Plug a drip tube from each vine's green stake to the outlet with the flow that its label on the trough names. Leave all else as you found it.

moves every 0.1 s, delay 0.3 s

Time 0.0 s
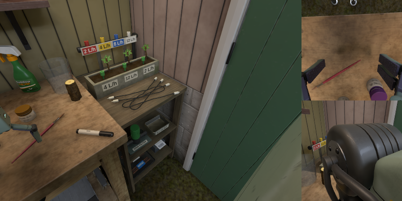C539 R404593308500600500422500438120e411546219 E462540

hold
B501498497
B503494488
B507488475
B510482462
B513476451
B515471442
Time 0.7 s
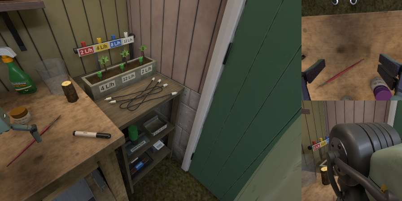C539 R404593308500600500422500438120e411546218 E462540

B516468435
B518465429
B519463425
B519462424
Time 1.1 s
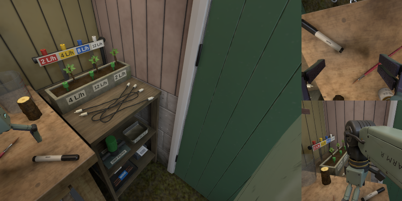C539 R404593308500600500422500438120e410546214 E462540

B518463425
B517465429
B516468435
B514472444
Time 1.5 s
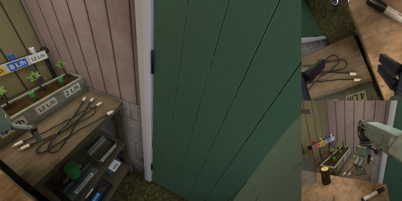C539 R404593308500600500422500438120e410546214 E462540

B512476452
B510482463
B507488475
B503495488
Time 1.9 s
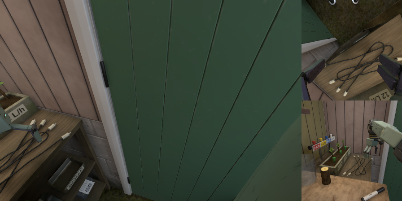C539 R404593308500600500422500438120e410546216 E462540

hold
hold
hold
hold
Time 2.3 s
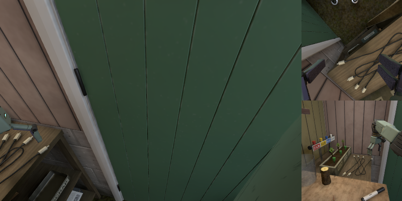C539 R404593308500600500422500438120e411546219 E462540

hold
E510499
E534498
E566495
E599493
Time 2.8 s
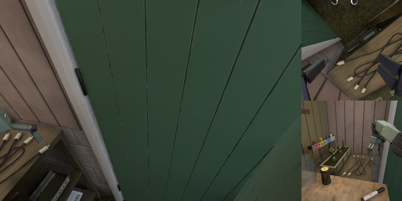C539 R404593308500600500422500438120e411546219 E462540

E626491
E643489
E647489
E639490
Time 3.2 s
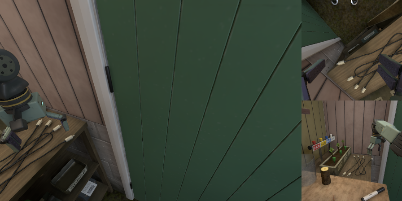C538 R424593327500600500410500456120e410546239 E474539

E617491
E586494
E551496
hold
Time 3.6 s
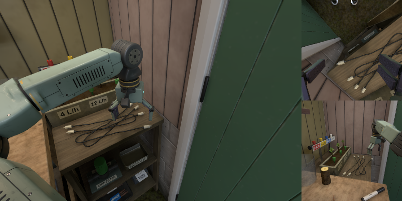C536 R494594354500600500401500516120e432547290 E510536

hold
hold
hold
hold
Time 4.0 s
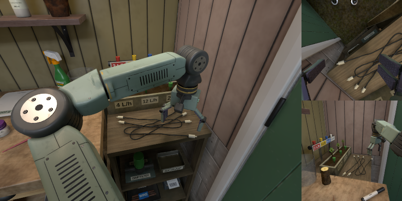C534 R531595351500600500410500544120e453547307 E527535

hold
R500500501500495500460
R500500503500488500460
R501500506501478500460
R502500508501468500460e504497502
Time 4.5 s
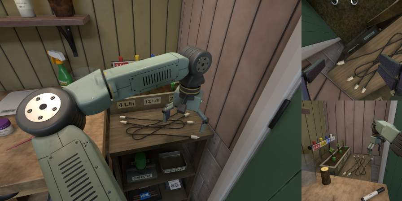C534 R532595351500600500411500545120e453547308 E527535

R502500511501461500460e505501505
R501500513501456500460e506499504
R502500514501454500460e506502506
R503500515501454500460e509499507
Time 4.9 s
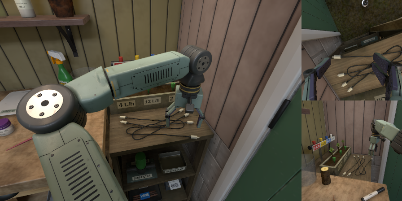C534 R532595354500600501400500508096e455546308 E527535

R503500518501453500460e511498508
R503500518501454501467e511502509
R503500519501454501500e513499509
R503500519501453501500
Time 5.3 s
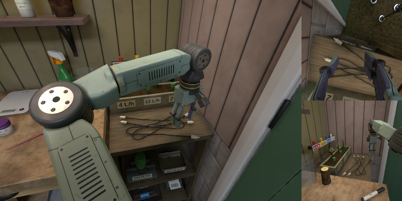C534 R533595360499600501418500443059e458546311 E527535

R503499519501453501500e514499509
R503500519501454501500e514505511
R503501519501454501500
R503500519501453501500
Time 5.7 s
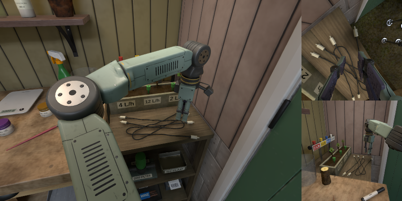C534 R534595368496600500473499404030e464544314 E527535

R503500519500454501500
R502502519500454501500
R502503519500454501500
R503503518500454500500
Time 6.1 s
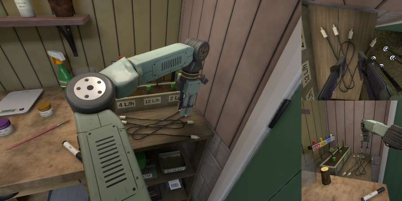C534 R536594376495600498540500409030e470544318 E527535

R503504519500453500500
R502504519499454501500
R502505519499454501500
R503506518500453500500
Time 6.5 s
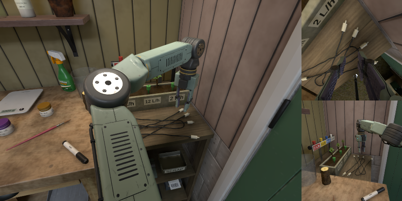C534 R537596385497600494589500455030e477543321 E527535

R502507516500453500500e506509506
R501507515500454500500e503511506
R501508514500453499500
R501507512500454499500
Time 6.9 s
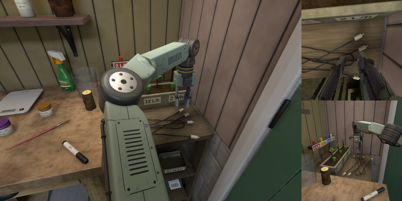C534 R538598392502600492597500522030e484544324 E527535

R501507509499454499500
R501507508499453499500e495505500
R501506507500454499500e492505499
R501506506500454499500e491504498
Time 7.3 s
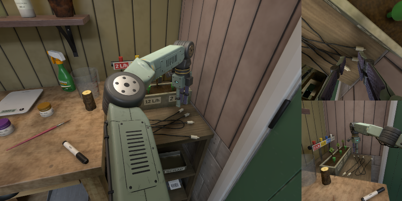C534 R538601398508600494561500579030e485547326 E527535

R501505504500453499500e491502498
R500505502500454499500e491498496
R500504501500458499500e494493495
R500503500500466500500e497492495
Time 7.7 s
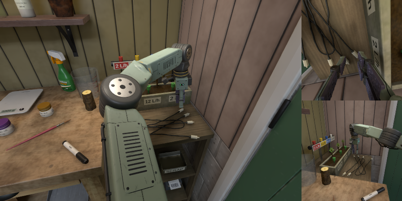C534 R539604401511599500497500600030e483548325 E527535

R500502500500475500500
R500501500500484500500
R500500500500493500500
hold
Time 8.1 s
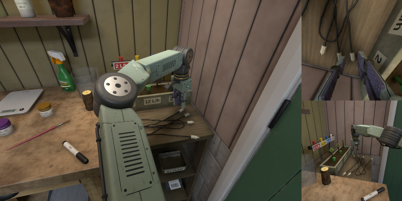C534 R539606401510599506443500582030e480547324 E527535

hold
hold
R500507500501500500493
R499514500
R499519500
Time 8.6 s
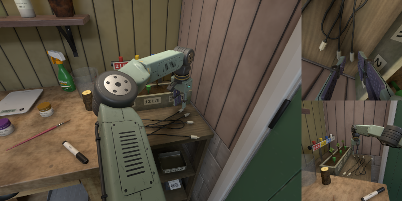C534 R539606401509599507436500577030e480545323 E527535

R500519500
R500517500
R500512500
R500507500
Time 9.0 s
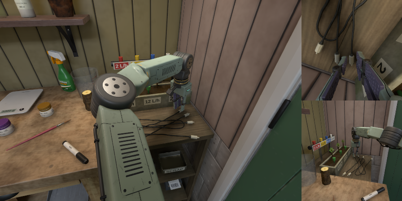C534 R539612401509599508436500576023e479547324 E527535

R500503500
hold
R500500500500500500484
hold
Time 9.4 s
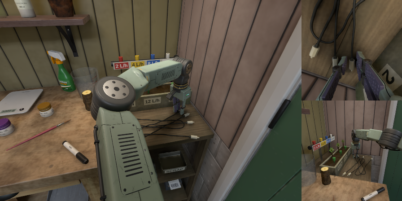C534 R539616401509599508436500577023e478549324 E527535

hold
hold
hold
hold
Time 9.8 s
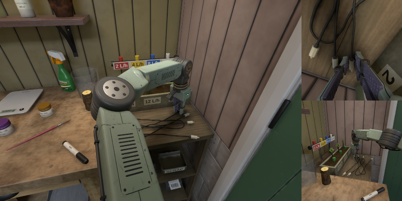C534 R539616401509599508436500577015e478549324 E527535

hold
hold
R500494500500501501500
R499485500500503503500
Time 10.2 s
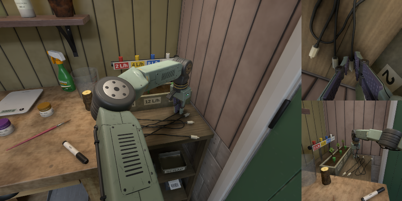C534 R539616401509599508436500577014e478549324 E527535

R498472501500506508500
R495463502501510514500
R489458501501514519500e523487501
R481456501502516523500e517493502
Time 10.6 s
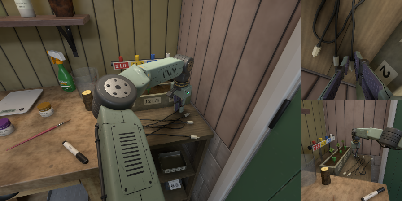C534 R538612401506599508438498579014e480548324 E527535

R471458502502516524500e512489498
R463459502501516524500e506483493
R455463502501515523500e495486491
R449468503502516523500e484491490
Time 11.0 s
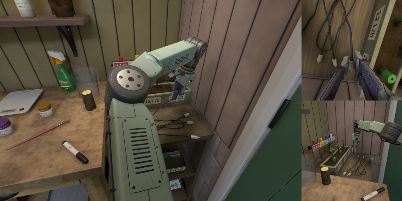C534 R532594402480597512459481589014e488542324 E527535

R445473504502516523500e477494489
R443476504501516524500e472497488
R444483504501516523500e467502487
R446489504501516523500e462509487
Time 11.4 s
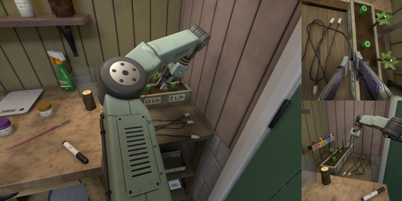C534 R513579403453585522489470595014e486536321 E527535

R446493504502516523500e460511485
R450496504502515523500e461513483
R454500505502516524500e461517482
R463502505502516523500e467512481
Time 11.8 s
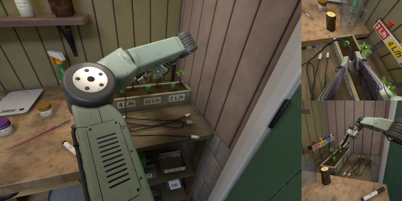C534 R489572405434565537523470593014e471538315 E527535

R472506504502516523500e472508481
R481509503501516522500e476511484
R491509503501514520500e482508487
R497508502501512517500
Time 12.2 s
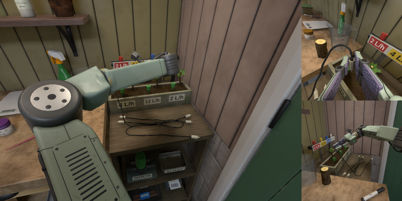C534 R471572406427540555552481583014e456543307 E527535

R501505501501509512500
R501503500500505507500
R500501500500502503500
hold
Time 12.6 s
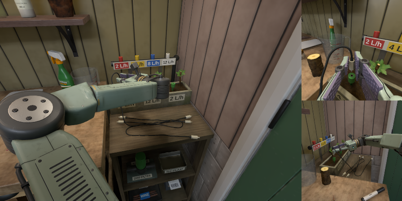C534 R467576407431519570571497570014e448546301 E527535

hold
hold
hold
hold
hold
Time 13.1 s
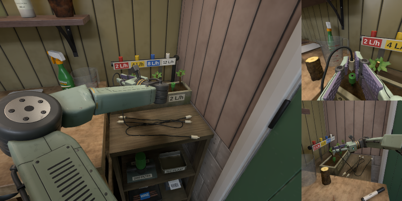C534 R467577407433516572573500568014e447545300 E527535

R499500501
hold
R500500500
hold
R500501500
R501506500
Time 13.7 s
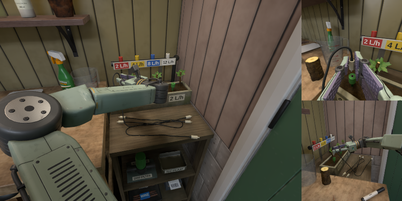C534 R467576408433516572573500568014e447545300 E527535

R502511501
R501511501
R500509500
R500507500
R500506500
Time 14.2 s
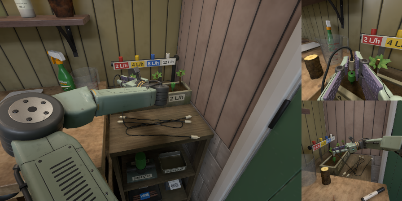C534 R468579408433516572573500568014e447547301 E527535

R500509500
R500514500
R500517500
R499521501
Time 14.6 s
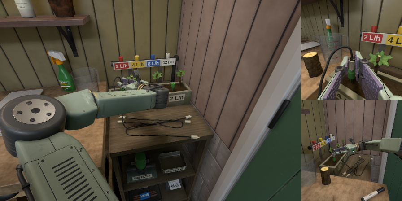C534 R468582408433515572573500568014e447548302 E527535

R499525501
R499526501
hold
hold
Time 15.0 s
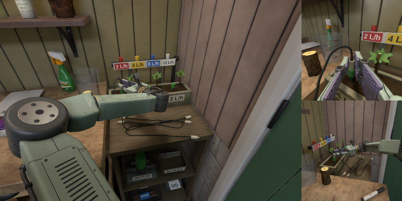C534 R468584408432512573573499568014e447550304 E527535

R499521501
hold
R499520501
R499513501
R499505501
R499501501
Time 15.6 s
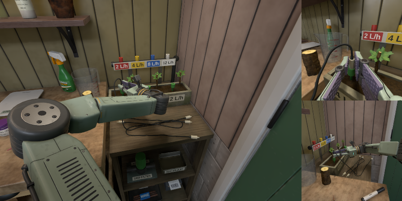C534 R468585408432510573573498568014e447552305 E527535

R499498500
R500497500
hold
hold
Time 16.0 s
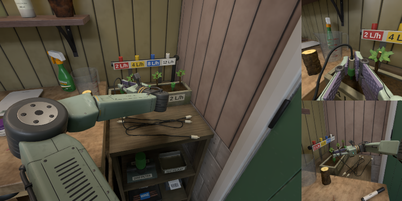C534 R468584408432514572573499568014e447550303 E527535

R500498500500500501516
R500499500
R500501499
R501502498
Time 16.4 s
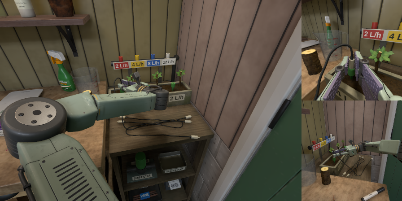C534 R468584408433516572573500568014e447550302 E527535

R504501494500500499500e501495498
R510499489500500498500
R521497478498500495500
R531494468496499490500
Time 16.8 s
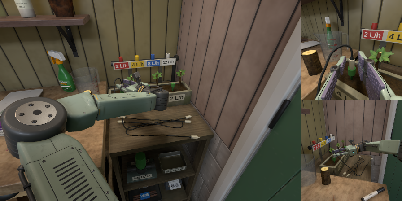C534 R468584407433516572573500568030e447550302 E527535

R540489462494497483500
R545485463492496479500
R552483470490495476500
R557484480489494474500e525501525
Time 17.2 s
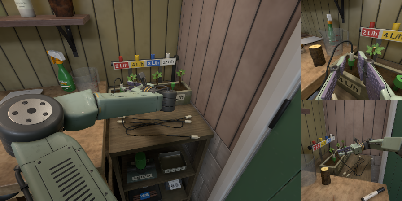C534 R476582398434523572573496568030e447547301 E527535

R563489489488492473500e536497531
R565494496487491473500e543492530
R567498498486490474500e547495530
R565501497486489475500e544494524
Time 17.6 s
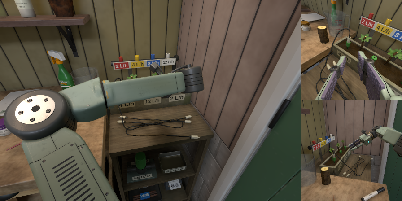C534 R497576386443553562564482574030e452547306 E527535

R560512497486488476500e538502521
R551526496486488477500e527510517
R538545497485488478500e512521514
R522555497485488480500e497529510
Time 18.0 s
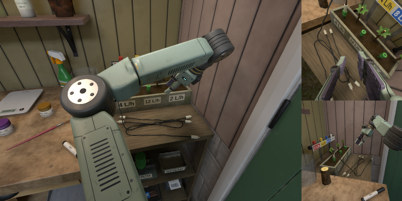C534 R525574384461582541543477587030e471544319 E527535

R509556497486489482500e488527505
R502550498487490485500e485526502
R499535499491493490500
R498521500494496494500
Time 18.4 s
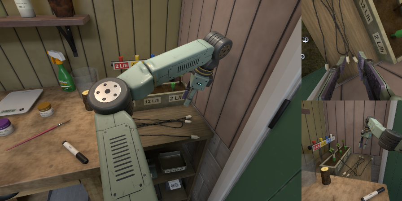C534 R542591383484597516521487597030e478552325 E527535

R499509500497498497500
hold
R500500500
hold
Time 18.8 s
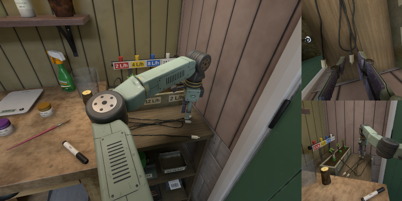C534 R543606382499600501509499600030e474561326 E527535

R499501500501500500492
R499506500501498500500
R500511500500497500500
R500515500500497500500
R500516500500497500500
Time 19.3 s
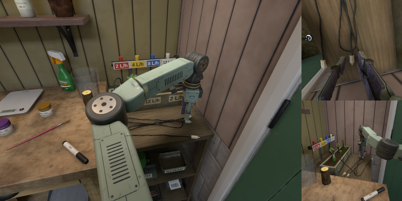C534 R543607382500600500508500600030e473562326 E527535

R499514500
R499510500
R500506500
hold
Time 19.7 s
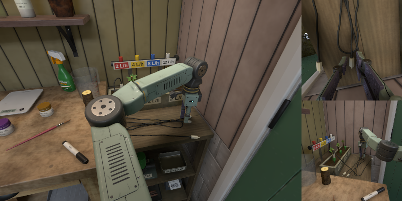C534 R543613382500600500503500600022e472564326 E527535

hold
R500502500500500500485
hold
hold
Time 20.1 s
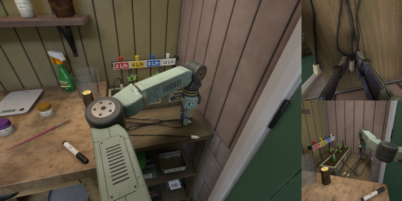C534 R542616382500600501503499600022e472565326 E527535

hold
hold
hold
hold
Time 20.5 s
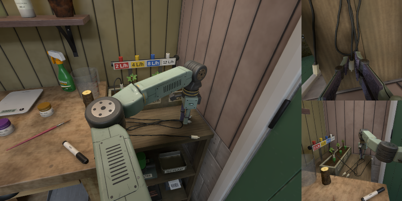C534 R542616382499600501503499600015e472565326 E527535

hold
R500495499500500500500
R500487499501502501500
R500474500506505505500
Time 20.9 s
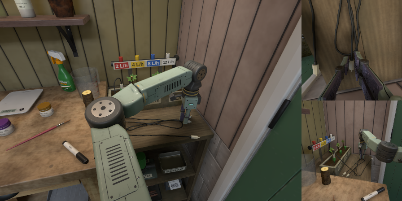C534 R542616382499600501503499600014e472565326 E527535

R498462501512509509500
R494455502516512512500
R488453505517514514500
R481454510517514516500
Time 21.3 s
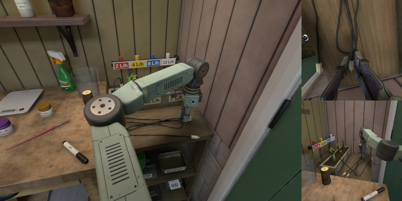C534 R542610382497600505506495600014e473561325 E527535

R474457514517514518500
R468463519516513519500e491478484
R464469523515512520500e487494489
R461474527515512521500e484500490
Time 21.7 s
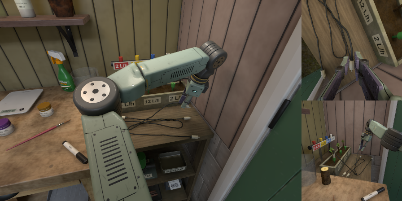C534 R537590384481593531528475593014e472546320 E527535

R462480527514511521500e482506492
R462486527514510522500e481513495
R464492527514509522500e482514495
R467498527514508523500e487506494
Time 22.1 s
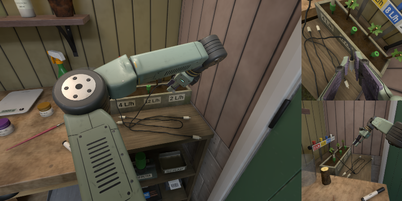C534 R522576394464575556553468578014e467541314 E527535

R471502526513507525500e489508496
R479505522513506525500e493513501
R485510518513504524500
R494510511511503521500
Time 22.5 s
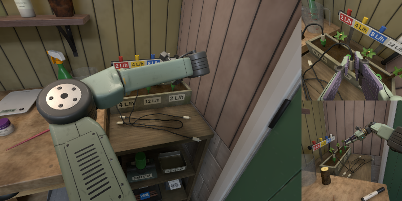C534 R507572405453548574573475564014e460545312 E527535

R499508507509502518500
R501506503506501513500
R502504501504501508500
R501501500
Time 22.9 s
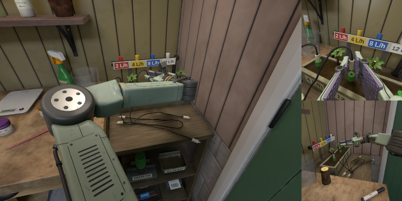C534 R500575413446516583583492555014e459548313 E527535

R500500500500500501500
hold
hold
hold
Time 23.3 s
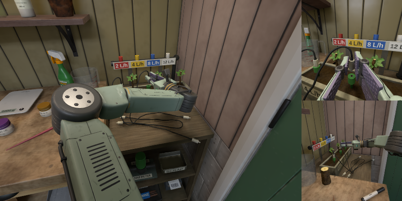C534 R501577414446503584584499554014e461549315 E527535

hold
R500502501499500499500
R500505501498500498500
R500506501497500498500
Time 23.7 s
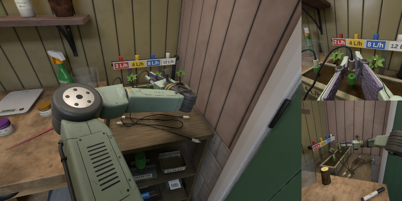C534 R500577414446503584584500554014e461549315 E527535

R499506501497500498500
R499506501
R500506500
R500506500
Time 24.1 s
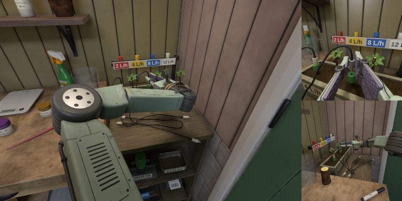C534 R501579414446507584584500554014e461550315 E527535

R500507500
R500509500
R500513500
R500517501
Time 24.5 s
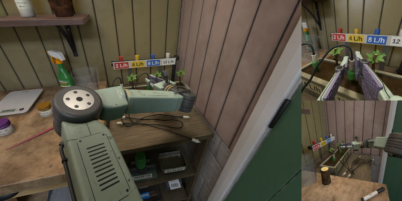C534 R500581414446508584584499554014e461551315 E527535

R499521501
R499525502
R499527502
R499525502
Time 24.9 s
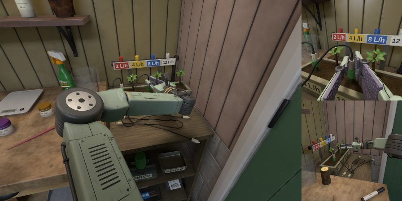C534 R500583415446506584584499554014e461553317 E527535

hold
hold
hold
R499513501
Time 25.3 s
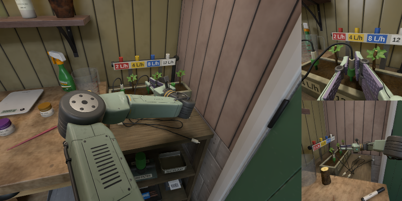C534 R500585415446503584584498554014e461555318 E527535

R500505501
R500501501
R500498500e501492498
R500498500
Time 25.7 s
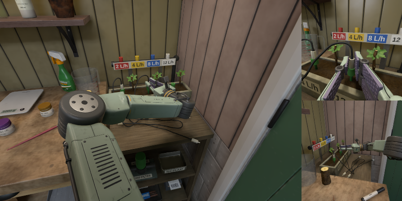C534 R500585415446503584584498554014e461555318 E527535

hold
hold
R500499500500500500516
hold
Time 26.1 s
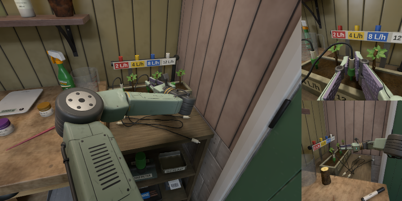C534 R500584414446508584584499554014e461552316 E527535

hold
R501501498
R504501494
R508499487499500499500
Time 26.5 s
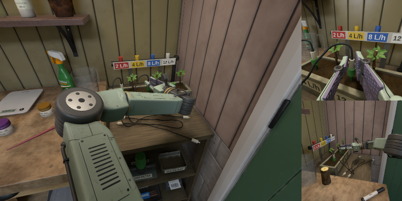C534 R500584415446508584584499554021e461552316 E527535

R516497475497500494500
R523494464495500489500
R528489458491499483500
R531486458488498477500
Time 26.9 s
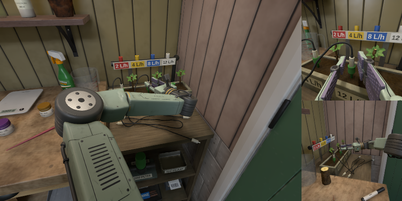C534 R502584412447509584584499554030e461552316 E527535

R532484465487497474500
R530485477486495474500e509501507
R527489489485494475500e515493507
R526493497485493475500e517496509
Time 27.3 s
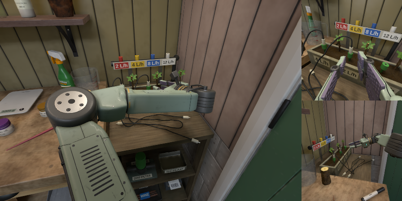C534 R514580395451531581582485555030e459551314 E527535

R526496501485492476500e517496509
R526499502484491477500e518495509
R525501501484491478500e519501511
R524506501483490478500e518503510
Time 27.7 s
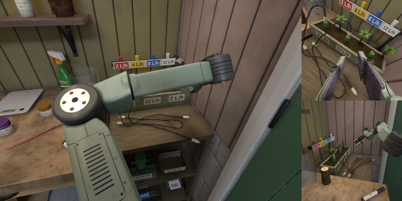C534 R525574389463563568568469566030e464551318 E527535

R521519502483489479500e513507509
R517532501482488481500e509515510
R511547501481488482500e501520508
R506555501480487483500e497528507
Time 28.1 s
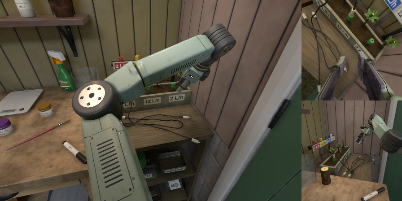C534 R536575389480587545547468582030e473550322 E527535

R501551501482488485500
R500544501485491488500
R499531501489493492500
R500517500493496496500
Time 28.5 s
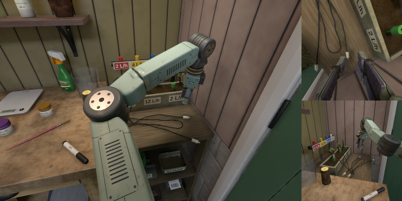C534 R542593390500599516523484596030e474558326 E527535

R500508500
hold
hold
hold
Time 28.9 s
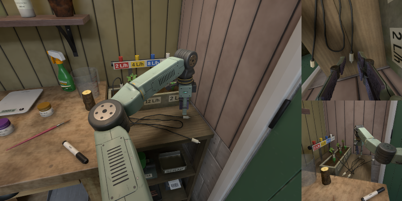C534 R542607390512599499511499599030e474569328 E527535

R499505500500500500493
R499511500
R499515500500501500500
R500516500
R500514501
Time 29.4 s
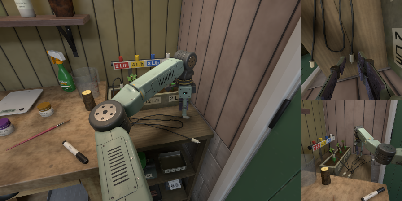C534 R542608390512599499511500599029e474569328 E527535

R500510501
R500505500
hold
hold
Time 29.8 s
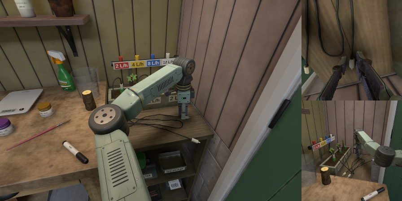C534 R541615390512599499512500599023e473573328 E527535

R500500500500500500484
hold
hold
hold
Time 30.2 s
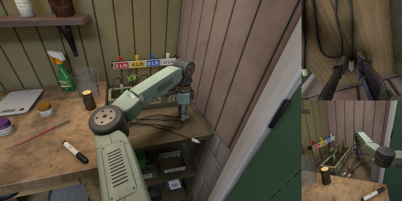C534 R541616390512599499512500599023e473573327 E527535

hold
hold
hold
hold
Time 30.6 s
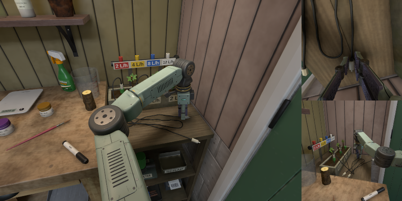C534 R541616390512599499512500599014e472573328 E527535

R500494500
R500485500
R500470500502502503500
R500457500504504507500
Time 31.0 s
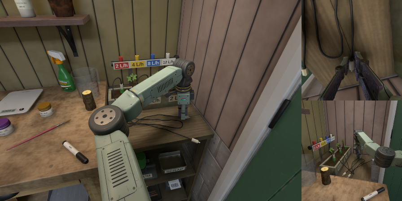C534 R541616390512599499512500599014e473573328 E527535

R499447500506505511500e515453496
R496441501508506514500e518447493
R491439504509506515500
R487440508509507515500
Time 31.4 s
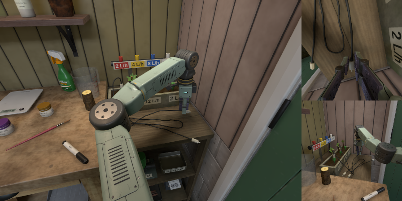C534 R541604390507600501515498599014e475566328 E527535

R482444513508507515500
R477445517509507516500e520472492
R472449522509507516500e517478493
R468455527509507516500
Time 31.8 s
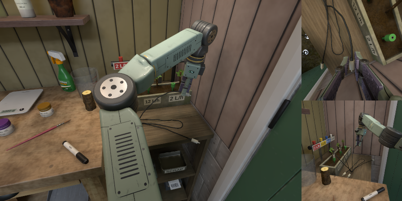C534 R538579392487598514526490596014e483545324 E527535

R465462533509507516500
R463467537510507516500
R461473540510507516500
R459477544511508517500e503503502
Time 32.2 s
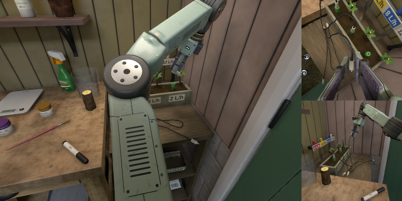C534 R526557401468591528538486591014e491535321 E527535

R458485545511508518500e496513507
R457491546511508518500e490520509
R457497548512509519500e485525511
R460503548513510520500e480525510
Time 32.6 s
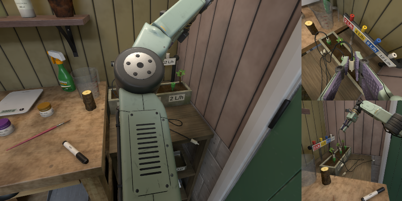C534 R510544418452576543551484585014e495532321 E527535

R464510547514510523500
R473514541514511523500
R483517530512511521500
R492516519510509517500
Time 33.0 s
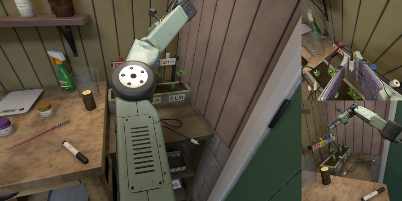C534 R492542437440554560565488575014e491541325 E527535

R498512510507506512500
R500509505504504507500e491501497
R501505502502503503500
R500501500501501501500
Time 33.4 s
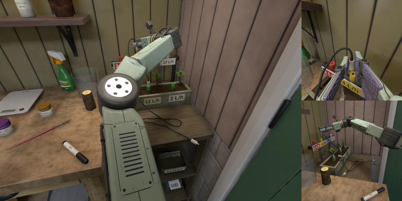C534 R484547450438523575577497564014e481548325 E527535

hold
hold
hold
hold
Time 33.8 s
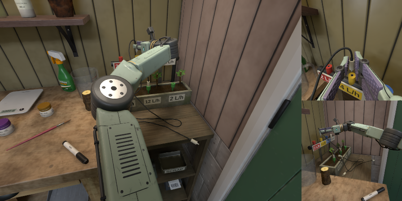C534 R484549451440515578579500561014e478549324 E527535

R501506501
R501511501
R501511501500500501500
R499507500
R500505500
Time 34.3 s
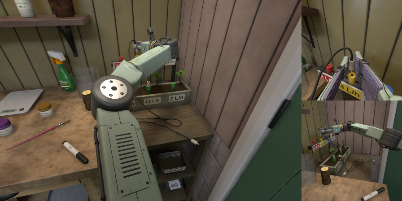C534 R484550451440516578579500561014e478549324 E527535

R500506500
R500510501
R500514501
R500518501
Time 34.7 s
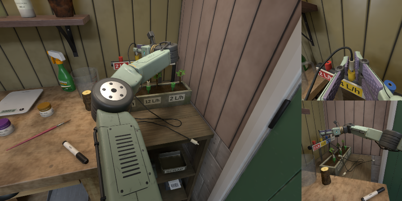C534 R484554451439515578579500561014e478550324 E527535

R499521501498500499500
R499526502
R499529503
R498525503
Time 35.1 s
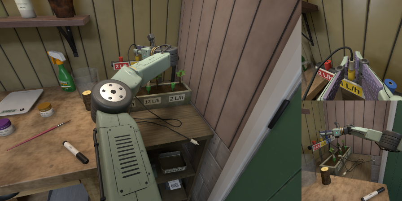C534 R484555452439512579579500561014e477552325 E527535

R498525503
hold
hold
R499514502
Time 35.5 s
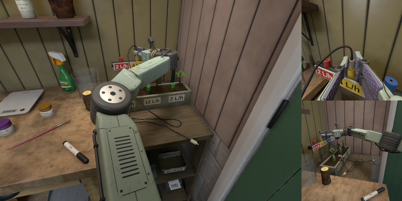C534 R484557452440510579579499561014e476553326 E527535

R499506502
R499502501
R499499501
R499498500
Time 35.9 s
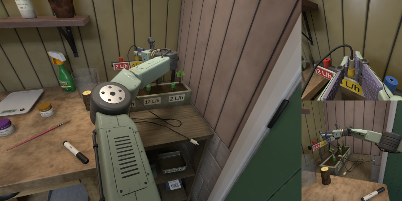C534 R484557452440511579579499561014e476553326 E527535

hold
hold
R500499500500500500516
R500500500
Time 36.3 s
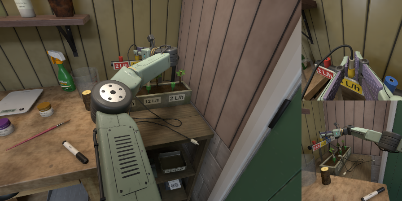C534 R484557451440515578579500561013e477552325 E527535

hold
R501501499
R504500495
R509499488499501502500
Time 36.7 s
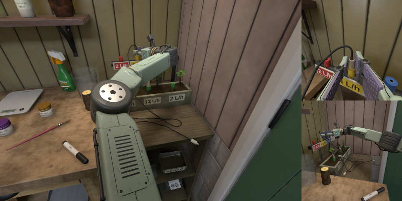C534 R484556451440515578579500561020e477552325 E527535

R517499477495504507500
R524500468492508512500
R527500463489511517500
R528501460486513520500e478483479
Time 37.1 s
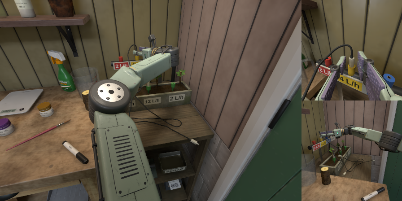C534 R486556449440514579580501561030e476551324 E527535

R528501458485513521500e475496482
R525501459486513521500e474507486
R520500459486514522500e473509485
R512499461486513521500e473506482
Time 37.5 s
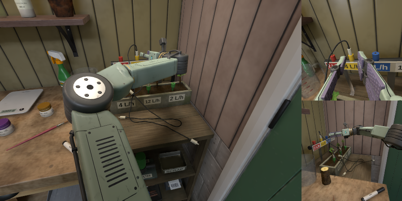C534 R497556434449514585584529546030e467543315 E527535

R504499462485513521500e472504478
R497500463485513522500e470506475
R489501466486514522500e471503470
R484504469486514521500e470507468
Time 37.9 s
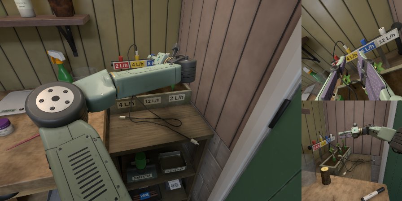C534 R506556416462518591577561520030e455545308 E527535

R479506472485514521500e472503464
R476509477485513521500e475506466
R473512481486514522500e477510468
R473515484486514521500e481506468
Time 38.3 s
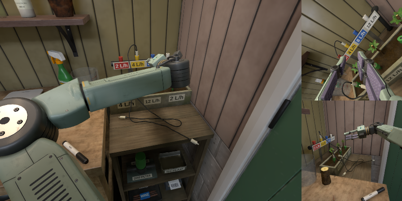C534 R502557401473527593554583491030e442547296 E527535

R475517488486513521500
R478520490486513521500
R482522495486514521500e493506488
R486523498485514521500e496508497
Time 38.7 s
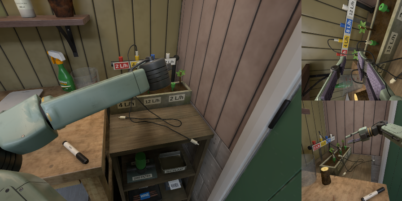C534 R491562393481539590522591465030e433550281 E527535

R491524502485513521500
R494522504486513521500e504498508
R497520505486514521500e504504515
R499519506486513521500e507500517
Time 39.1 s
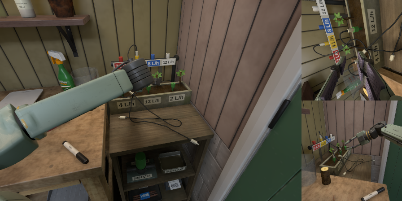C534 R483571390485553584485582445030e430551275 E527535

R500515506488512519500e507503518
R501512505490510516500e506504516
R500508503493507511500e505501511
R499505502495504507500
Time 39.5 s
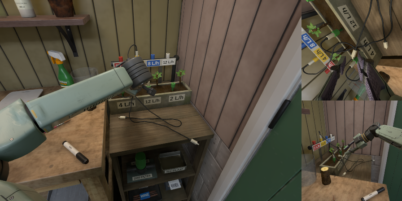C534 R482580392482564575451560437030e432550279 E527535

hold
hold
R500500500500500500500
hold
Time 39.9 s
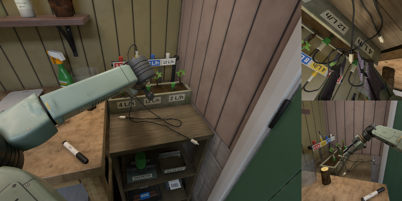C534 R482584393479569569434542438030e434551284 E527535

R500501500500501500493
R499504503502502499500
R498509507504504497500
R498513510504505497500
R498514511503504498500
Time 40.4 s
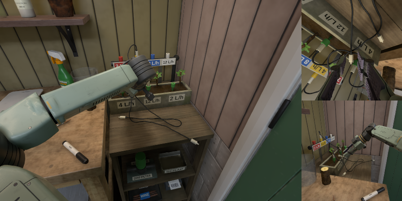C534 R482584394479569569433542438029e434550285 E527535

R498511510502502499500
R499507508
R499504505
hold
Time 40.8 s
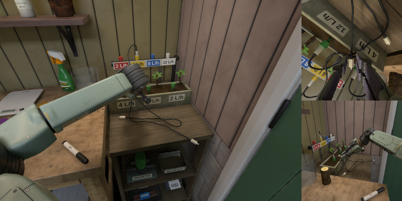C534 R481589398486566574432547444023e432556284 E527535

hold
R500499500500500500490
R500500500500500500490
R500500500500500500490
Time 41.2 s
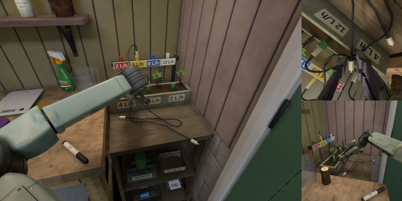C534 R480591400486566574432547445023e432558285 E527535

R500500500500500500491
hold
hold
hold
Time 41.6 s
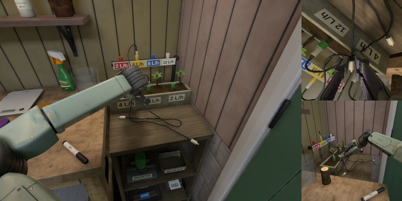C534 R480591400486566574432547445014e432558285 E527535

hold
hold
hold
R502498493501500499500
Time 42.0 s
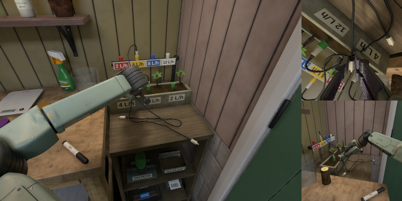C534 R480590400486566574432547445014e432558285 E527535

R504496485501499498500
R508491474503497492500
R513486467506494486500
R518483466508491480500
R523484472509489477500
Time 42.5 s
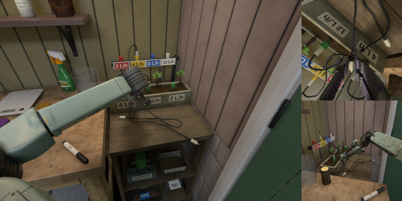C534 R481589395487565575433550445014e431558283 E527535

R527484483510488475500
R530484494511488474500
R535485503511489474500
R538487509511489475500
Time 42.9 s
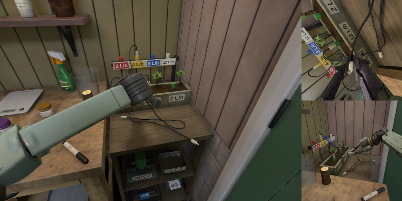C534 R490582382494558581460573445014e426562275 E527535

R540489512511488476500
R543489513511488475500e523522546
R542491512511489475500
R541492513512488475500
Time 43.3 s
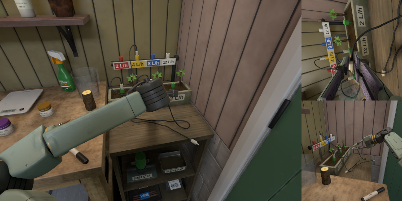C534 R505576384499545589500589455014e429570284 E527535

R539493515512488475500
R536494519511489475500
R533495524511489475500e534502532
R526495529511488475500e530482525
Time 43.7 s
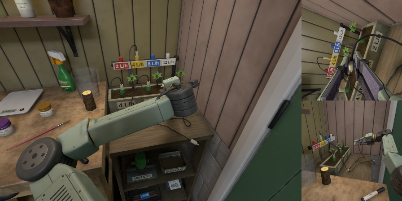C534 R523573390497531595539588473014e440579303 E527535

R518494531511489475500e525471518
R512496533511489476500e523460513
R504499534511489475500e522452508
R497503531511489475500e522457505
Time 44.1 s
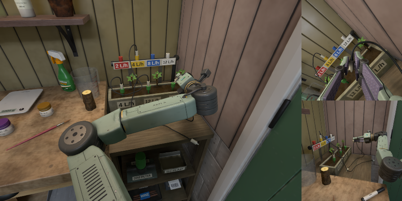C534 R536570401489517598572569496014e456580318 E527535

R491509527510489475500e521467504
R488514524510489475500e520478505
R488515518509490478500e519488506
R491515512507491481500e515496506
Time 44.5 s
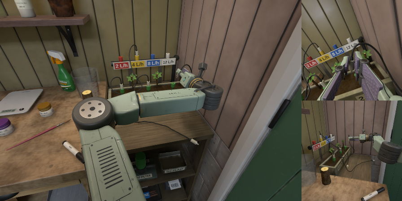C534 R537570415477507597591537519014e466563323 E527535

R494511506505494486500e511500505
R496507502503496492500e506500503
R498503500502498496500
hold
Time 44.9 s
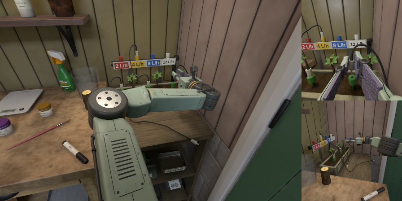C534 R533576421465504594594506535014e474557325 E527535

hold
hold
R500504500
R500508500e502498500
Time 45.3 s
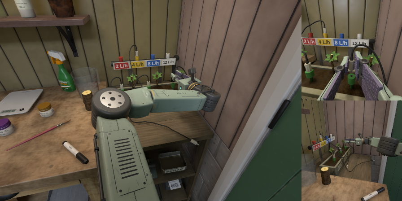C534 R533578422463503593593499537014e476558326 E527535

R500509500e502497500
R500507500e501499500
R500507500499500500500e502501501
R500507500e502501501
R500509500e503499501
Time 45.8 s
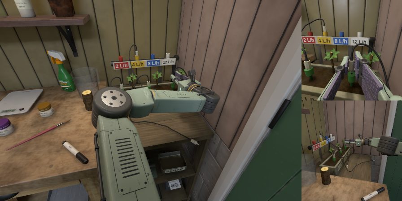C534 R533580422463503593593500537014e476557326 E527535

R500513501e503500501
R500518501e502501501
R499521501e503502502
R499525502e503503502
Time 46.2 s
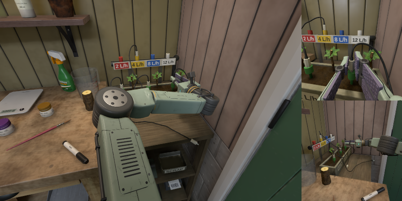C534 R533582422463502593593499537014e477557327 E527535

R499528502e503504502
R499525502e501504501
hold
hold
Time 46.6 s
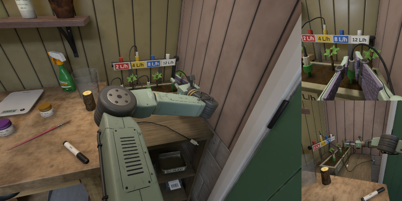C534 R533584422463499593593499537014e479557328 E527535

hold
R499513502
R500506501
R500501501
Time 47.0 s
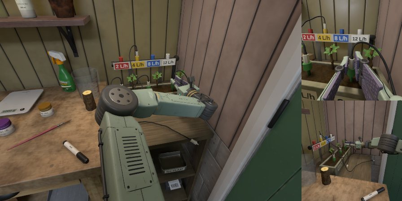C534 R533585422463498593593498537014e479556328 E527535

R500498501
hold
hold
R500499500500500500516
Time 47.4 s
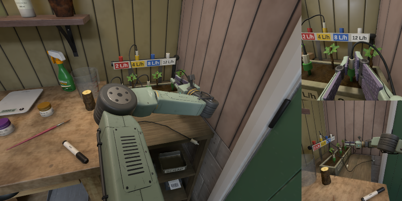C534 R533584422463502593593499537014e479555326 E527535

hold
hold
R500501499
R502500494
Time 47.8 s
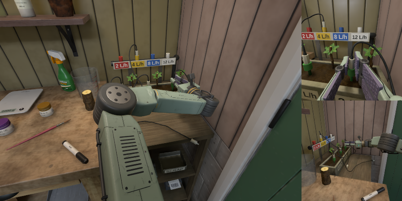C534 R533584422463504593593500537015e478554326 E527535

R505499487499501501500
R510497474495504502500
R513495463491507503500
R514490455485511505500
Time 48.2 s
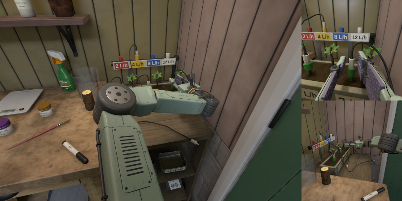C534 R533584421463504593593500537030e478554326 E527535

R511488454481513508500e470483478
R502486459479515509500e460497476
R491486467478516508500e453510474
R479488476478516508500e453512470
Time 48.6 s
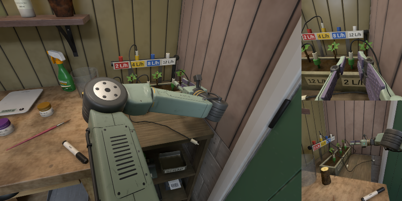C534 R538582406472514595596508527030e473547321 E527535

R469490481479516509500e455507464
R463494482479517509500
R461497482480517509500
R458497482480517510500
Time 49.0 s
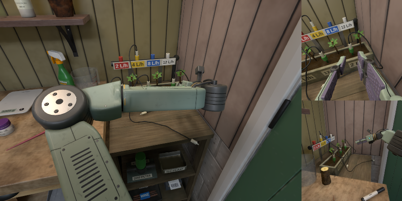C534 R535576391490541591597525499030e455549310 E527535

R459499484480517510500
R459506491480516511500
R460514500480516511500
R465528511480516511500
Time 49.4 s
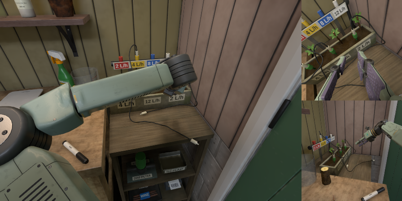C534 R519574383503566575588533467030e440549293 E527535

R472539520481515511500
R480546526482514511500
R486548528483513511500
R493544524484512510500
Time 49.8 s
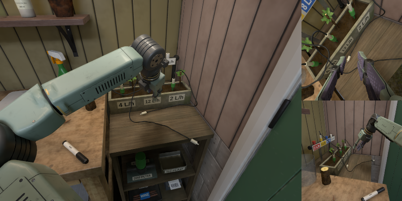C534 R502580383507585552572532438030e436552290 E527535

R496538519486510509500
R498527512490507507500
R499516506494505504500
R500506503498502502500
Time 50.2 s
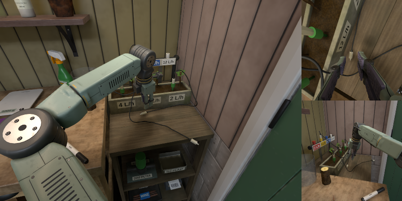C534 R496600394501596527553522418030e445557303 E527535

hold
R500500500
hold
R500500500500500500493
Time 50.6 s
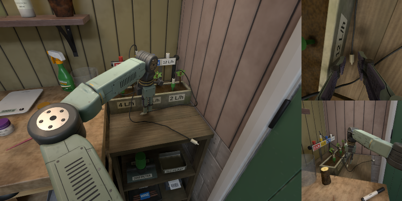C534 R495608397497599516545516412030e451559310 E527535

R500502501
R501505502
R502509503
R502511503
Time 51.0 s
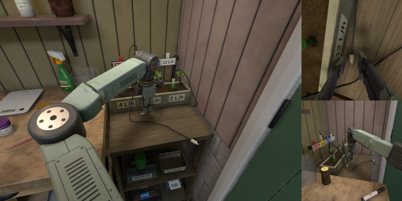C534 R495608397496599517545517412029e451559310 E527535

R501512502500501500500
R501512501
R501510501
R500507501
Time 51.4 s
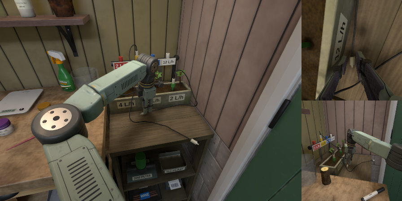C534 R496611398496599517545516412023e451560311 E527535

R500504500
R500502500
hold
R499500500500500500484
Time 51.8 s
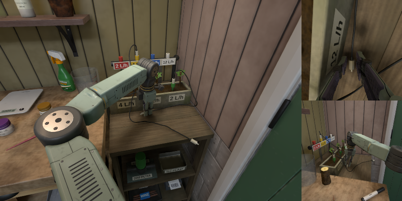C534 R496615399496599516544516412023e451563312 E527535

hold
R500500500
hold
hold
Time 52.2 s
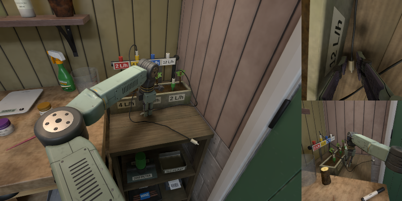C534 R496616399496599517544516412023e451563312 E527535

hold
hold
hold
hold
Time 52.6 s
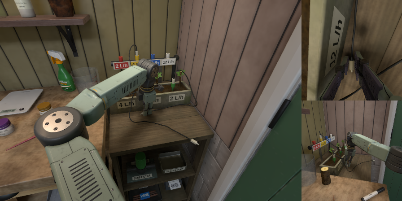C534 R496616399496599517544516412014e451563312 E527535

hold
R500494498
R501486496501499500500
R501471493504497499500
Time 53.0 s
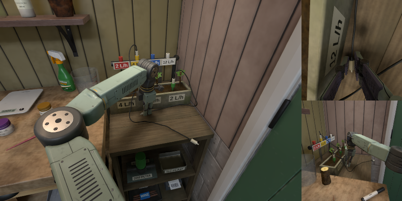C534 R496616399496599517544516412014e451563312 E527535

R501459490507494497500
R499449489511491495500e485483479
R498443491514489494500
R496441496516487494500
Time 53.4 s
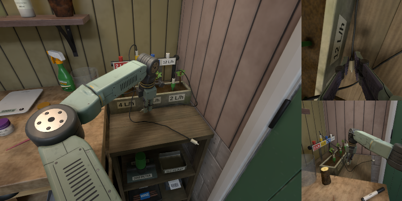C534 R496607396497598521547520414014e450559310 E527535

R494441501517486494500
R489442508517486494500
R486445516517487493500e496494491
R483448524518486493500e498503499
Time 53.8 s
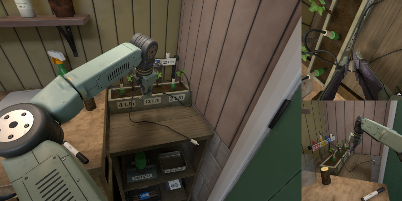C534 R495583394499591541563532430014e444551300 E527535

R480451531520485493500e500501501
R477458536521484493500e502499502
R475463541521484493500
R474472544522483492500
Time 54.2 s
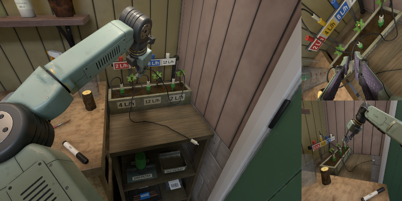C534 R489559401497578563579540454014e442547295 E527535

R474480545522483492500
R475489543522484493500
R476496543522483493500
R477502541522483493500
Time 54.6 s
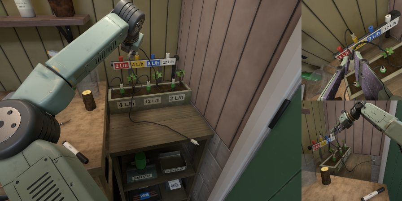C534 R478545419487557581591539487014e444547298 E527535

R480507537522483493500e510518519
R483511532523483493500e511521520
R487515524522484493500e512523521
R492515516519485494500e513515517
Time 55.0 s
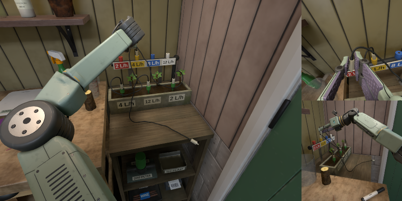C534 R468543436470532590594527521014e447552304 E527535

R496512510516487495500e513503511
R498508505511491496500e511497508
R499505501507495497500e506498504
R499502500e502499501
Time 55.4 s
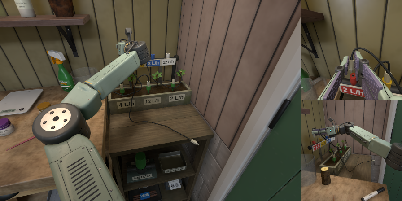C534 R463548445452509587588508547014e452560312 E527535

Re501499501
hold
R500501500
hold
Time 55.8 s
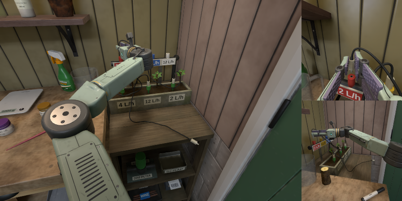C534 R462550446446503584584500554014e455559314 E527535

hold
hold
R499501500
hold
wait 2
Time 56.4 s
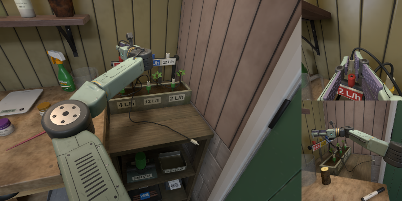C534 R462550446446503584584500554014e455559314 E527535

R501505501502499500500e502496500
R501509501503499501500e502493499
R501509500502500501500e500495498
R500508500e499498498
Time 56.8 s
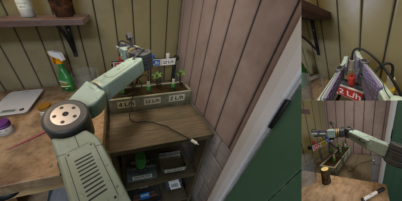C534 R462550446446503584584500554014e455559314 E527535

R500506500e500498499
R500507500e500498499
R500510500e500499500
R499514501e500499500
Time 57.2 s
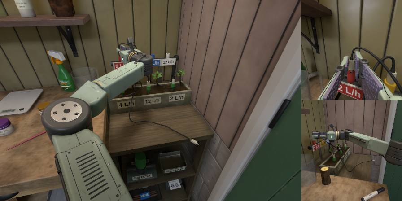C534 R462554446446501584584499554014e455558314 E527535

R499518501e501499501
R499521502e501500500
R499525503e501501501
R499529503e501501501
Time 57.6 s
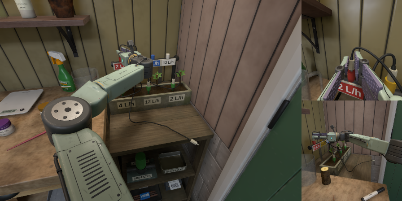C534 R462556446446498584584499554014e455557314 E527535

R499526503e501501501
hold
hold
hold
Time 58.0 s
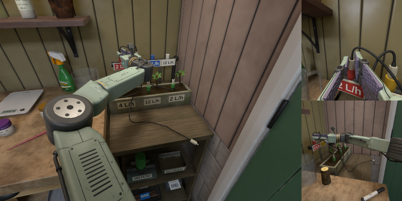C534 R462557447446495584584498554014e456555314 E527535

R499515503
R499507503
R499502502
R499498502
hold
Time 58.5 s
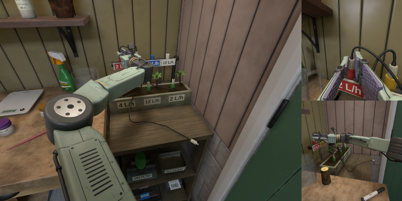C534 R462557447446496584584499554014e456555314 E527535

R500498501
hold
hold
R500499501501500500516
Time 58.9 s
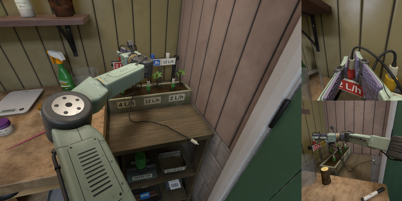C534 R462557446446501584584500554014e456553313 E527535

hold
R500500501500500500500
R501501499
R504500494
R508499488
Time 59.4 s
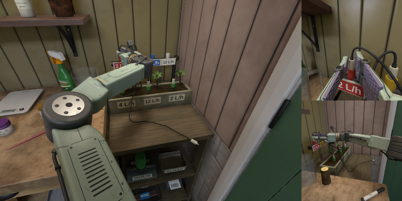C534 R462556446446500584584499554020e456553313 E527535

R515498476498500497500
R522499465496500494500e490484484
R527499457494500492500e491481482
R531499452493499489500e492484484
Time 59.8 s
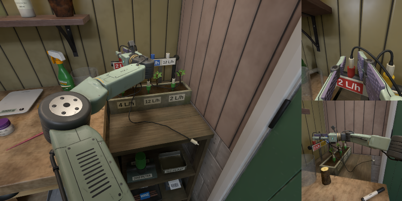C534 R464556444446500584584499554030e455552312 E527535

R533499452492499488500e491498490
R534499451491499488500e493500493
R535499451491499488500
R537498452492499488500
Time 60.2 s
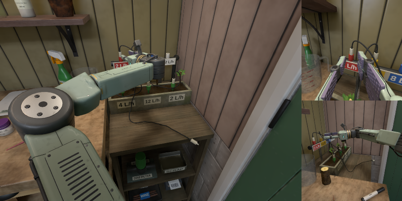C534 R475556426447513584584493554030e451545304 E527535

R538499453492498488500
R539501454491498488500
R541504455491499488500
R541508457491499488500
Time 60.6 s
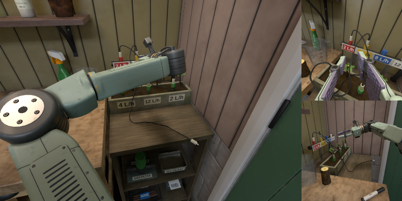C534 R490555406450531581582485556030e449544301 E527535

R542514458491499487500e514494509
R542520460491499487500e514496510
R540526462491499487500
R539533463490499487500e512507515
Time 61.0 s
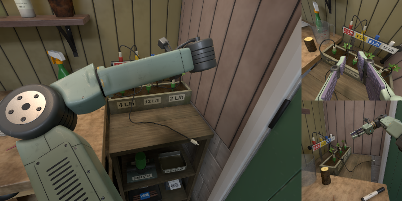C534 R507556386456549576578478559030e452543304 E527535

R537538466491499487500e511507514
R535540467491499488500e510499508
R531543471491499488500e508504508
R528547473491499487500e505517512
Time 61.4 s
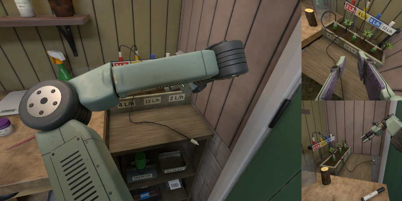C534 R524567370466565568573472563030e458543309 E527535

R525551476490500486500
R522553479489500485500
R514547487489499484500
R508540493490499485500
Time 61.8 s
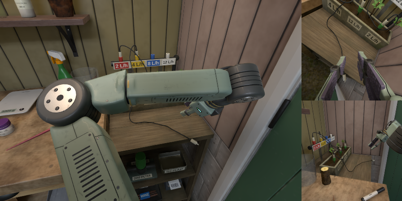C534 R537585357478577560566467567030e461546313 E527535

R503529497492500488500
R501518499495500492500
R499508500
R499503500499500499500
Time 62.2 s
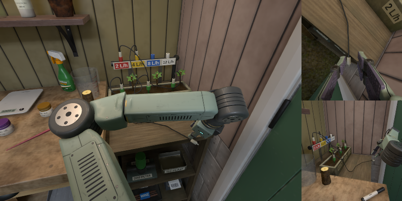C534 R544605351496588547558464573030e457562317 E527535

R500500500
hold
hold
hold
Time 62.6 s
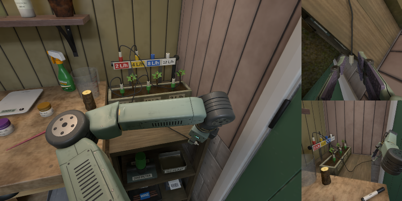C534 R544610350502590543555463575030e454568315 E527535

R499505502500501500492
R499511505
R500514507
R500514507500501501500
R500512505
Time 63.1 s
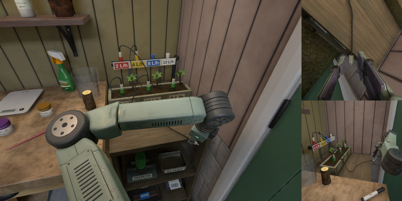C534 R544611351502590543556463575029e454568315 E527535

R500509504
R500505503
hold
R500500500
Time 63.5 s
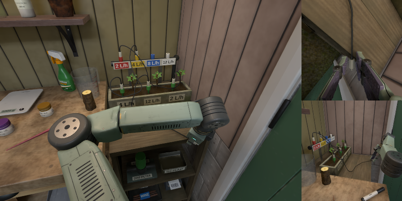C534 R544617354502591542557464574022e454571316 E527535

R500500500501500500485
hold
hold
hold
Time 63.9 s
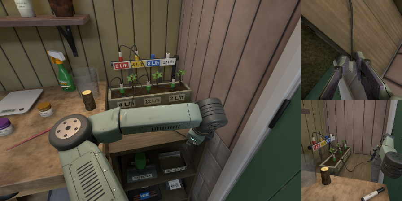C534 R544618354502591542557464574022e454572316 E527535

hold
hold
hold
hold
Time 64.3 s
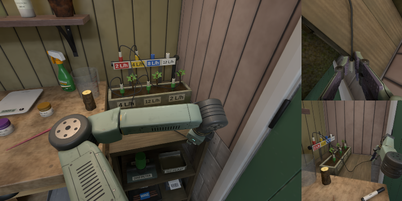C534 R544618354502590543557463574014e454572316 E527535

hold
hold
R501500500
hold
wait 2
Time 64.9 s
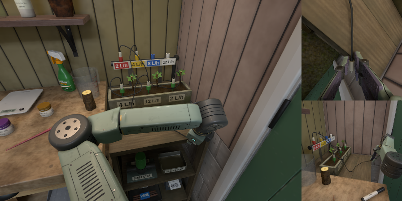C534 R544618354502590543557463574014e454572316 E527535

R500493500
R500484500
R501469500502500502500
R501456499504501505500
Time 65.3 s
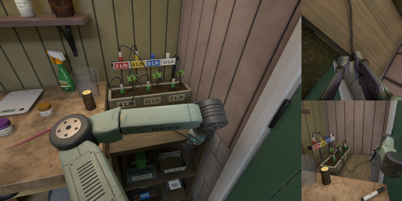C534 R544618354502590543557464574014e454572316 E527535

R502445500506502508500
R502440502508503510500
R501437507509503511500
R499438514510502511500
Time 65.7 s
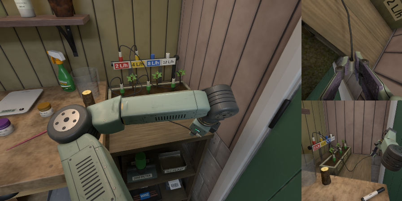C534 R544603354498588547560463571014e456564316 E527535

R498441523510503511500
R496446530510503511500
R494450539510503511500
R493456545509503511500
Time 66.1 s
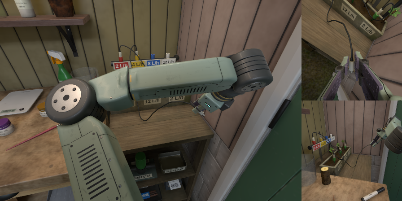C534 R545576358487580558568464564014e463546315 E527535

R491464550509503510500e512489500
R490468554510503510500e512504510
R489474558510503510500e512509513
R489480560509502510500e513514515
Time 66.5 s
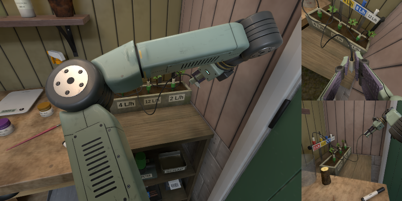C534 R542556375478570568576469557014e470535312 E527535

R488483562510503510500e514518517
R489488561510503510500e513521517
R488493562510503510500e513516514
R489497563510503511500
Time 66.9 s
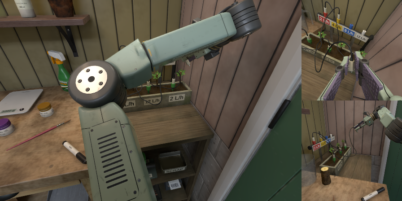C534 R537545400471558577582474551014e476537317 E527535

R489501564511504511500
R489504564511504511500
R489509562511504512500
R491512560512505514500e518516511
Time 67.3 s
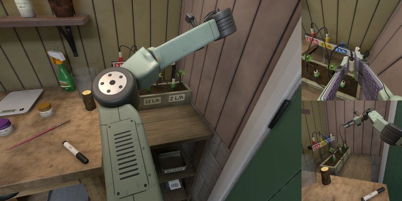C534 R533541426467542584587481545014e483543323 E527535

R493516551513505515500e513517509
R496517539513505514500
R499515523510504511500
R501511511507503507500
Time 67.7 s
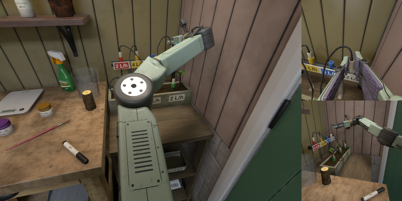C534 R528544452465522591592491538014e491549328 E527535

R501507503503502504500
R500503501
hold
hold
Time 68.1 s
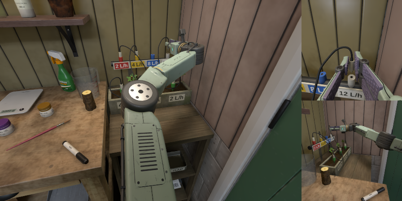C534 R527549461467505594594499533014e494555331 E527535

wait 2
R500505500
R500510500
R500511500
R501508500
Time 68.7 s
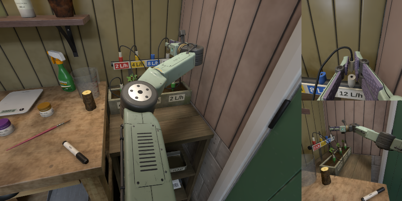C534 R527550461468505594595500532014e493555331 E527535

R500506500
R500507500
R500510501e500501500
R500514501e500498499
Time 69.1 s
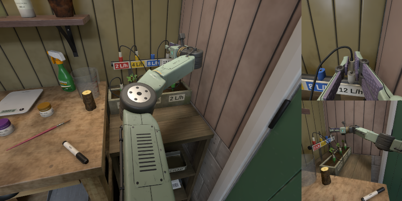C534 R527553461468505594595500532014e492557331 E527535

R500519502e500499499
R500522502e500501500
R500526502
R500529503
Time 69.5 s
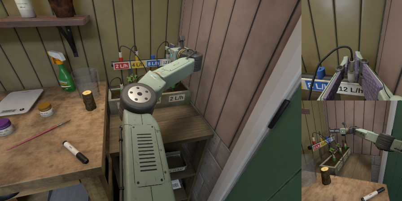C534 R527555461468503595595500532014e492557331 E527535

R500526503
hold
hold
R500516503
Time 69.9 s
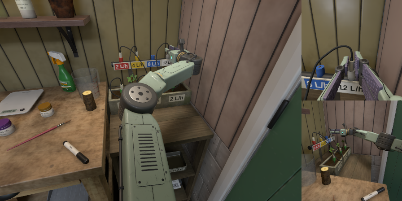C534 R527556461468500595595499532014e493557332 E527535

R500507502
R500502502
R500498501
R500498501
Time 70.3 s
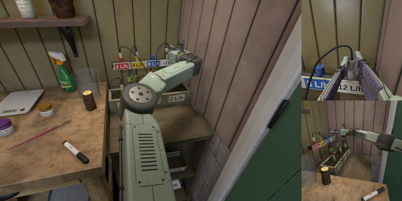C534 R527557461468500595595499532014e493557332 E527535

hold
hold
R500499500500500500516
hold
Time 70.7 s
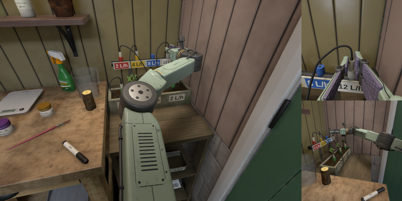C534 R527556461468505594595500532014e493556331 E527535

hold
R501501499
R502500494
R504497485500500500525
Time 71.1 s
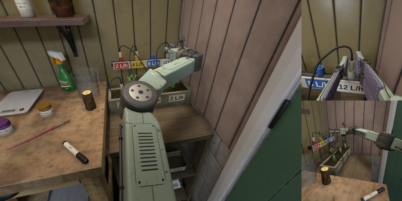C534 R527556461468505594595500533022e493555331 E527535

R509492467
R513489451e476477485
R514484443e478473483
R512484447e482476483
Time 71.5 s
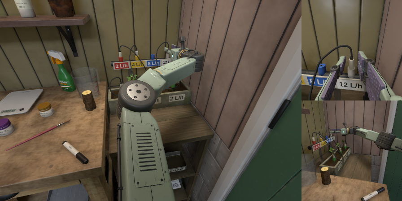C534 R528555458468505595595500532033e491554330 E527535

R509487459
R506491473
R503496486
R501499496
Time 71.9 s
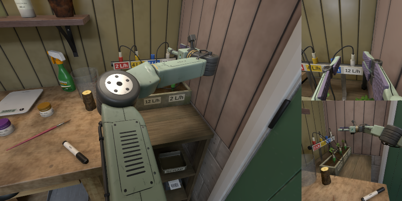C534 R534549435468505595595500532055e481544323 E527535

hold
hold
hold
hold
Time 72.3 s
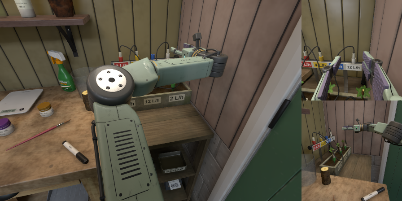C534 R535547428468505595595500532055e479541321 E527535

hold
hold
hold
hold
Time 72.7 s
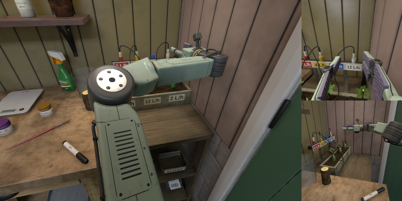C534 R535547428468505594595500532055e480541321 E527535

hold
hold
hold
hold
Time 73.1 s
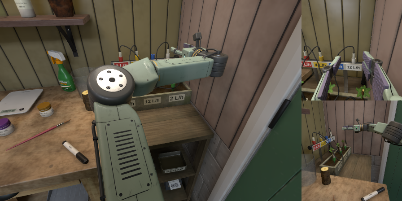C534 R535547428468505594595500532055e480541321 E527535

done
